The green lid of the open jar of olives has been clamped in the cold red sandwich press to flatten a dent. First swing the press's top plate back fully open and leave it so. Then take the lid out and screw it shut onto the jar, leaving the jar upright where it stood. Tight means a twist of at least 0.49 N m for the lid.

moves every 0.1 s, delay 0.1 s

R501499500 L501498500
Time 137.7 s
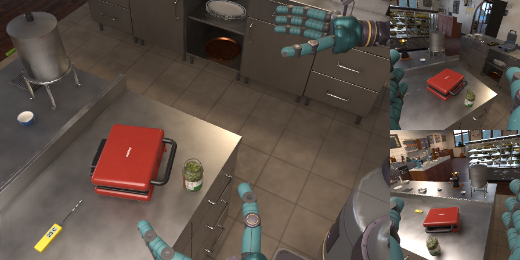C548 R576684516400506507508514599201t500381732i537616735m500616735r463616735e690578470 L504690353458507591590488542202t500620732i537383734m500383734r463383734e586583288

R500501499501499500500t500506500i500494500m500494500r500494500
R498504498503498499500t500511500i500489500m500489500r500489500
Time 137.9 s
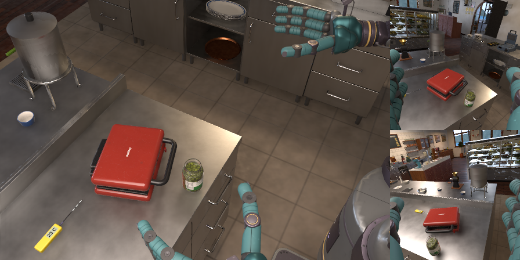C548 R576684516400506507508513599201t500382732i537615735m500615735r463615735e689578470 L504689353458507591590488542202t500620732i537383734m500383734r463383734e586583288

R493511496506496497500t500511500i500489500m500489500r500489500 L502499500
R488518494508494495500t500509499i500489499m500489499r500489499
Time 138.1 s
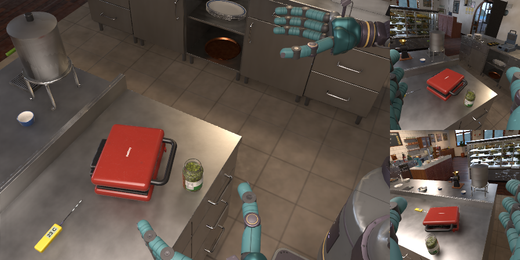C548 R575686515400508505505509599186t500391732i537606735m500606735r463606735e689579472 L504689353458507591590488542202t500620732i537383734m500383734r463383734e586583288

R484525492511493493500t500507499i500489499m500489499r500489499
R481530491514491492500t500506500i500489500m500489500r500489500
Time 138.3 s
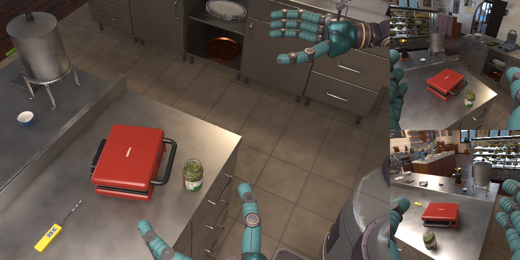C548 R571692514401512500501501600174t500396732i537598734m500598734r463598734e687581476 L504690353458507591590488542202t500620732i537383734m500383734r463383734e586583288

R479532490515490491500t500507500i500488500m500488500r500488500
R478532490515490491500t500508500i500487500m500487500r500487500
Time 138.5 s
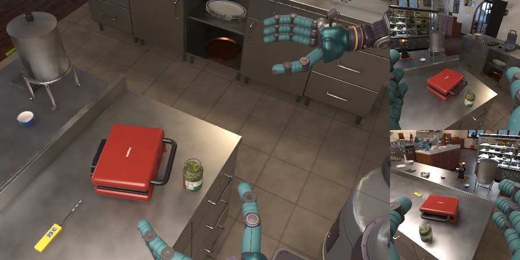C548 R566699512402517495493490599164t500399732i537591735m500591735r463591735e684583482 L504690353458507591590488542202t500620732i537383734m500383734r463383734e586583288

R478532489515491490500t500508500i500488500m500488500r500488500
R479532489515491490500t500509499i500488500m500488500r500488500
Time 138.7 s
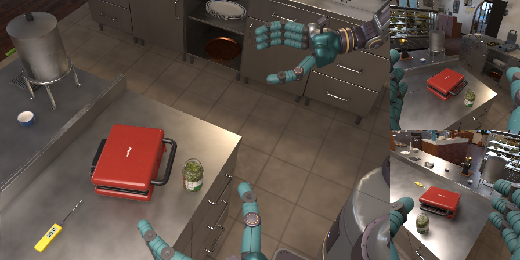C548 R561706510403523490485480597150t500404732i537583734m500583734r463583734e681585486 L504690353458507591590488542202t500620732i537383734m500383734r463383734e587583288

R479532488515491490500t500509499i500487500m500487500r500487500
R478532488515491490500t500510500i500488500m500488500r500488500
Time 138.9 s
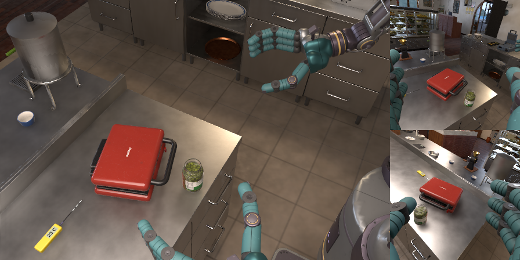C548 R557713507406530486477471593137t500410732i537575734m500575734r463575734e678587489 L504690353458507591590488542202t500620732i537383734m500383734r463383734e587583288

R478532489516491490500t500511500i500488500m500488500r500488500
R478531489516491490500t500512500i500488500m500488500r500488500
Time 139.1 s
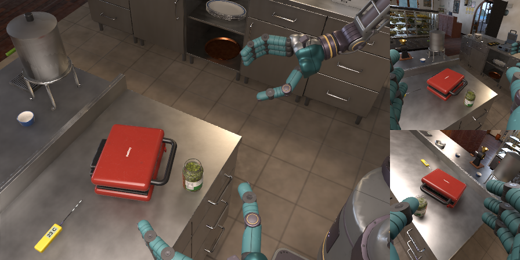C548 R552721505409537483468462587124t500415732i537568734m500568734r463568734e674589492 L504690353458507591590488542202t500620732i537383734m500383734r463383734e587583288

R479532489516491490500t500512500i500488500m500488500r500488500
R479532489516491490500t500512500i500488500m500488500r500488500
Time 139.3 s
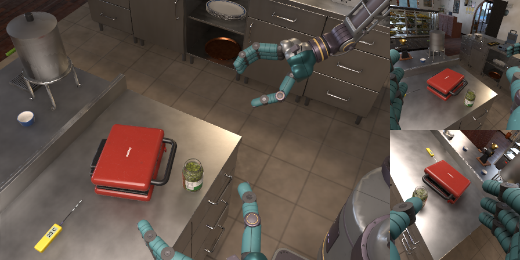C548 R547728502413545481460455580109t500422732i537560734m500560734r463560734e670591494 L504690353458507591590488542202t500620732i537383734m500383734r463383734e587583288

R478531488516491490500t500511500i500489500m500489500r500489500
R478531488516491490500t500512500i500495500m500495500r500495500
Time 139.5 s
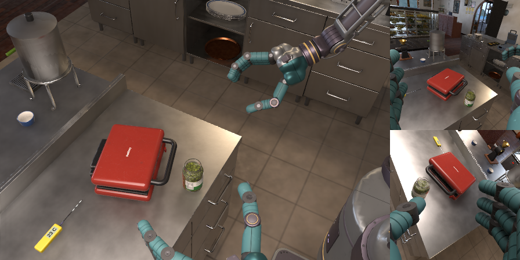C548 R542735500417552480451449571096t500429732i537553734m500553734r463553734e665593497 L504690353458507591590488542202t500620732i537383734m500383734r463383734e587583288

R478531488516491490500t500512500i500496500m500496500r500496500
R478531488516492490500t500512500
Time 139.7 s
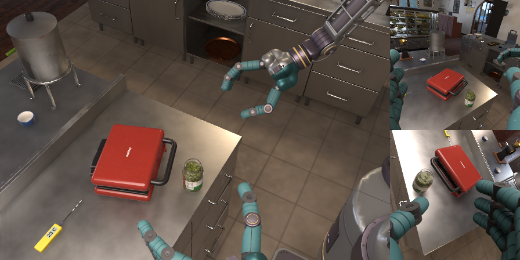C548 R537743498422559480443445561087t500436732i537551734m500551734r463551734e659595498 L504690353458507591590488543202t500620732i537383734m500383734r463383734e587583288

R477531488516491491500t500511500
R477531488516491491500t500505500i500497500m500497500r500497500
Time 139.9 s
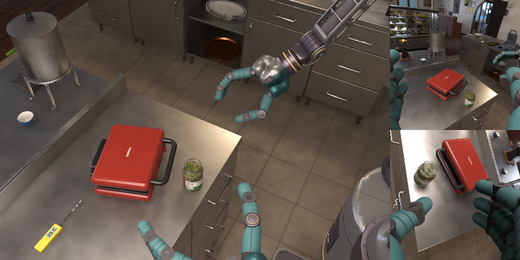C548 R533750495427566482436443551079t500443732i537550734m500550734r463550734e652597499 L504690353458507591590488543202t500620732i537383734m500383734r463383734e587583288

R475530489515492491500i500500501m500500501r500500501
R473528488515492491500t500502500i500499500m500499500r500499500
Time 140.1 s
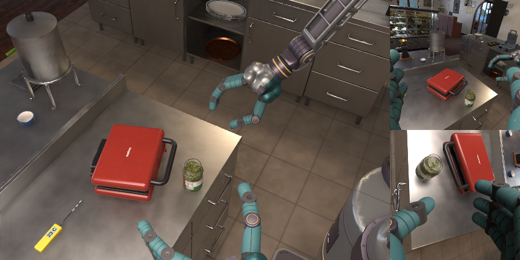C548 R527757493432571484429442540076t500445732i537549735m500549735r463549735e644600500 L504690353458507590590488543202t500620732i537383734m500383734r463383734e587583288

R470526489514493492500t500503500i500501500m500501500r500501500
R467524490513494493500e442507477
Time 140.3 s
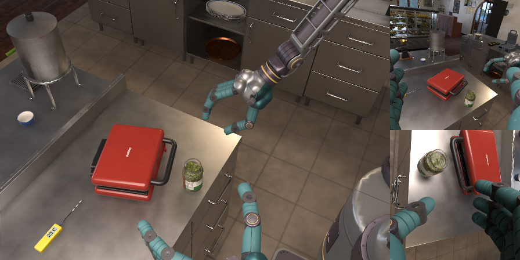C548 R521763491437576487424442530075t500446732i537549735m500549735r463549735e634602498 L504690353458507590590488543202t500620732i537383734m500383734r463383734e587583288

R467521491511494494500e442507472
R470518492510495495500e442504463
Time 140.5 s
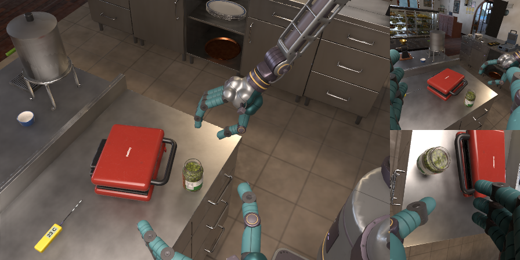C548 R514769488441580489420444522074t500447732i537549735m500549735r463549735e623604494 L504690353458507590590488543202t500620732i537383734m500383734r463383734e587583288

R476513494509497497500
R484508497507498498500
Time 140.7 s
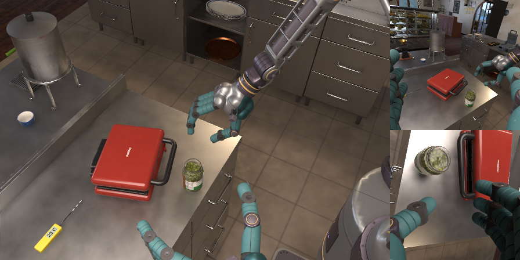C548 R508773486443582492418445516074t500447732i537550735m500550735r463550735e614605488 L504690353458507590590488543202t500620732i537383734m500383734r463383734e587583288

R491502500505499499500
hold
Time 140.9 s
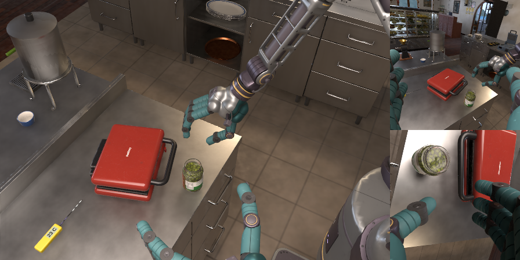C548 R506774486445583494417446513074t500447732i537550735m500550735r463550735e610605485 L504690352458507591590488542202t500620732i537383734m500383734r463383734e587583288

hold
R502498501
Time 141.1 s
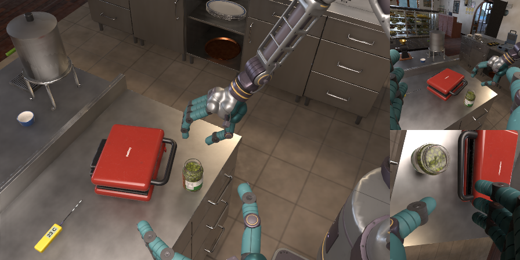C548 R506774486444583494417445513074t500447732i537550735m500550735r463550735e609605483 L504690353458507591590488542202t500620732i537383734m500383734r463383734e587583288

R501499500500501500500
R501499500
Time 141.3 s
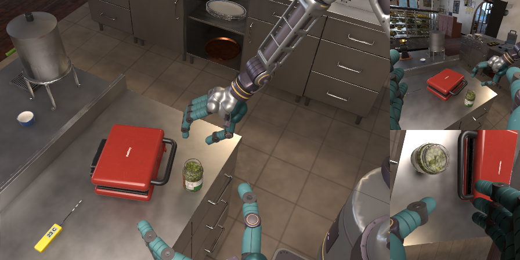C548 R506774486444583495417445513074t500447732i537550735m500550735r463550735e608605483 L504690353458507591590488542202t500620732i537383734m500383734r463383734e587583288

hold
R501500500t500506500i500494500m500494500r500494500 L502498500
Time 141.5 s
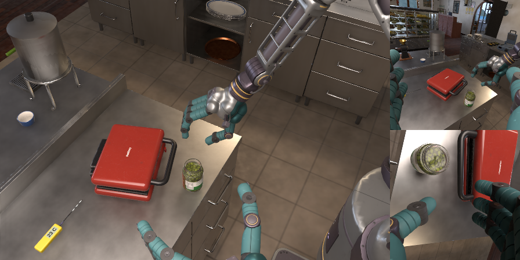C548 R506774486445583495417446513074t500447732i537550735m500550735r463550735e608605482 L504690353458507591590488542202t500620732i537383734m500383734r463383734e587583288

R498503500500500501500t500511500i500489500m500489500r500489500
R493509499500500503500t500506499i500497499m500497499r500497499
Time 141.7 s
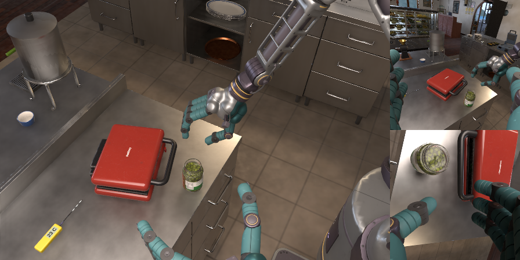C548 R505775486444583495417445513064t500452732i537544735m500544735r463544735e607605482 L504690353458507591590488542202t500620732i537383734m500383734r463383734e587583288

R488515498501500505500t500502500i500499500m500499500r500499500
R484521498502500506500t500504500i500497500m500497500r500497500e456520472
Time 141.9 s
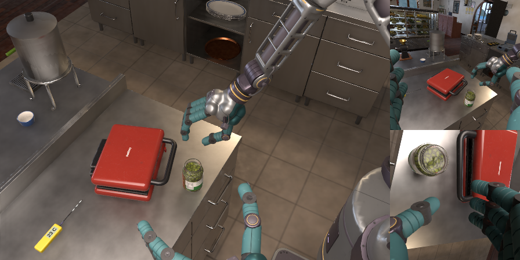C548 R502778486442581495419443513060t500455732i537543734m500543734r463543734e602608479 L504690353458507591590488542202t500620732i537383734m500383734r463383734e587583288

R481526498502500507500t500507499i500495500m500495500r500495500e448526463
R479528498502501508500t500502500i500498500m500498500r500498500e444533457
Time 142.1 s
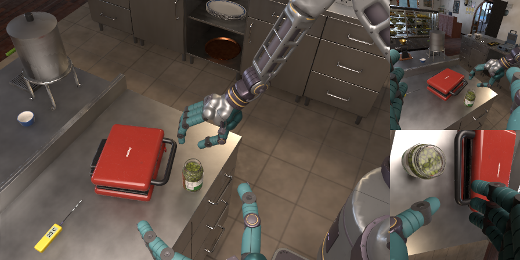C548 R498783485438579495422439513054t500457732i537540734m500540734r463540734e593612473 L504690353458507591590488542202t500620732i537383734m500383734r463383734e587583288

R478529498502501509500t500504500i500498500m500498500r500498500e446539457
R478527498503501508500t500500501i500499500m500499500r500499500e451541460
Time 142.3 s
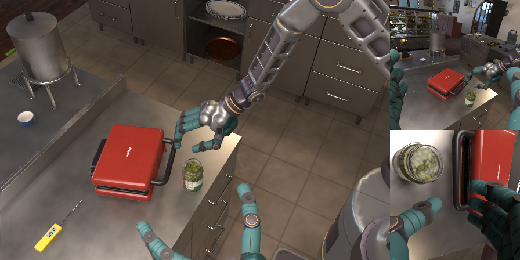C548 R493789485434575495425435512052t500459732i537540734m500540734r463540734e582620466 L504690353458507591590488542202t500620732i537383734m500383734r463383734e587583288

R479527498503501507500e457542464
R480524497502501506500t500499500e466539473
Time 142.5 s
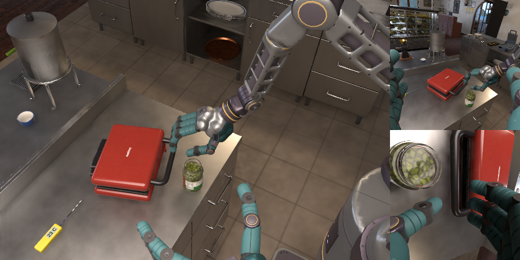C548 R488795484431572496428431512051t500459732i537539734m500539734r463539734e574628460 L504690353458507591590488542202t500620732i537383734m500383734r463383734e587583288

R482522498502501505500e475535483
R484517499t500506500i500495500m500495500r500495500
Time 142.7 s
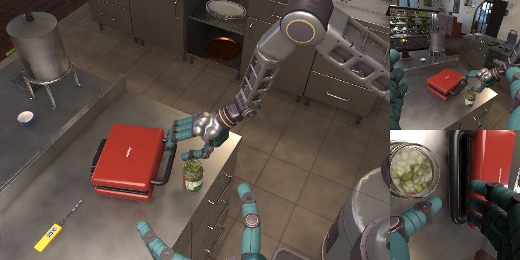C548 R484800483429570496430429511051t500459732i537539734m500539734r463539734e569634457 L504690352458507591590488543202t500620732i537383734m500383734r463383734e587583288

R487512500t500512500i500489500m500489500r500489500
R492508500t500512500i500488500m500488500r500488500
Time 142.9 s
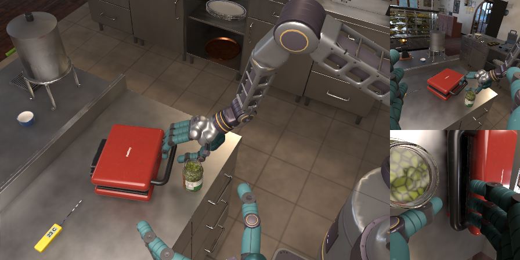C548 R481803483428569497431428511042t500464732i537534734m500534735r463534735e567638456 L504690352458507591590488542202t500620732i537383734m500383734r463383734e587583288

R496505500t500512500i500488500m500488500r500488500
R498502500t500503499i500499500m500499500r500499500
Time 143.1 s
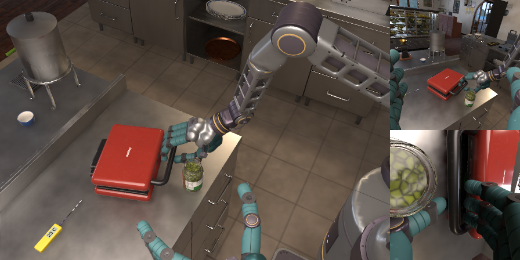C548 R480805483428569497431428511027t500471732i537526735m500526735r463526735e566640456 L504690352458507591590488542202t500620732i537383734m500383734r463383734e587583288

Rt500510497i500496499m500495499r500495499
Rt500501500i500499500m500499500r500499500
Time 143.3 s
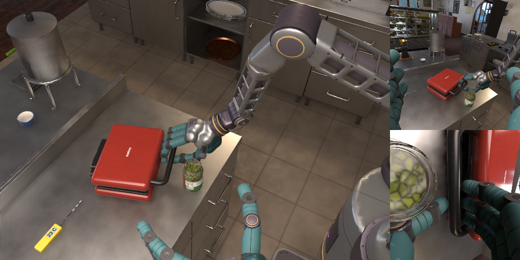C548 R479805483428569497431428511023t500474731i537526734m500526734r463526734e566640455 L504690352458507591590488542202t500620732i537383734m500383734r463383734e587583288

Rt500508498i500495499m500495499r500495499
R501496500t500514495i500492498m500493498r500493498
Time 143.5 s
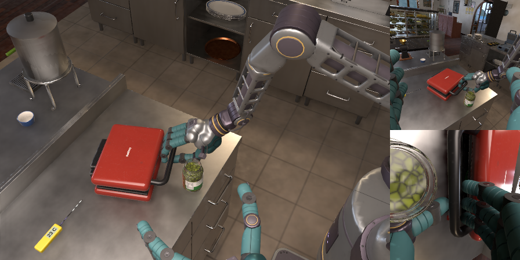C548 R479805483428569498431428511020t500475731i537523734m500523734r463523734e566640455 L504690352458507591590488542202t500620732i537383734m500383734r463383734e587583288

R501492500500500501500t500518493i500491497m500491497r500491497
R499484501t500513495i500494498m500495498r500495498
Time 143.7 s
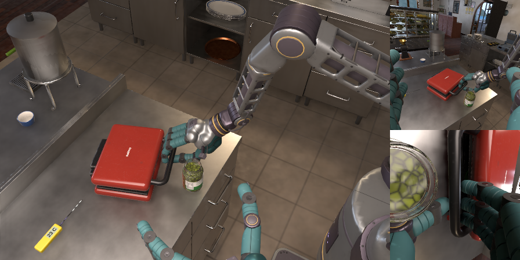C548 R479805483428569498431428511014t500478731i537521734m500520733r463519733e566640455 L504690353458507591590488542202t500620732i537383734m500383734r463383734e587583288

R498475501t500508497i500496499m500497499r500499500
R496467501500500501500t500505499m500498500r500501501
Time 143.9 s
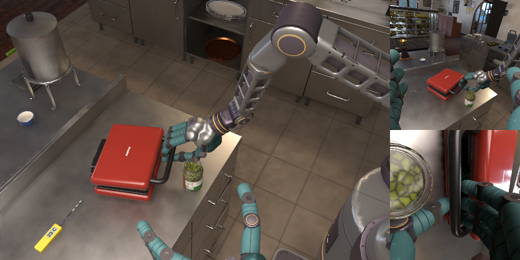C548 R479801483427569498432428511014t500478730i537522734m500521733r463519733e567637455 L504690353458507591590488542202t500620732i537383734m500383734r463383734e587583288

R493459502500500502500i500497499e515472501
R490452502t500504499m500498500e518469502
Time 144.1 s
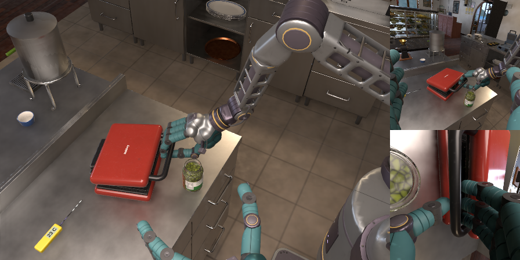C548 R478793483427568498432427511015t500477731i537522734m500521734r463520734e570631454 L504690352458507591590488542202t500620732i537383734m500383734r463383734e587583288

R486448503501499502500t500504499m500499500e520468503
R482447504501499502500t500503499i500498500r500501500
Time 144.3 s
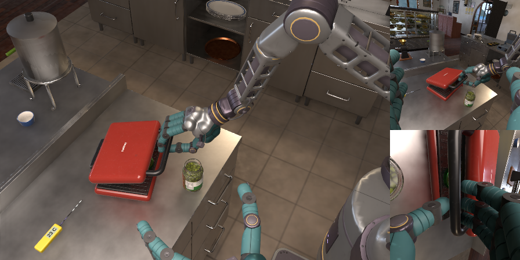C548 R475784484426567498433426511016t500477731i537522734m500521734r463520734e575624454 L504690353458507591590488542202t500620732i537383734m500383734r463383734e587583288

R478449504500499502500t500502499i500499500m500500499
R474451505500500503500t500502499r500502500
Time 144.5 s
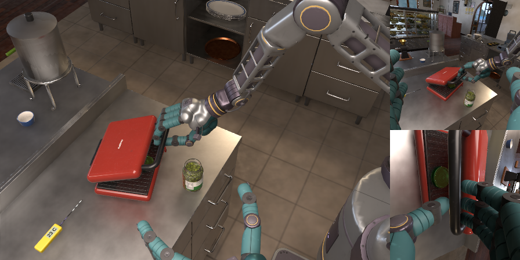C548 R471774485425566498434426510017t500476732i537522735m500521734r463521734e579618455 L504690352458507591590488542202t500620732i537383734m500383734r463383734e587583288

R471453506500500503500t500502499i500500499
R468456506500500503500t500504499i500499499r500501500e513489509
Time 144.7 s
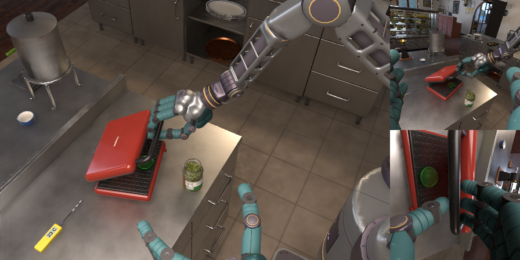C548 R465765485424565498435425511018t500475732i537522734m500522734r463522734e582614455 L504690353458507591590488542202t500620732i537383734m500383734r463383734e587583288

R466458507t500506498i500498499m500499500r500499500e511493512
R464461507500500503500t500508497i500497499m500498499r500497499e507498512
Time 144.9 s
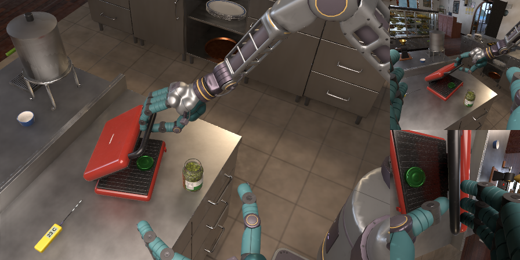C548 R458757487424565498435424511018t500475732i537522734m500522734r463522734e585612457 L504690352458507591590488542202t500620732i537383734m500383734r463383734e587583288

R462462507t500508497
R460467508501499503500m500497499
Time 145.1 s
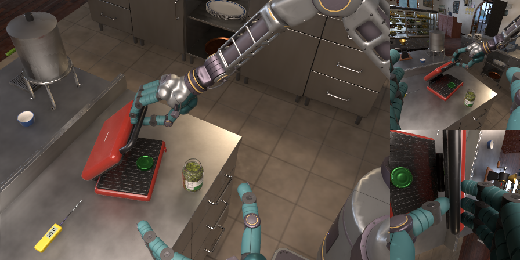C548 R450750488423564498436424511017t500477731i537522734m500522734r463521734e586611460 L504690352458507591590488542202t500620732i537383734m500383734r463383734e587583288

R458469508501499504500i500496499
R457473508m500496499
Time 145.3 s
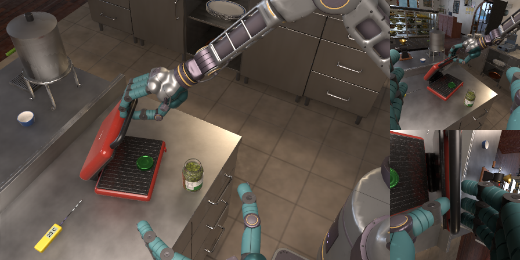C548 R441744489422563498437423509017t500477731i537523734m500522734r463521734e586613463 L504690352458507591590488542202t500620732i537383734m500383734r463383734e587583288

R455476509500500504500
R453479509500500504500i500495498
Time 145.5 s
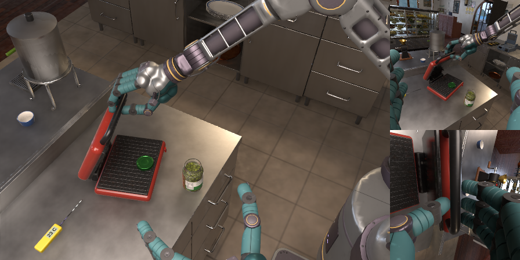C548 R432740491422562498438422510017t500477731i537523735m500523734r463521734e584617465 L504690353458507591590488542202t500620732i537383734m500383734r463383734e587583288

R452483509501500505500
R451485509
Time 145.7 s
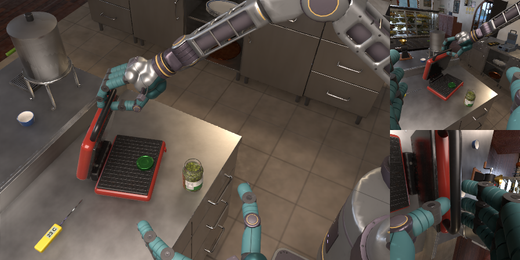C548 R422737492421562498438422510017t500477731i537523734m500523734r463521734e579622463 L504690353458507590590488543202t500620732i537383734m500383734r463383734e587583288

R453489509501501505500
R456492509501501505500
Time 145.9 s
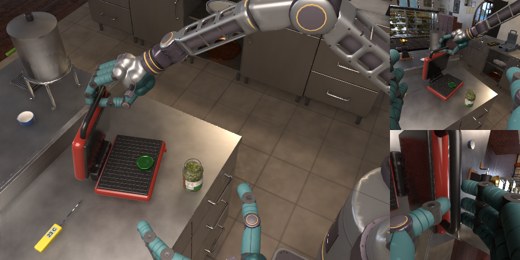C548 R412735494421561497439421510017t500477731i537522734m500523734r463522734e573629458 L504690352458507590590488543202t500620732i537383734m500383734r463383734e587583288

R460496508
R465498507502501505500
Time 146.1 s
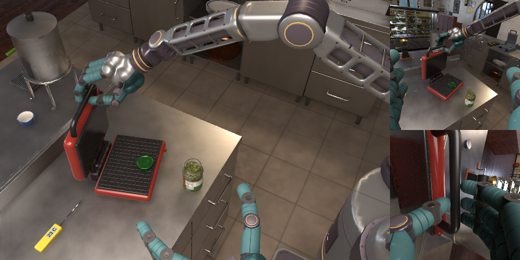C548 R404735495420561497439421509017t500476731i537522734m500522734r463522734e567638456 L504690353458507591590488543202t500620732i537383734m500383734r463383734e587583289

R471499506
R479499505501501505500t500503499i500499499m500498499r500498499
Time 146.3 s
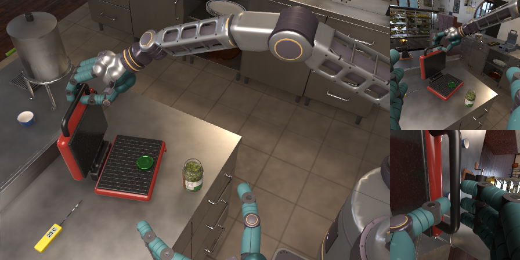C548 R397735496420560498440420509017t500476731i537522734m500522734r463522734e564646455 L504690353458507590590488543202t500620732i537383734m500383734r463383734e587583289

R486499503t500501500i500501500m500501500r500501500
R493498502t500499500
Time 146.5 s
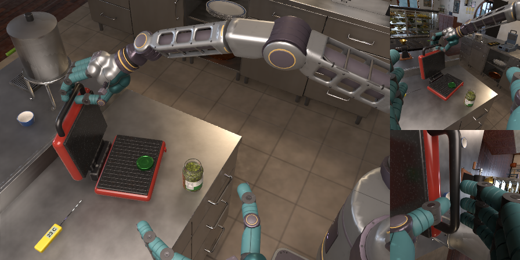C548 R393736497419559498442419509017t500476731i537521733m500522734r463522734e562651455 L504690352458507591590488542202t500620732i537383734m500383734r463383734e587583289

Rt500498500i500503501m500503500r500502500
Rt500497500i500503500m500503500r500503500
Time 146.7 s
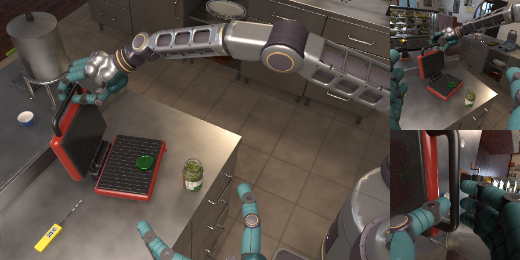C548 R393735497418558498442419509019t500475731i537522734m500523734r463523734e562651455 L504690352458507591590488542202t500620732i537383734m500383734r463383734e587583288

Rt500497500i500504500m500504500r500503500
Rt500490500i500509500m500509500r500509500
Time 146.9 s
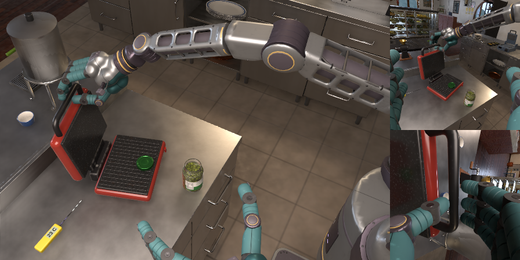C548 R393735497418557499443418509023t500474731i537525734m500525734r463525734e562651455 L504690352458507591590488542202t500620732i537383734m500383734r463383734e587583288

Rt500482500i500514500m500513500r500514500
Ri500513501m500512501r500513501
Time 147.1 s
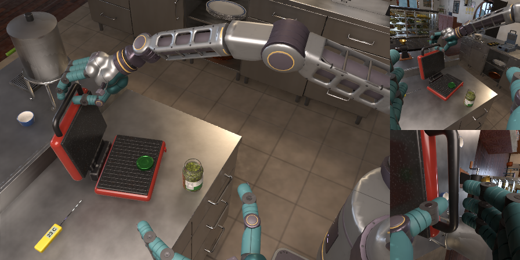C548 R392736497418557499443418509038t500466731i537532734m500532734r463532734e562651455 L504690352458507591590488542202t500620732i537383734m500383734r463383734e587583288

R505497501t500491501
Rm500504500
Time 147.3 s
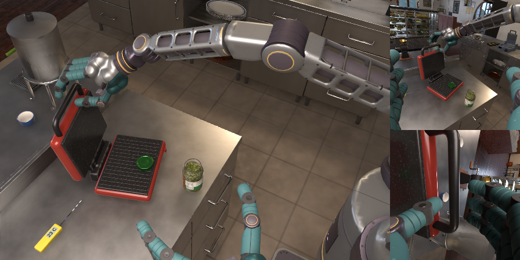C548 R393735497418557499443418509053t500457731i537539734m500539735r463539735e562651456 L504690352458507591590488542202t500620732i537383734m500383734r463383734e587583288

hold
R503499500r500501500
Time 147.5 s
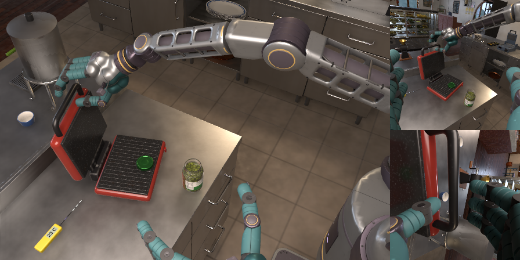C548 R393735497418557499443418509055t500457732i537539735m500540735r463539735e562650456 L504690353458507591590488542202t500620732i537383734m500383734r463383734e587583288

hold
hold
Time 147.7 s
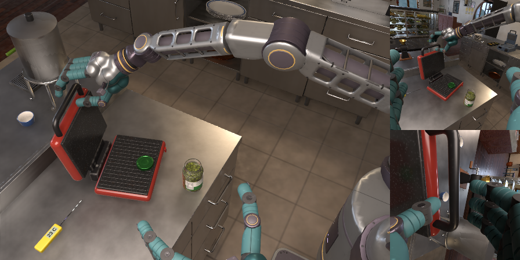C548 R393735497418557499443418509055t500457732i537540735m500540734r463540735e562650456 L504690353458507591590488542202t500620732i537383734m500383734r463383734e587583288

R506497500t500495500i500506500m500506500r500506500e498502496
R510495500t500489500i500512500m500511500r500512500
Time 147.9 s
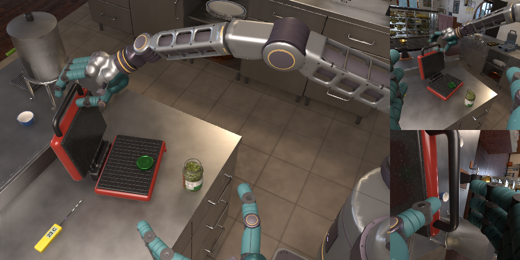C548 R393735497418557499443418509057t500456732i537541735m500542734r463541735e562650455 L504690353458507591590488542202t500620732i537383734m500383734r463383734e587583288

R517491500t500484500i500516500m500515500r500516500
R526490500t500482500i500518500m500517500r500517500 Lt500499500i500501500m500501500r500501500
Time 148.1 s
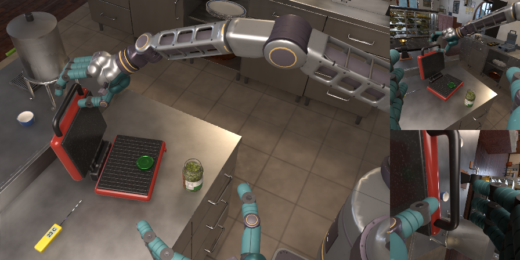C548 R396734497418557499444418509074t500448732i537550735m500550735r463551735e564646456 L504690352458507591590488542202t500620732i537383734m500383734r463383734e587583288

R535490498498501501500t500481500i500518500m500518500r500518500 L501500504499500500500t500494500i500506500m500506500r500506500
R542494496495503501500t500483500i500516500m500516500r500516500 L500502508497501500500t500488500i500512500m500512500r500512500
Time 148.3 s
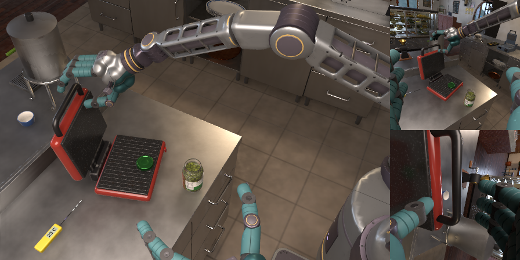C548 R402732497417555500445417510096t500437732i537562735m500562735r463562735e569637459 L504690353459507591590488542202t500617732i537386735m500386735r463386735e587583288

R542500494493503501500e527470525 L498505513496501500500t500489500i500512500m500512500r500512500
R537505493492503501500 L496508516494501500500t500491500i500511500m500511500r500511500
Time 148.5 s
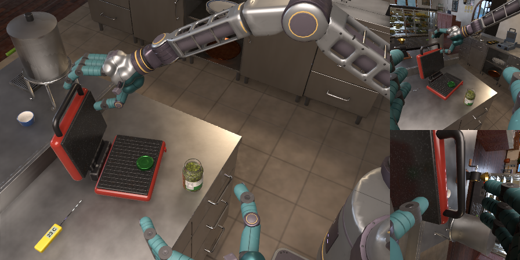C548 R410732495416554501447417515114t500428732i537570735m500570735r463570735e576629466 L504691355460509591591489541185t500609732i537395735m500395735r463395735e586583289

R532510492491502501500 L494510516494501500500t500493500i500511500m500511500r500511500
R530511489491502501500e507489500 L493510517493502499500t500494500i500511500m500511500r500511500
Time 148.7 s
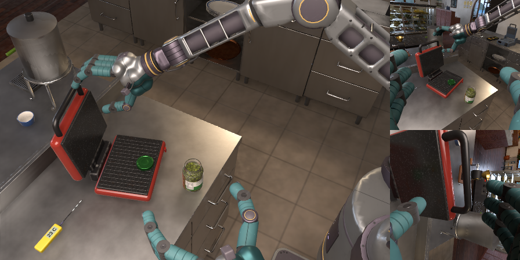C548 R416733494415553500449417521117t500426732i537571735m500571735r463571735e580625469 L502694359461513591591491540175t500604732i537402735m500402735r463402735e585583289

R533513486491503502500 L492513521491502499500t500494500i500511500m500511500r500511500
R538514484490505503500 L491516526489503499500t500493500i500511500m500511500r500511500
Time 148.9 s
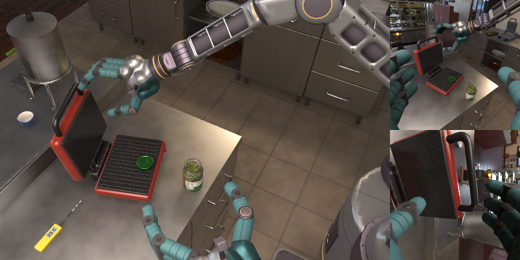C548 R422736492414551498451417527117t500426732i537572735m500571735r463572735e581622466 L500697363463518591592492539164t500601733i537409735m500409735r463409735e585583290

R542516487489506503500 L490518532488503500500t500492500i500511500m500511500r500511500
R546518486487507504500 L488521538486504500500t500491499i500511500m500511500r500511500
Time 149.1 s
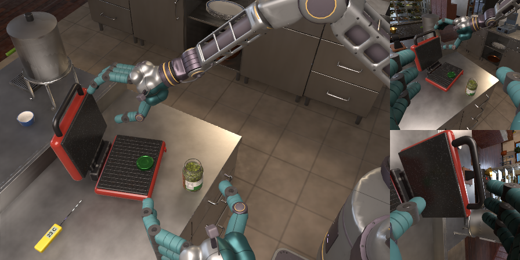C548 R430739489412548499455418536117t500426732i537572735m500571735r463572735e582618462 L497701369466524591593494536152t500596733i537416735m500416735r463416735e583583290

R550521485485508504500e505494501 L486524542484504499500t500490499i500512500m500512500r500512500
R552522485485508504500e506496505 L484526543483504499500t500490499i500512500m500512500r500512500
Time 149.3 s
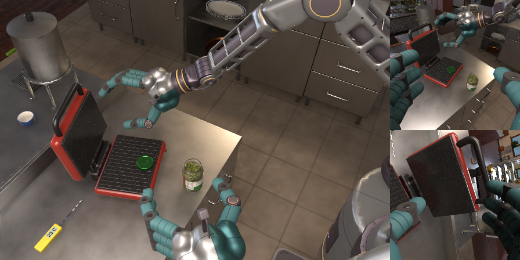C548 R440743486411545500460421547117t500426732i537572735m500571735r463572735e583616461 L494707377471533590595497532139t500591732i537423735m500423735r463423735e580584292

R551520485485508505500e504500509 L484525543483503500500t500490500i500512500m500512500r500512500
R551521483485508505500 L485525543483503500500t500489500i500512500m500512500r500512500
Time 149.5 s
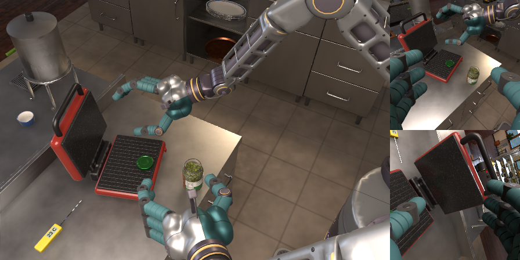C548 R451747483409542501466425557117t500426732i537572735m500571735r463572735e584615462 L491714386475543587596500528126t500585732i537430735m500430735r463430735e576585293

R551521483484508505500 L485525542483503500500t500489500i500511500m500511500r500511500
R551521483484507505500 L484525543483503500500t500489500i500505500m500505500r500505500
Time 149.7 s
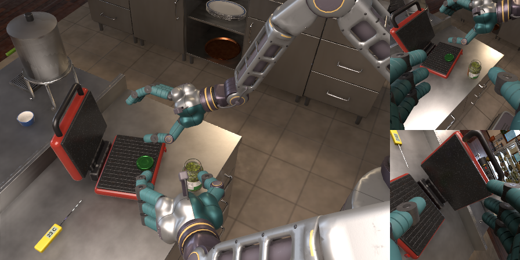C548 R461751480408538503473430567117t500426732i537572735m500571735r463572735e584616464 L487720394478552582597502525113t500579732i537438735m500438735r463438735e571587295

R551521485485507505500 L484526543483504500500t500489500i500504500m500504500r500504500
R550520485485507505500e496520520 L485525544483504501500t500489500i500502500m500502500r500502500
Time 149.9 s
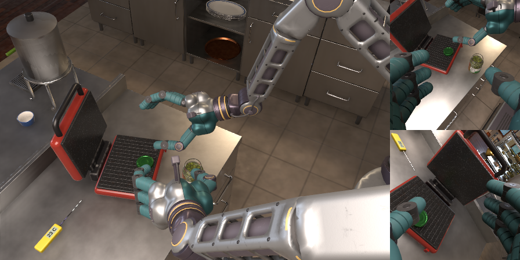C548 R471756477407536505480437575117t500426732i537572735m500571735r463572735e584617466 L484726403482561577598503520104t500572732i537440735m500440735r463440735e564590298

R549520484485507506500e494524522 L485524542484503501500t500496500i500501500m500501500r500501500e467513526
R546518485486507506500e492527521 L486522541485503501500t500495500i500504500m500504500r500504500e468514529
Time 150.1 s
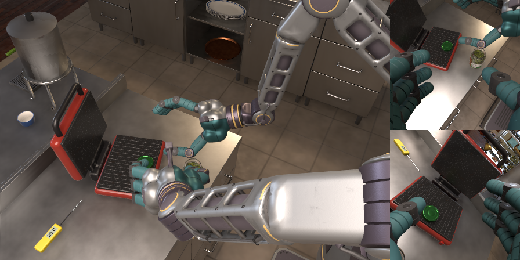C548 R481760473406533507486445582117t500426732i537572735m500571735r463572735e583621470 L481732411485569571599504516098t500567732i537441735m500441735r463441735e557592304

R544518486487507506500e491530520 L486521538486503501500t500498500i500501500m500501500r500501500e469512536
R542517486487506506500 L487520537486503501500t500495500e472511545
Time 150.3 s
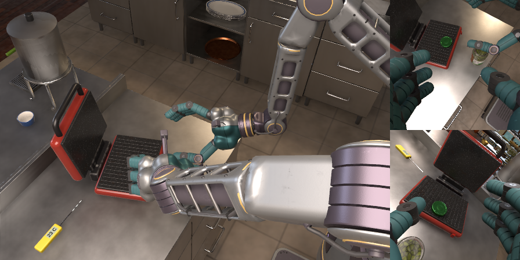C548 R490763471405531509493452587117t500426732i537572735m500571735r463572735e582626473 L478737419488576564599505512095t500566732i537443735m500443735r463443735e551595310

R543517487487506506500 L487521537486503502500i500501500m500501500r500501500e474511552
R544518487487507506500 L487523539486503502500t500490499i500504499m500504499r500504499e476513558
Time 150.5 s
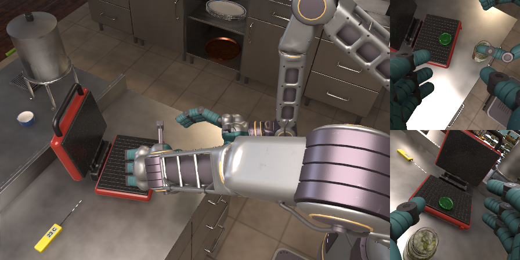C548 R499767468405528512499460591117t500426732i537572735m500571735r463572735e580633477 L475742426490581557599506509093t500564732i537442735m500442735r463442735e545597319

R547519485486507506500 L486525542486504501500t500498500i500499500m500499500r500499500e475517564
R549521484486508506500 L485527544485504501500e476522570
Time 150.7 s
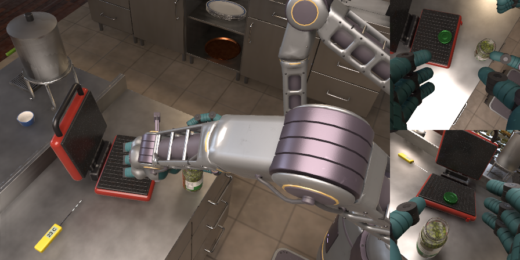C548 R508771465405527515506468595117t500426732i537572735m500571735r463572735e578641481 L472748434493586550600505505087t500559732i537444734m500444734r463444734e540601331

R548523484486507507500 L484528545484504501500e481524577
R543527485487507507500e493573525 L485528545483505502500e486528582
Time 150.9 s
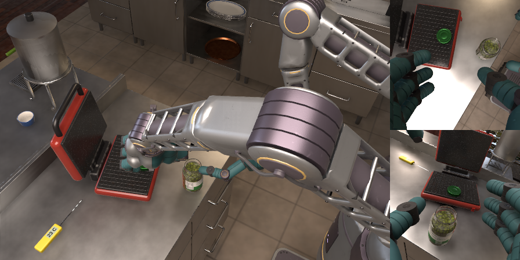C548 R518775462405525518512478597117t500426732i537572735m500571735r463572735e576652486 L468754442496591541600504500091t500561732i537442735m500442735r463442735e535606345

R535531488488506506500e505579535 L485528544484505502500e491532583
R526536490490505506500e518582543 L486528543485504503500e493538579
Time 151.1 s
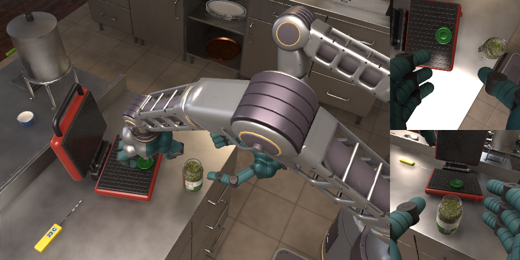C548 R525781459405524521518487597117t500426732i537572735m500571735r463572735e576667492 L464760451498595531600503495091t500561732i537442735m500442735r463442735e532613361

R519541493492503505500e530583547 L487529540486504503500e495543572
R513543494493502504500e538578544 L488530536488504503500e497546565
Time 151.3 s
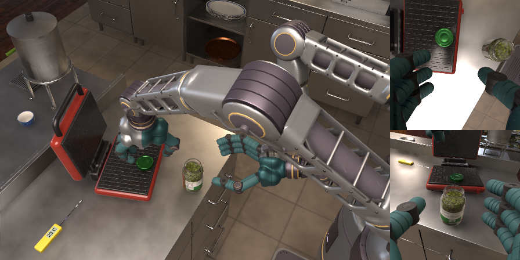C548 R529790458405522523522492597117t500426732i537572735m500571735r463572735e581685501 L461766459500598521600502492091t500561732i537442735m500442735r463442735e530622375

R510539495494501503500e541567537 L489530532490503503500e497548556
R508532495495500502500e538552528 L490531529492502502500e498551549
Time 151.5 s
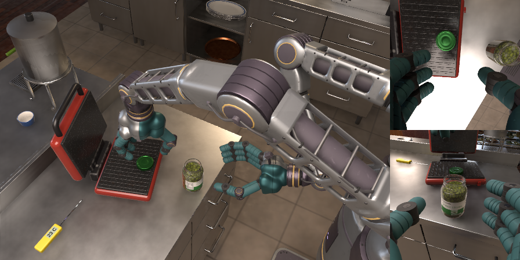C548 R531798458406521525525496597117t500426732i537572735m500571735r463572735e589700508 L459773466500599513599501489091t500561732i537442735m500442735r463442735e530631386

R506522496497499502500e529535519 L490531527493502502500
R504513498e518518511 L491530525494503502500
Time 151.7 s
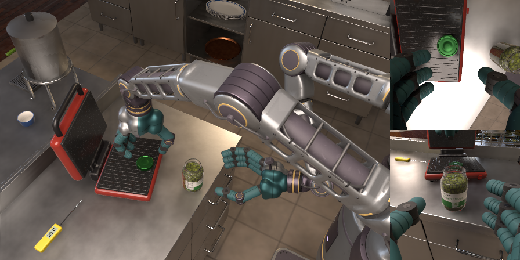C548 R532803457406520526526499597117t500426732i537572735m500571735r463572735e595709512 L457779471501600508599500488091t500561732i537442735m500442735r463442735e529643395

Re509505506 L492527522495503503500
L493522517496502503500
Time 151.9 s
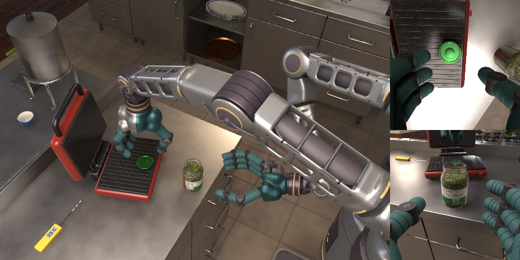C548 R533805457405520525525499597117t500426732i537572735m500571735r463572735e597711513 L455785476501600503599500485091t500561732i537442735m500442735r463442735e529654403

L495515512497501502500
L497508507
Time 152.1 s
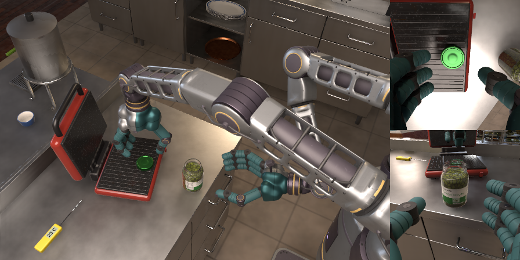C548 R533805457405520524525499597117t500426732i537572735m500571735r463572735e597710513 L453789479501600500599499484091t500561732i537442735m500442735r463442735e530662407

R500499498499500500500
hold
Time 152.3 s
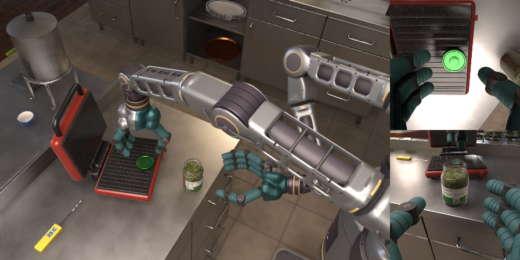C548 R533805457405521524525500597117t500426732i537572735m500571735r463572735e597710514 L453790480500600500599500484091t500561732i537442735m500442735r463442735e530665408

hold
R501498499 L501498498
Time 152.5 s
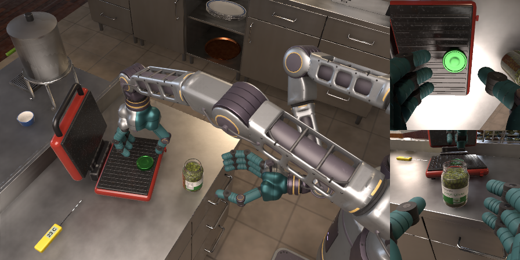C548 R532805457405521524525500597117t500426732i537572735m500571735r463572735e598710514 L453790480500600500599500484091t500561732i537442735m500442735r463442735e530664408

hold
hold
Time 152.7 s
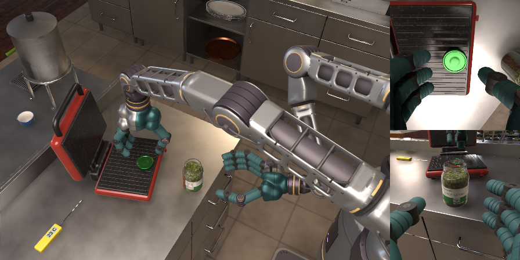C548 R533805457405521524525500597117t500426732i537572735m500571735r463572735e598710514 L453790480499600500599501484091t500561732i537442735m500442735r463442735e530664408

R499498498 L501498497
R499498497 L502497496
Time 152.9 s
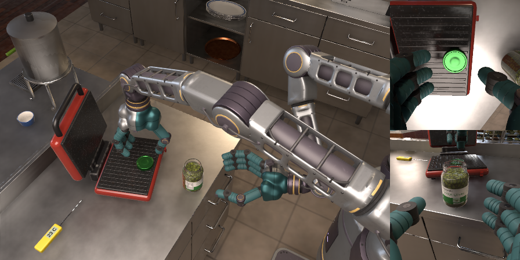C548 R532805457405521524525500597117t500426732i537572735m500571735r463572735e598710514 L453790480499600500599501484091t500561732i537442735m500442735r463442735e530663408

R499498497
hold
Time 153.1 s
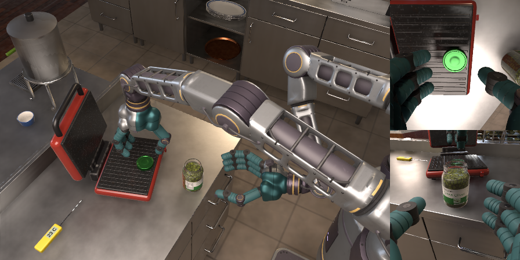C548 R532805457405521524525500597117t500426732i537572735m500571735r463572735e597710513 L453790480499600500599501484091t500561732i537442735m500442735r463442735e530662407

hold
hold
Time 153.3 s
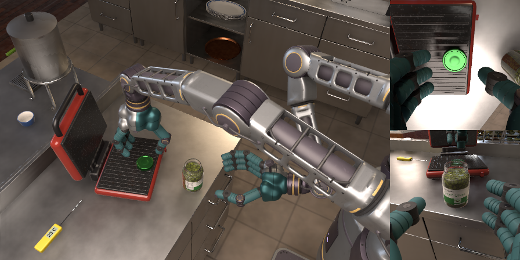C548 R532805457405521524525500597117t500426732i537572735m500571735r463572735e597710513 L453790480499600500599501484091t500561732i537442735m500442735r463442735e530662407

R497500500t500504500i500495500m500495500r500496500e503499503 L501501498t500499500
R493502501e508502506 L501505498t500497500i500502500m500502500r500502500
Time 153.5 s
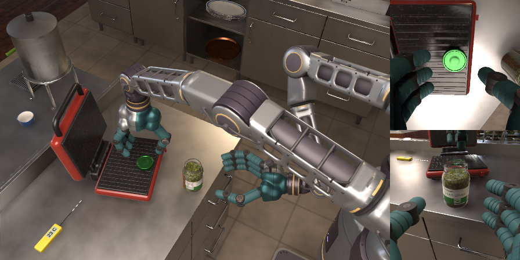C548 R532805457405521524525500597116t500426732i537571735m500571735r463571735e598710514 L453790480499600500599501484091t500561732i537442735m500442735r463442735e530663407

R485505504m500496500r500496500e515506510 L501512497t500498500
R479507505i500499500m500499500r500499500e520509513 L501517497i500501500m500501500r500501500
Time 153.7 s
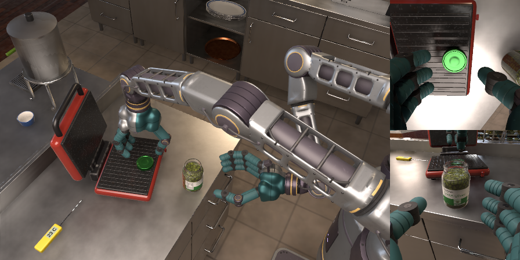C548 R529806458405521525525500597110t500429732i537567735m500567735r463568735e600712515 L453792480500600500599500484089t500560732i537443735m500443735r463443735e530664408

R473509507t500504500i500498500m500498500r500498500e520509512 L500521496t500496500i500503500m500503500r500503500
R470510508i500497500m500497500r500496500e509502506 L500523496t500499500i500501500m500501500r500501500
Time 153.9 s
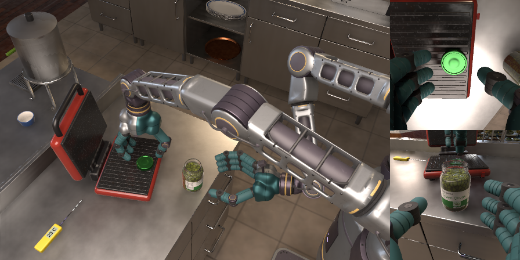C548 R523809459405520525526500597109t500430732i537567735m500567735r463568735e604715517 L453797479500600500599500484087t500559732i537443735m500443735r463443735e529667408

R470510508t500504500i500496500m500496500r500495500e499498500 L500523496t500496500i500502500m500502500r500502500
R471509507t500501500i500499500m500499500r500499500e494494498 L500520497t500499500
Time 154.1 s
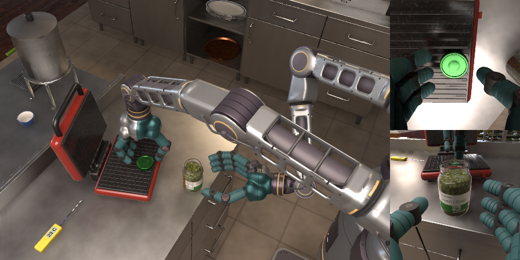C548 R517811461405520525525500597104t500432732i537565735m500565735r463565735e604715517 L453802479500600500599500484085t500558732i537444735m500444735r463444735e529671408

R474507506t500505500i500497500m500497500r500498500e493494497 L501516497
R476504505t500500499i500499500m500499500r500499500e493494497 L501512498t500501500
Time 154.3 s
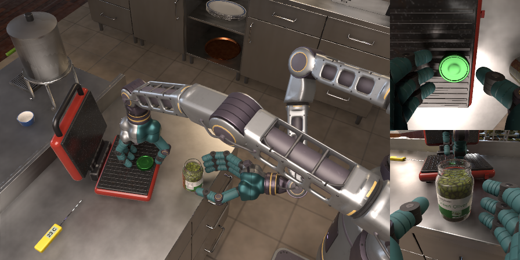C548 R511813463405520525525500597103t500433732i537564735m500564735r463564735e603715517 L453806479500600500599500484084t500557732i537445735m500445735r463445735e529674408

R481501504t500503500i500498500m500498500r500498500 L502509499
R485500503t500500499 L502508499
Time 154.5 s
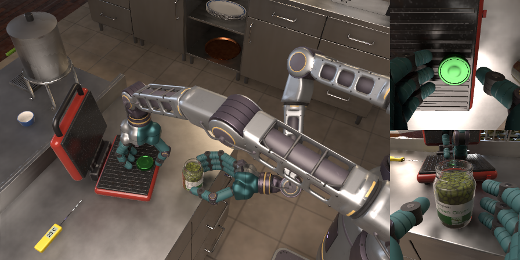C548 R506814464405520524525500597101t500434732i537563735m500563735r463564735e602714516 L453809479500600500599500484084t500557732i537445735m500445735r463445735e529676409

R490498502 L501505499
R494499500 L502505498
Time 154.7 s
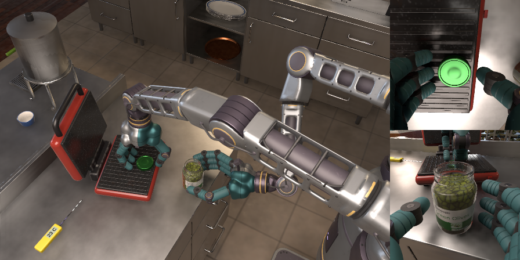C548 R504814464405520524525500597100t500435732i537563735m500563735r463563735e601713516 L452809479498600500599502485083t500557732i537446734m500446734r463446734e529676409

R497499500 L502505498
hold
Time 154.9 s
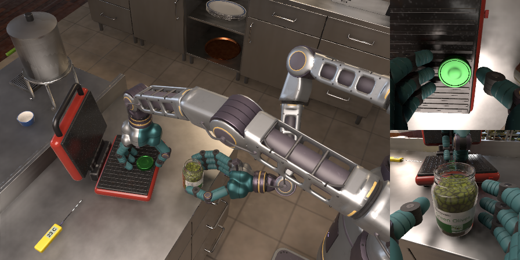C548 R503814465405520524525500597100t500434731i537563735m500563735r463563735e601713515 L452809479498600501599502485083t500557732i537447734m500447734r463446734e529675409

Rt500500501 Li500498500m500498500r500498500
Lt500497500i500502500m500502500r500502500
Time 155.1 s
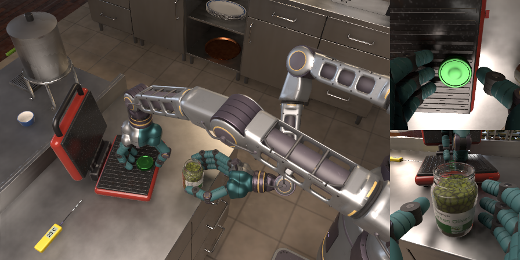C548 R503814465405521524525500597100t500434731i537563735m500563735r463563735e601713516 L452809479497600501599503485082t500557732i537447734m500447734r463447734e529675409

Lt500491500i500504501m500504501r500504501
Lt500489500i500504501m500504501r500504501
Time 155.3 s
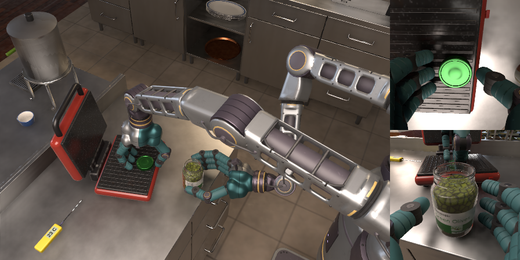C548 R503814465405521524525500597100t500434732i537563735m500563735r463563735e601713516 L452809479497600501599503485078t500555732i537448734m500448734r463448734e529675409

Lt500495500i500504501m500504501r500504501
Lt500496500i500505500m500505500r500505500
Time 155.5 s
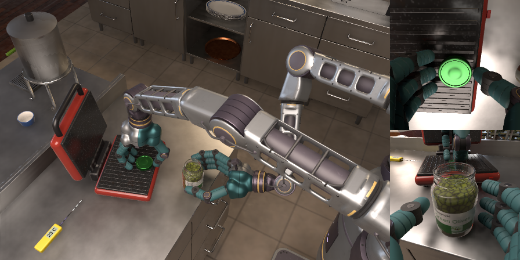C548 R503814465405521524525500597100t500434732i537563735m500563735r463563735e601713516 L452809479497600501599503485071t500549732i537450735m500450735r463450735e529675409

Li500505500m500505500r500505500
Li500506500m500506500r500505500
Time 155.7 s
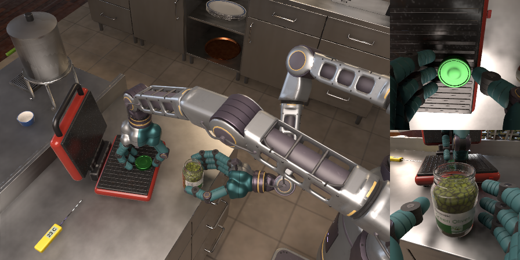C548 R503814465405521524525500597100t500434732i537563735m500563735r463563735e601713516 L451809479497600501599503485069t500548732i537452735m500451735r463451735e529675409

Li500501500m500501500r500501500
Lt500495499m500502500r500501500
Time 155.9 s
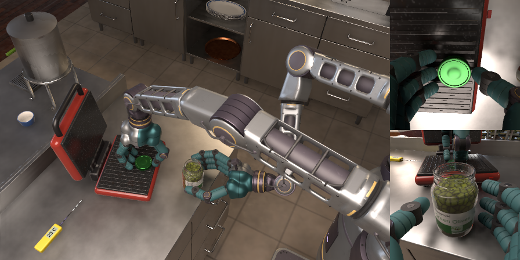C548 R503814465405521524525500597100t500434732i537563735m500563735r463563735e601713516 L451809479497600501599503485069t500548732i537454735m500451735r463452735e529675409

Lt500493498i500501499m500504499r500502499
R500499499 Lt500493498i500502499m500506499r500503499
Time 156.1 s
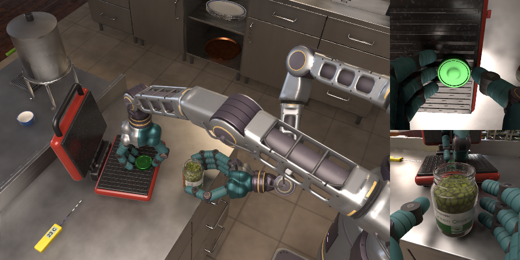C548 R503814465405521524525500597100t500434732i537563735m500563735r463563735e601713516 L452809479497600501599503485068t500546732i537453735m500450735r463452735e529675409

Lt500494498i500504499r500504499
Lt500495499
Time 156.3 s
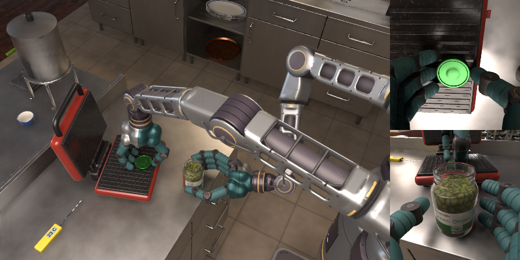C548 R503814465405521524525500597100t500434732i537563735m500563735r463563735e601713515 L452809479497600501599503485067t500545731i537455734m500450734r463454734e529675409

hold
hold
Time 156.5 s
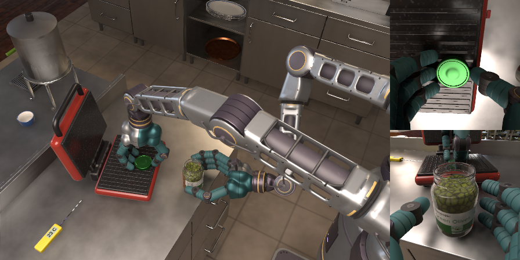C548 R503814465405521524525500597100t500434732i537563735m500563735r463563735e601713515 L452809479497600501599503485067t500544731i537456734m500449734r463455734e529675409

L505502498
L505500498r500501500
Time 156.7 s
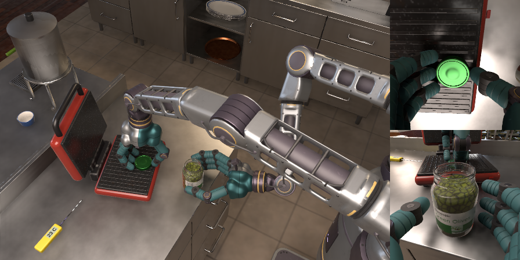C548 R503814465405521524525500597100t500434732i537563735m500563735r463563735e601713515 L452809479497600501599503485067t500544731i537456734m500449734r463455734e529675409

hold
Li500501500
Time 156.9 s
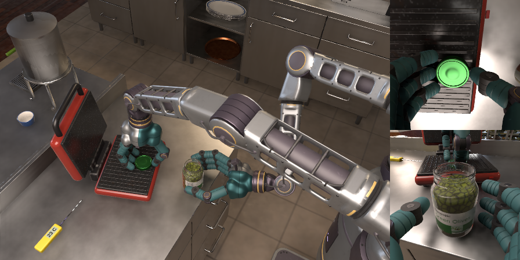C548 R503814465405521524525500597100t500434732i537563735m500563735r463563735e601713515 L452809479498600501599502485067t500544731i537456734m500449735r463456734e529675409

hold
Lm500508499
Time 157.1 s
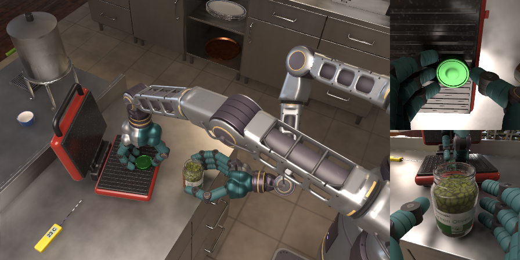C548 R503814465405521524525500597100t500434732i537563735m500563735r463563735e601713515 L452809479498600501599502485067t500544731i537457734m500449735r463456734e529675409

hold
hold
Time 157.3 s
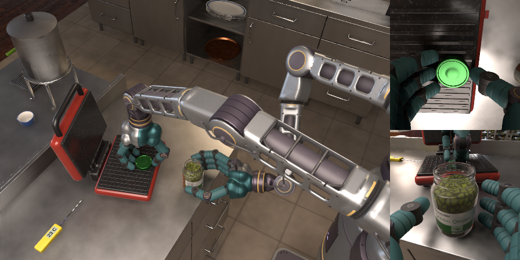C548 R503814465405521524525500597100t500434732i537563735m500563735r463563735e601713515 L452809479498600501599502485067t500544731i537457734m500449735r463456734e529675409

hold
R501498498t500505500i500495500m500495500r500495500 L503499497t500497500
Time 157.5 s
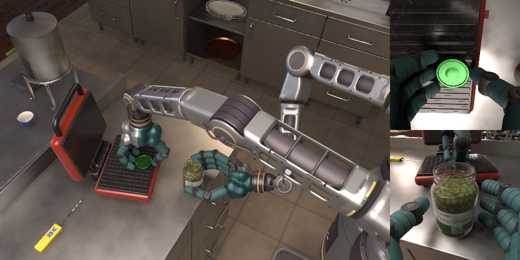C548 R503814465405521524525500597100t500434732i537563735m500563735r463563735e601713515 L452809479498600501599502485067t500544731i537457734m500449735r463456734e529675409

L503496497
R501498497t500501500i500499500m500499500r500499500 L503492498
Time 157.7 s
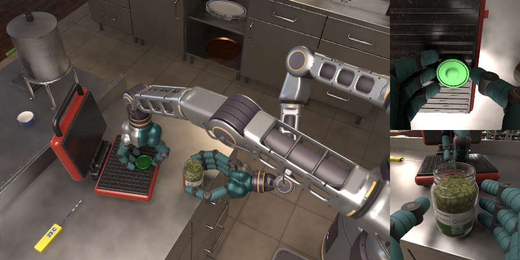C548 R503814465405521524525500597094t500437732i537559735m500559735r463560735e601713515 L453809479499600500599501484067t500545731i537457734m500450735r463456734e529675409

Rt500504499i500498499m500498499r500498499 L502486498m500508499
Rt500505500i500495500m500495500r500495500 L504477497500498500500
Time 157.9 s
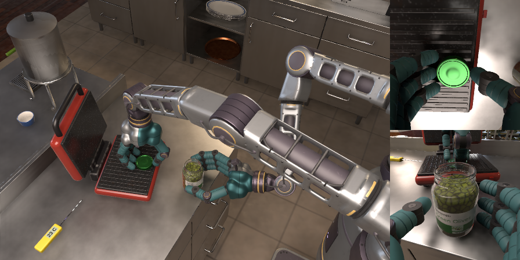C548 R503814464405521524525500597092t500438732i537559735m500559734r463559735e601713515 L453807479499600500599501484067t500545732i537457734m500450735r463456734e529673408

R502499498r500495500 L506470495500495499500i500499500
Rt500505500i500495500m500495500r500495500 L510463494500492499500t500496499
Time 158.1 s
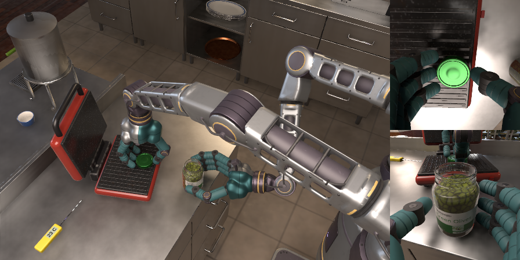C548 R503814464405521524525500597085t500442732i537555735m500555734r463555735e601713515 L454802478499600501599501487067t500545732i537457734m500451735r463456734e529667407

Rt500505500i500495500m500495500r500495500 L513459491499490499500
R500498499t500505500i500495500m500499500r500499500 L517457490499488499500
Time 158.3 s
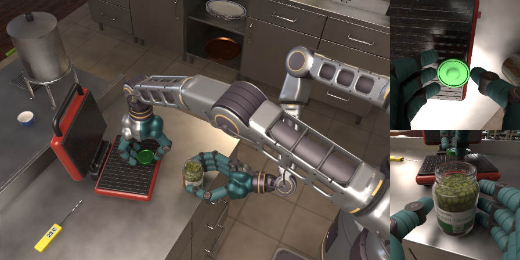C548 R503814464405521524525500597081t500444732i537553735m500554735r463554735e601713515 L456794477499600501600501495067t500545732i537456734m500451735r463456734e531658406

Rt500505500i500499500m500501500 L522458488499487498500
Rt500501500m500499500r500499500 L527463485499487498500r500499500
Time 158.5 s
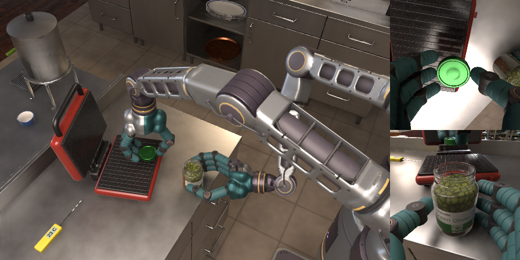C548 R503814464405521524525500597079t500446732i537552735m500553735r463554735e601713515 L460786475499600501600501504067t500545732i537456734m500451735r463456734e533647404

Rt500503500i500498500m500498500r500497500 L530467482499487499500
Rt500504499i500496499m500497499r500496499 L535471480499487499500t500497499
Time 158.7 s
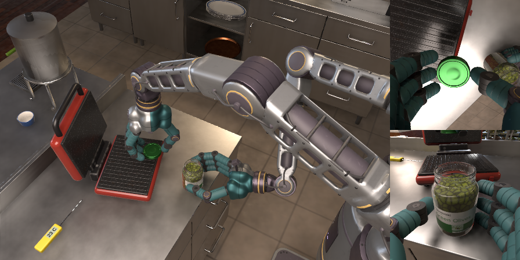C548 R503814464405521524525500597079t500446732i537552735m500553735r463553735e601713515 L466779472499600501599501513067t500545732i537456734m500451735r463456734e537636402

Rm500497500 L538474479499487498500
Rt500504499m500497500 L540476479499487498500
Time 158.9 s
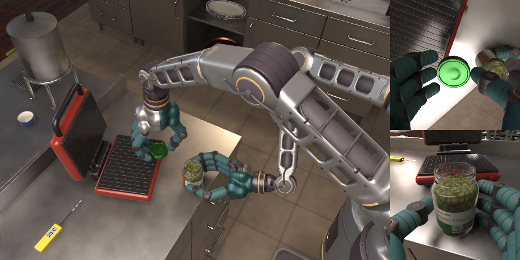C548 R503814464405520524525500597078t500446732i537551734m500553734r463553735e601713515 L474774468498600501597501523067t500546732i537456734m500451735r463455734e542626399

Ri500497500r500496500 L540479477499487498500
L541483477499487498500
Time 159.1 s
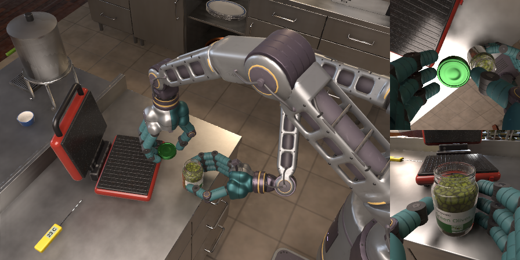C548 R503814464405520524525500597077t500446732i537551734m500552735r463553734e601713515 L482770463498600502595501532067t500546732i537456734m500451735r463455734e547617396

L540488477498487498500
L538494479498488498500
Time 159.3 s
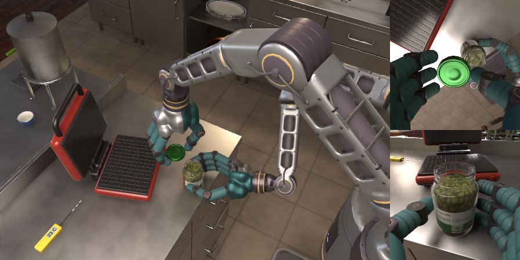C548 R503814464405521524525500597077t500446732i537551735m500552735r463552735e601713515 L490768459498600502591501541067t500546732i537456734m500451735r463455734e552610394

L533498482498490498500
L524500486499493498500
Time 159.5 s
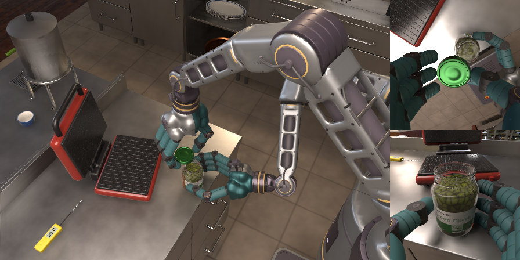C548 R503814464405521524525500597077t500446732i537551735m500552735r463552735e601713515 L497768455499600501588501548067t500546732i537456734m500451735r463455734e556606393

L516500490499496498500
L507499494499498498500
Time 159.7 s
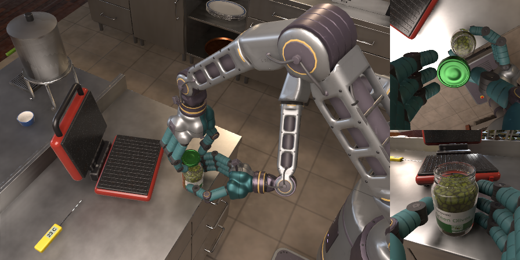C548 R503814464405521524525500597077t500446732i537551735m500552735r463552735e601713515 L501768453499600501586500551067t500546732i537456734m500451735r463455734e557604392

hold
L501499499
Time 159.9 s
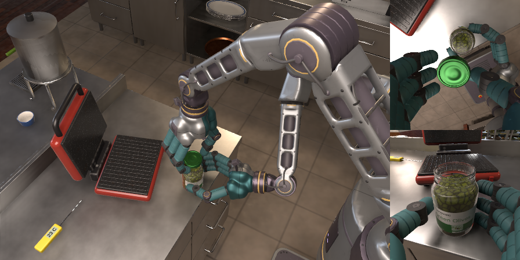C548 R503814464405521524525500597077t500446732i537551735m500552735r463552735e601713515 L501768453500600501586500551067t500546732i537456734m500451735r463455734e557604392

hold
hold
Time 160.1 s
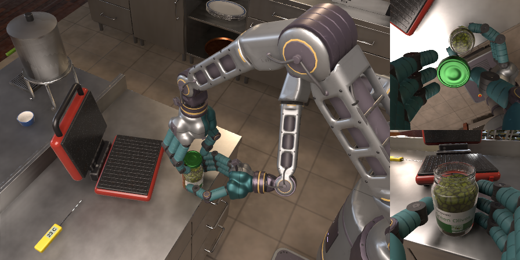C548 R503814464405521524525500597077t500446732i537551735m500552735r463552735e601713515 L501768453500600500586500551067t500546732i537456734m500451735r463455734e557605393

hold
L501502501
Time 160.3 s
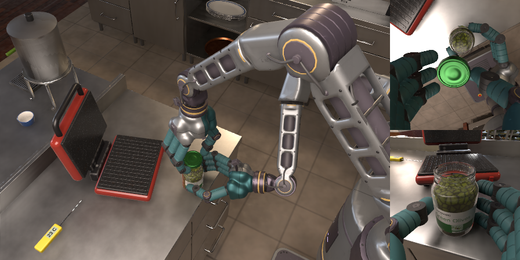C548 R503814464405521524525500597077t500446732i537551735m500552735r463552735e601713515 L501768453501600500586499551067t500546732i537456734m500451735r463455734e557605393

L501507505
L501514512500500501500
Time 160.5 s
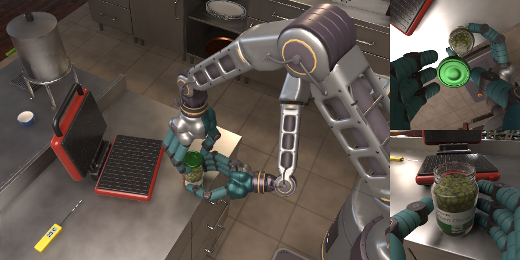C548 R503814464405521524525500597077t500446732i537551735m500552735r463552735e601713515 L501770454501600500586499551067t500546732i537456734m500451735r463455734e557606394

L501520517
L503525519499500501500
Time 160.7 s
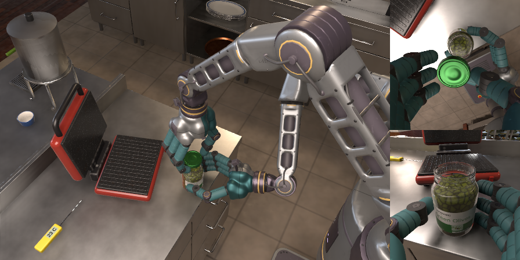C548 R503814464405521524525500597077t500446732i537551735m500552735r463552735e601713515 L501774458500600500586500551067t500546732i537456734m500451735r463455734e556609398

L502525518
L502523514
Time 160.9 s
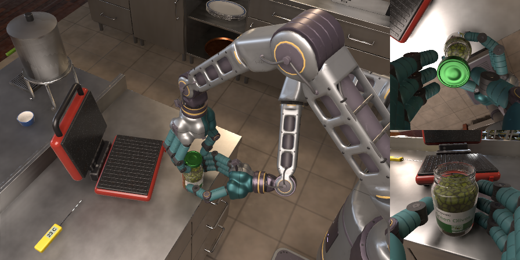C548 R503814464405521524525500597077t500446732i537551735m500552735r463552735e601713515 L502779462500600498586501551067t500546732i537456734m500451735r463455734e555614403

L502520509
L501517504
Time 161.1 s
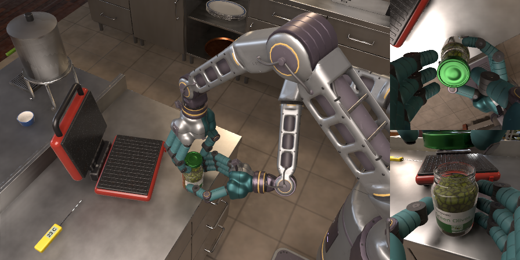C548 R503814464405521524525500597077t500446732i537551735m500552735r463552735e601713515 L502784464500600498586501551067t500546732i537456734m500451735r463455734e555618406

L501515500
L500510498
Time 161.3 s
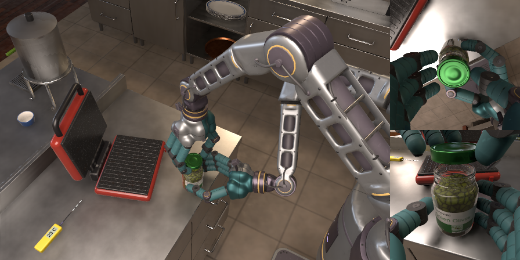C548 R503814464405521524525500597077t500446732i537551735m500552735r463552735e601713515 L502788465500600498586501551067t500546732i537456734m500451735r463455734e554620408

L500507498
L499503497
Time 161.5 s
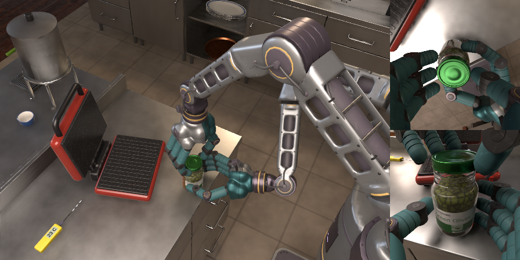C548 R503814464405521524525500597077t500446732i537551735m500552735r463552735e601713515 L502790465500600499586501551067t500546732i537456734m500451735r463455734e554621408

L500503496
L501503496
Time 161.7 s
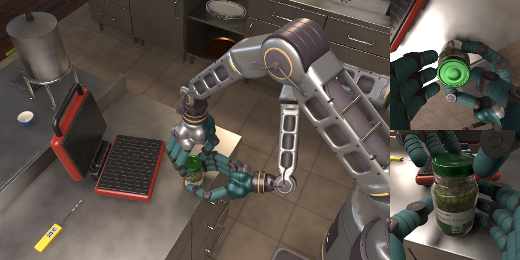C548 R503814464405521524525500597077t500446732i537551735m500552735r463552735e601713515 L502790464500600499586501551067t500546732i537456734m500451735r463455734e553622408

L503503498
L503502500
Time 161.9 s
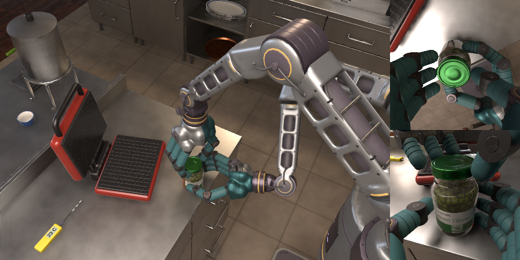C548 R503814464405521524525500597077t500446732i537551735m500552735r463552735e601713515 L502792464500600499586501551067t500546732i537456734m500451735r463455734e553622408

L502501501
L501502502m500506499
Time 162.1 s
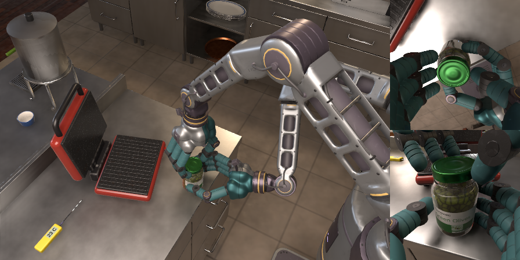C548 R503814464405521524525500597077t500446732i537551735m500552735r463552735e601713515 L502792464499600499586501551067t500545731i537456734m500450735r463455734e553622409

L500502502t500497500m500506499
L499503501501500500500
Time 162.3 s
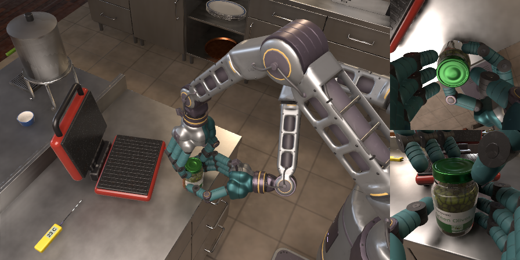C548 R503814464405521524525500597077t500446732i537551735m500552735r463552735e601713515 L502793465499600499586501552067t500545731i537456734m500450735r463455734e553623409

L499503500
L500504498m500507499
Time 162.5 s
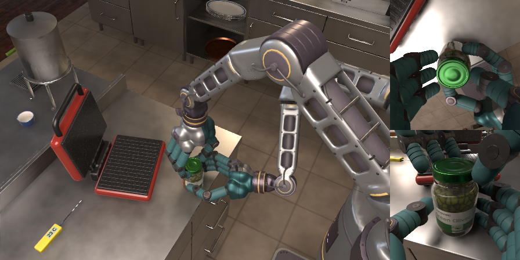C548 R503814464405521524525500597077t500446732i537551735m500552735r463552735e601713515 L501793465499600499586501552066t500545732i537456734m500450734r463455734e553623409

L502504497501500499500
hold
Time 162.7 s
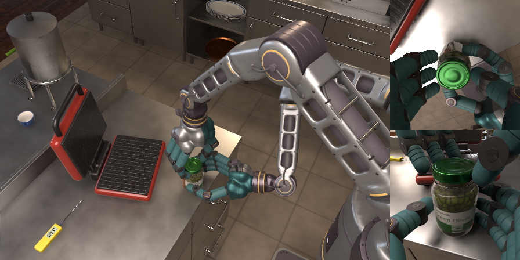C548 R503814464405521524525500597077t500446732i537551735m500552735r463552735e601713515 L501794465500600500586500552066t500545732i537456734m500451734r463455734e552624409

hold
hold
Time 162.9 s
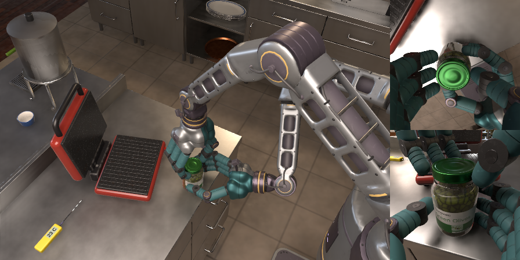C548 R503814464405521524525500597077t500446732i537551735m500552735r463552735e601713515 L501794465500600500586500552066t500545732i537456734m500451734r463455734e552624409

Rt500510498i500494499m500495499r500494499 L502501498500504500500t500492498i500503500m500509499r500503500
Rt500518496i500490498m500491498r500490498 L502501498500509500500t500484496i500507499m500513498r500507499e491506497
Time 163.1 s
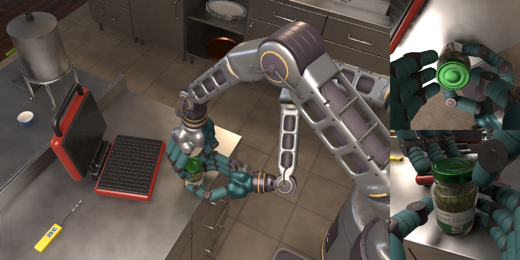C548 R503814464405521524525500597077t500447732i537551735m500552735r463552735e601713515 L501794465500600500587500550066t500545732i537457734m500451734r463456734e552624408

Rt500523495i500488498m500488498r500487498 L503501497500518500500t500479494i500509498m500516497r500509498
L503501497500526500500m500517497r500507499
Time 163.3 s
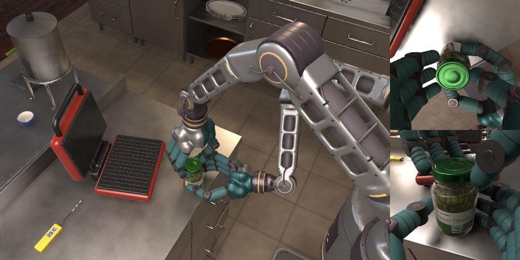C548 R503814464405521524525500597075t500447732i537550734m500551734r463551735e601713515 L502794465499600500592501540064t500543731i537462733m500450734r463461733e550623407

Rt500523495i500488498r500487498 L502501496500536499500t500480495i500505499m500520497r500506499
L502501496499544499500
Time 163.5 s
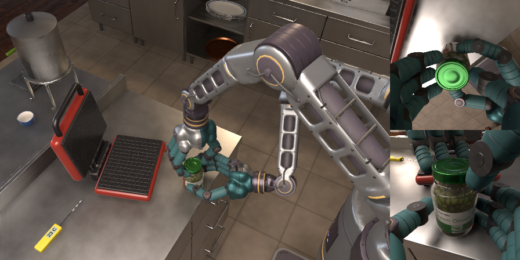C548 R503814464405521524525500597075t500447732i537550734m500551734r463551735e600713515 L502794465499600500599501517064t500542731i537465732m500449734r463461733e548624405

L501501496499548499500m500521496
L501501496500549499500
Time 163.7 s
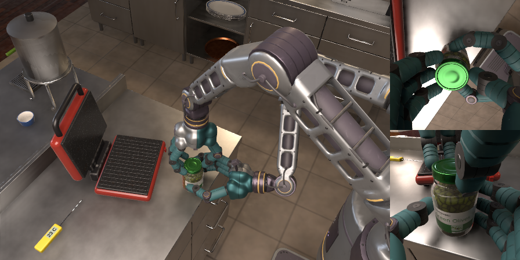C548 R503814464405521524525500597075t500447732i537550734m500551734r463551735e601713515 L503794464499600499598501483064t500542731i537467732m500449735r463461733e545624402

L501501496500549499500
L501501497500548499500
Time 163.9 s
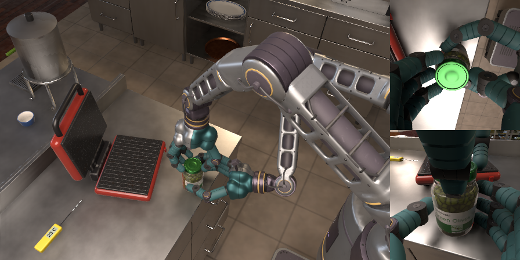C548 R503814464405521524525500597075t500447732i537550734m500551734r463551735e601713515 L503794464499600500586501450064t500542731i537467732m500449734r463461733e541625398

L501501497500548499500
L500501497500548499500
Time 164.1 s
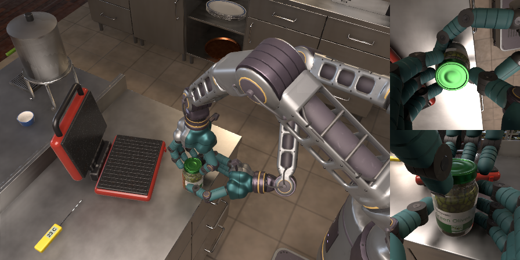C548 R503814464405521524525500597075t500448732i537550734m500551734r463551735e601713515 L503794463499600500564501423064t500542731i537467732m500450734r463461733e538626394

L500501497499548499500
L500501498499548499500
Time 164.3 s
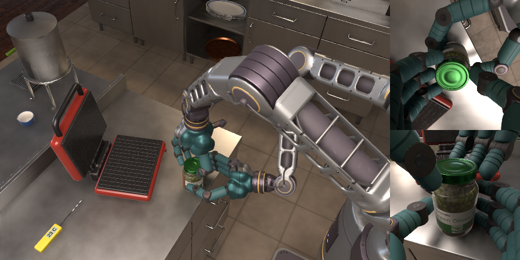C548 R503814464405521524525500597075t500448732i537550734m500551734r463551735e601713515 L503794463499600500534500406064t500542731i537467732m500450734r463461733e534628390

L500502498499548500500e479519483
L501502498500548500500
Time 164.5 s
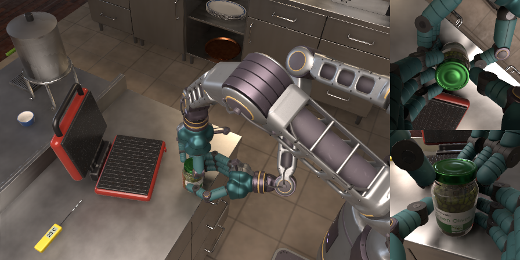C548 R503814464405521524525501597075t500448732i537550734m500551734r463551735e601713515 L502794462499600500500500400064t500542731i537467732m500450734r463462733e531630387

L501502498500548499500
L501502499500548499500
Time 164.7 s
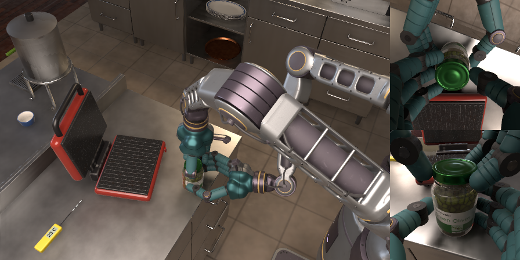C548 R503814464405521524525501597075t500448732i537550734m500551734r463551735e601713515 L502794462499600500466500406064t500542731i537467732m500450734r463462733e527632383

L500502499499548500500
L501502499499549500500
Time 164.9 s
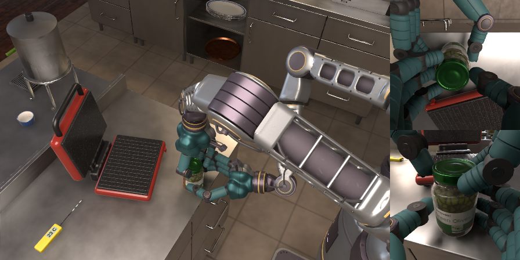C548 R503814464405521524525501597075t500448732i537550734m500551734r463551735e601713515 L501794462500600500437500423064t500542731i537467732m500450734r463462733e525635380

L502502500500549500500
L501502500500548500500
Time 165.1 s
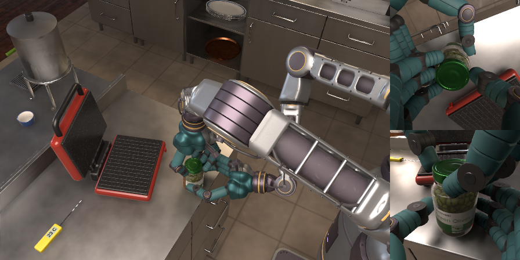C548 R504814464405520524525501597075t500448732i537550734m500551734r463551735e601713515 L501794462500600500414500450064t500542731i537467732m500450734r463462733e522638377

L501502500500548500500
L502502500500548500500
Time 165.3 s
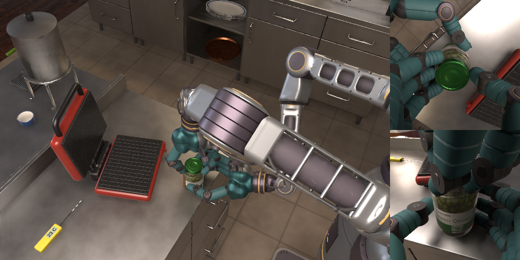C548 R504814464405520524525500597075t500448732i537550734m500551734r463551735e601713515 L501794462500600500402500482064t500542731i537467732m500450734r463462733e520640375

L502502500500548500500
L502503500500548500500
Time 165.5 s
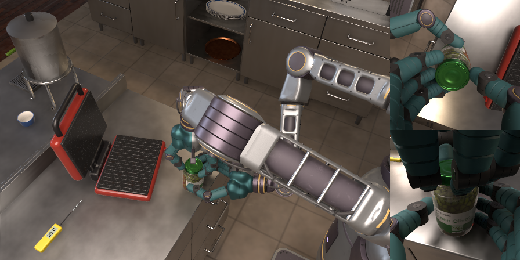C548 R504814464405520524525500597075t500448732i537550734m500551734r463551735e601713515 L500794462500600500401500516064t500542731i537467732m500450734r463462733e518643373

L502503500500548500500
L503503500500547500500e490520493
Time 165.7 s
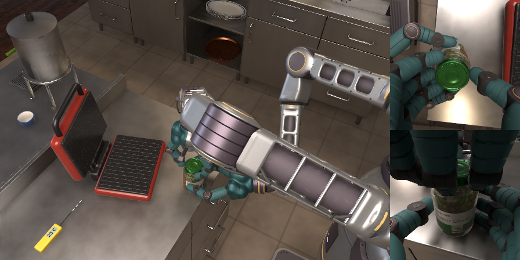C548 R504814464405520524525500597075t500448732i537550734m500551734r463551735e601713515 L500794463500600500413500549064t500542731i537467732m500450734r463462733e517646371

L503503499500542500500
L503503499500535500500
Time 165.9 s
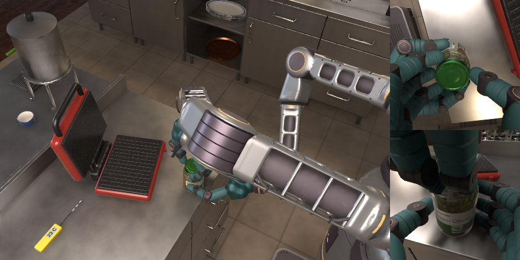C548 R504814464405520525525500597075t500448732i537550734m500551734r463551735e601713515 L500794463500600500432500573064t500542731i537467732m500450734r463462733e515648370

L503502498500527500500
L503502498500521500500
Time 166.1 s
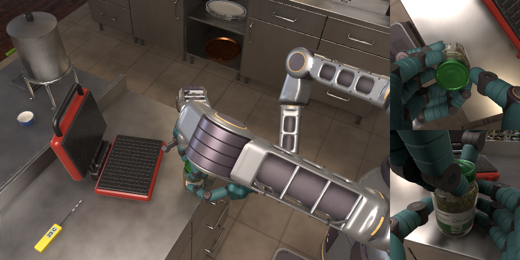C548 R504814464406521525526500597075t500447732i537549734m500550734r463551734e600714515 L500794464500600500447500585064t500542731i537467732m500450734r463462733e514650369

L503502498500516500500
L503502498500513500500
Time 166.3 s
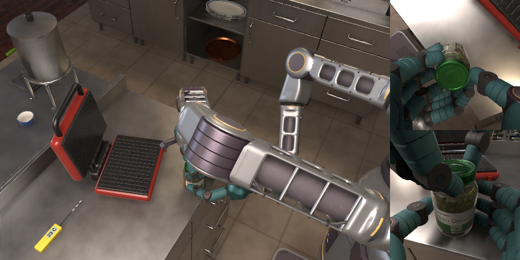C548 R504814464406521526527500596075t500447732i537549734m500550734r463551734e600714515 L500794464500600500456500590064t500542731i537467732m500450734r463462733e514650369

hold
L503502497500505500500
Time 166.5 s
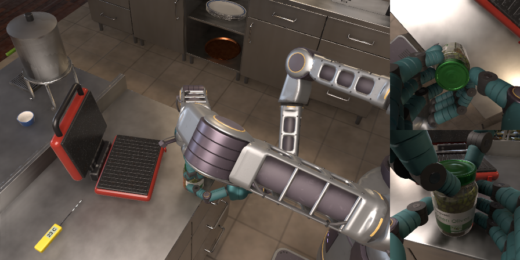C548 R504814464406521526527500596075t500447732i537549734m500550734r463551734e600714515 L500794464500600500460500592064t500542731i537467732m500450734r463462733e514651369

hold
hold
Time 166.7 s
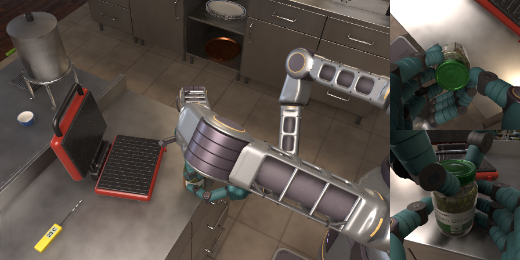C548 R504814464406521526527500596075t500447732i537549734m500550734r463551734e600714515 L500794464499600500460500592064t500542731i537467732m500450734r463462733e514651369

Rt500512497i500494499m500495499r500494499 L503501497
Rt500501500i500499500m500499500r500499500 Lt500486496m500516497r500504499
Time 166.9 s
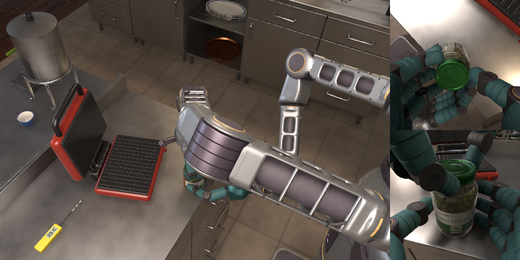C548 R504814464406521527527500596075t500447732i537549734m500550734r463551734e600714515 L500794464499600500460500592064t500542731i537467732m500450734r463462733e514651369

Rt500499500i500501500m500501500r500501500 L503500497t500495499m500505500r500501500
Rt500499500i500502500m500502500r500502500 L502499498t500501500i500499500m500499500r500499500
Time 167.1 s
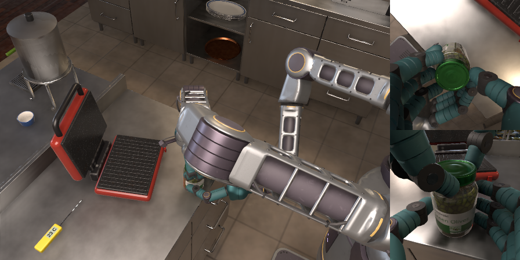C548 R504814464406521526526500596077t500445732i537550734m500551734r463551734e600714515 L500794464500600500461500592065t500543731i537467732m500450734r463462733e514650369

Rt500498500i500502500m500503500r500503500 L502498498t500501500i500498500
Rt500498500i500502500m500503500r500503500 Lt500501500i500497500m500498500r500498500
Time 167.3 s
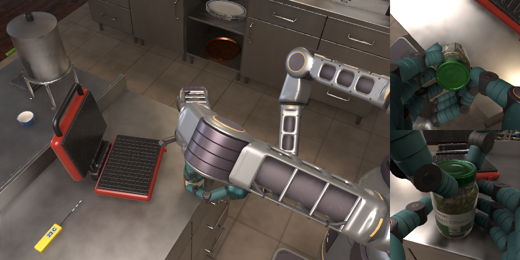C548 R503814464405521525525500597080t500444732i537552734m500552734r463553734e601713515 L500794464500600500462500592068t500545732i537466732m500449734r463461733e514650368

R502498499t500491499i500509500m500508500r500508500 L501496498t500501500i500497500m500498500r500497500
R504498498t500487500i500514501m500513501r500513501 L501495499t500506500i500492501m500494500r500492500
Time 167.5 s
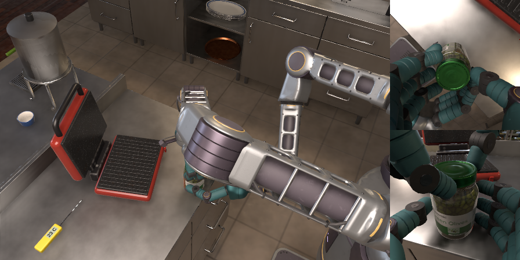C548 R503814464405521524525500597085t500442732i537554734m500555734r463555734e601713515 L501794463500600500463500593070t500546732i537464732m500448734r463460733e514650368

R507498498t500483500i500517501m500517501r500517501 L501491499t500514500i500483502m500489500r500487501
R511498497t500485500i500516500m500515500r500515500 L501487499t500519500i500478502m500485500r500483501e499501498
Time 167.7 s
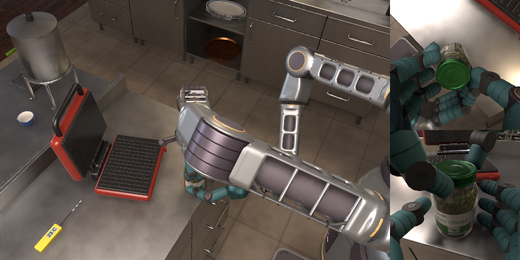C548 R504814464405521524525500597105t500432732i537565735m500565735r463566735e601713515 L501793463500600500463500593080t500551732i537457733m500443735r463453733e514649368

R517497495m500510500 L501481499t500519500i500477501m500483500r500481501
R523496493 L501476498t500514500i500483501r500485501
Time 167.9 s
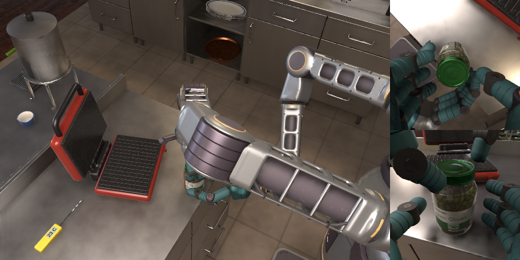C548 R507814463405521524524500597120t500425732i537574735m500573735r463573735e602713516 L501790463499600500463500593102t500563732i537442734m500432735r463442734e514648367

R527493492 L502468498501500501500m500494500
R530491491e509505505 L504462496503500502500m500500499r500496500
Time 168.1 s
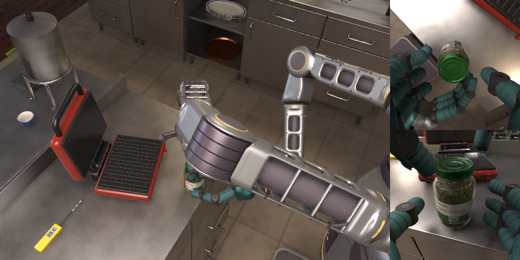C548 R513813462405521524524500597123t500423732i537575734m500575735r463574735e603714517 L501784463499600501463499593114t500569732i537434735m500427735r463434735e515644365

R533487491t500499500e510504506 L507459493505500504500m500503500
R535483491e510503506 L509456491507500506500m500504500
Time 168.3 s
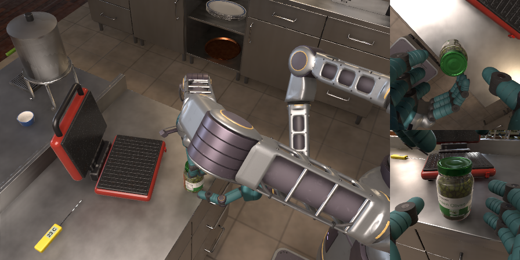C548 R519811460405522524524500597124t500423732i537575734m500575735r463575735e605714518 L502776462496600505463494593114t500570732i537433735m500428734r463433735e517637360

R535477490 L510454489508500508500m500504500
R535474490e518503511 L511453487509500508500m500503500
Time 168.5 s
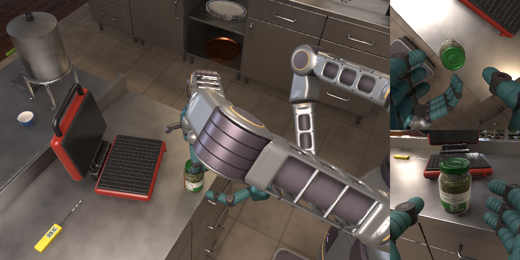C548 R527807458405522524524500597124t500423732i537575734m500575735r463575735e607713519 L503767461489599511463486592112t500570732i537433735m500430734r463433735e521627354

R532474491e528508515 L511457488508500507500
R528477493e524508512 L510464490507500506500
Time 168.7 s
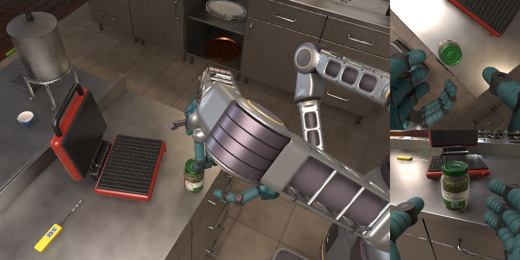C548 R534801456406522524525500597124t500423732i537575734m500575735r463575735e612714523 L506758458483597518464477591110t500570732i537433735m500432734r463433735e526618347

R520483495e512504506 L506474494504500504500
R512489496 L503484495502500502500
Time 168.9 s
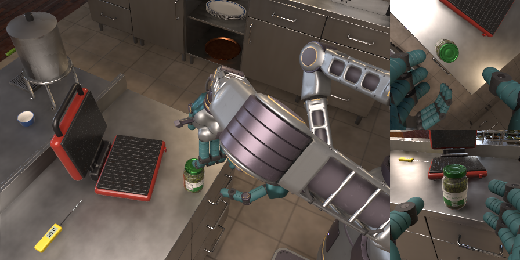C548 R539798455405522524525500597124t500423732i537575734m500575735r463575735e615714524 L507752457479595522465472590110t500570732i537433735m500432734r463433735e530612343

R505494498 L501492498
L500497499
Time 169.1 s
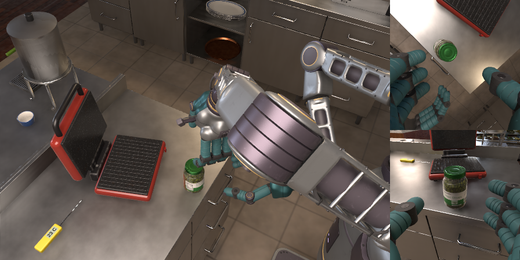C548 R540797455405522524524500597124t500423732i537575734m500575735r463575735e615714524 L507750457478595522466471589110t500570732i537433735m500432734r463433735e531610342

L501499499
L501499499500500500500
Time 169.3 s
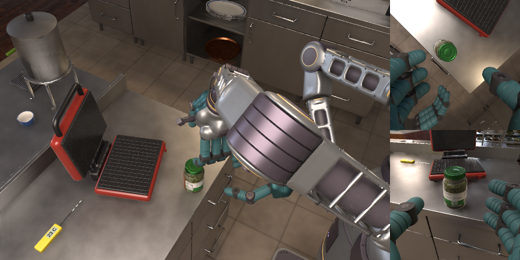C548 R540797455405521524525500597124t500423732i537575734m500575735r463575735e615715524 L507750457479595522466472590110t500570732i537433735m500432734r463433735e531611342

hold
hold
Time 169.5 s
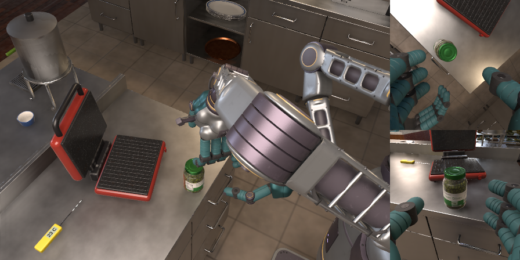C548 R540797455405521524525500597124t500423732i537575734m500575735r463575735e615715524 L507750457479595522466471589110t500570732i537433735m500432734r463433735e531611342

hold
hold
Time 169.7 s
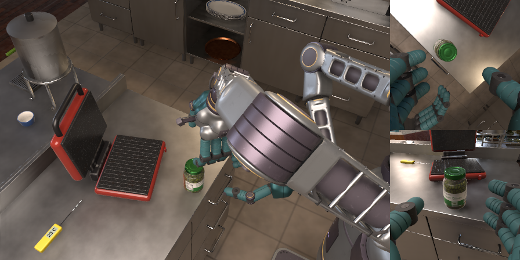C548 R540797455405521524525500597124t500423732i537575734m500575735r463575735e615715524 L507750457479595522466471589110t500570732i537433735m500432734r463433735e531611342

hold
hold
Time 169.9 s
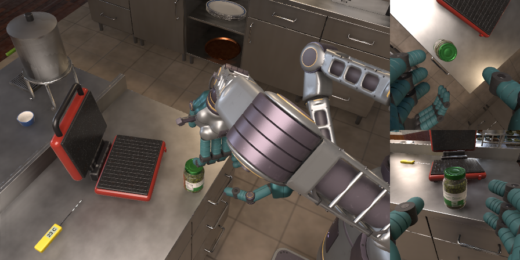C548 R540797455405521524525500597124t500423732i537575734m500575735r463575735e615715524 L507750457479595522466472589110t500570732i537433735m500432734r463433735e531611342

hold
hold
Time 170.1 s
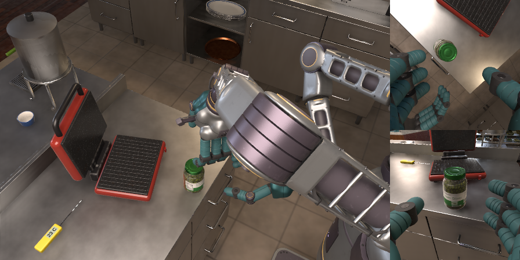C548 R540797455405521524525500597124t500423732i537575734m500575735r463575735e615715524 L507750457479595522466472589110t500570732i537433735m500432734r463433735e531611342

hold
hold
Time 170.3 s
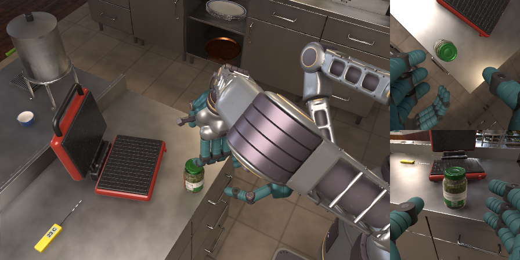C548 R540797455405521524525500597124t500423732i537575734m500575735r463575735e615715524 L507750457479595522466472589110t500570732i537433735m500432734r463433735e531611342

hold
hold
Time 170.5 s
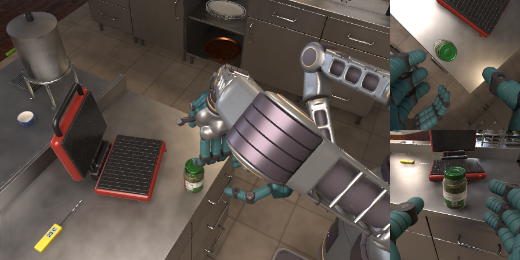C548 R540797455405521524525500597124t500423732i537575734m500575735r463575735e615715524 L507750457479595522466472589110t500570732i537433735m500432734r463433735e531611342

hold
hold
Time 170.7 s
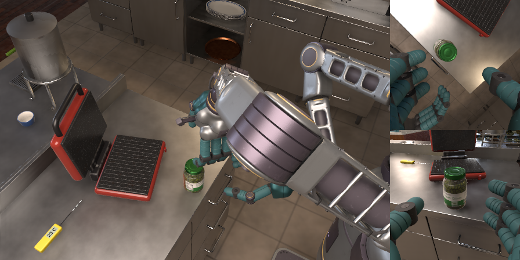C548 R540797455405521524525500597124t500423732i537575734m500575735r463575735e615715524 L507750457479595522466472589110t500570732i537433735m500432734r463433735e531611342

hold
hold
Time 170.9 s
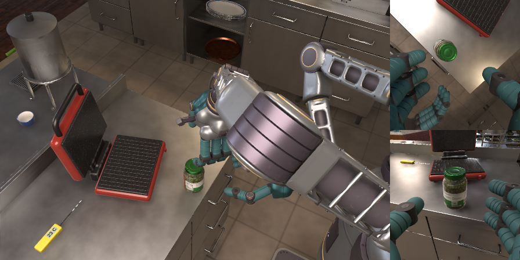C548 R540797455405521524525500597124t500423732i537575734m500575735r463575735e615715524 L507750457479595522466472589110t500570732i537433735m500432734r463433735e531611342

hold
hold
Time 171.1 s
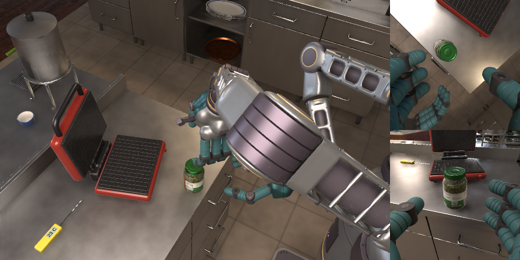C548 R540797455405521524525500597124t500423732i537575734m500575735r463575735e615715524 L507750457479595522466472589110t500570732i537433735m500432734r463433735e531611342

hold
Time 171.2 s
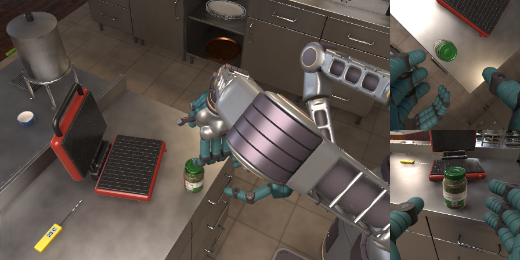C548 R540797455405521524525500597124t500423732i537575734m500575735r463575735e615715524 L507750457479595522466472589110t500570732i537433735m500432734r463433735e531611342

L501498500
done
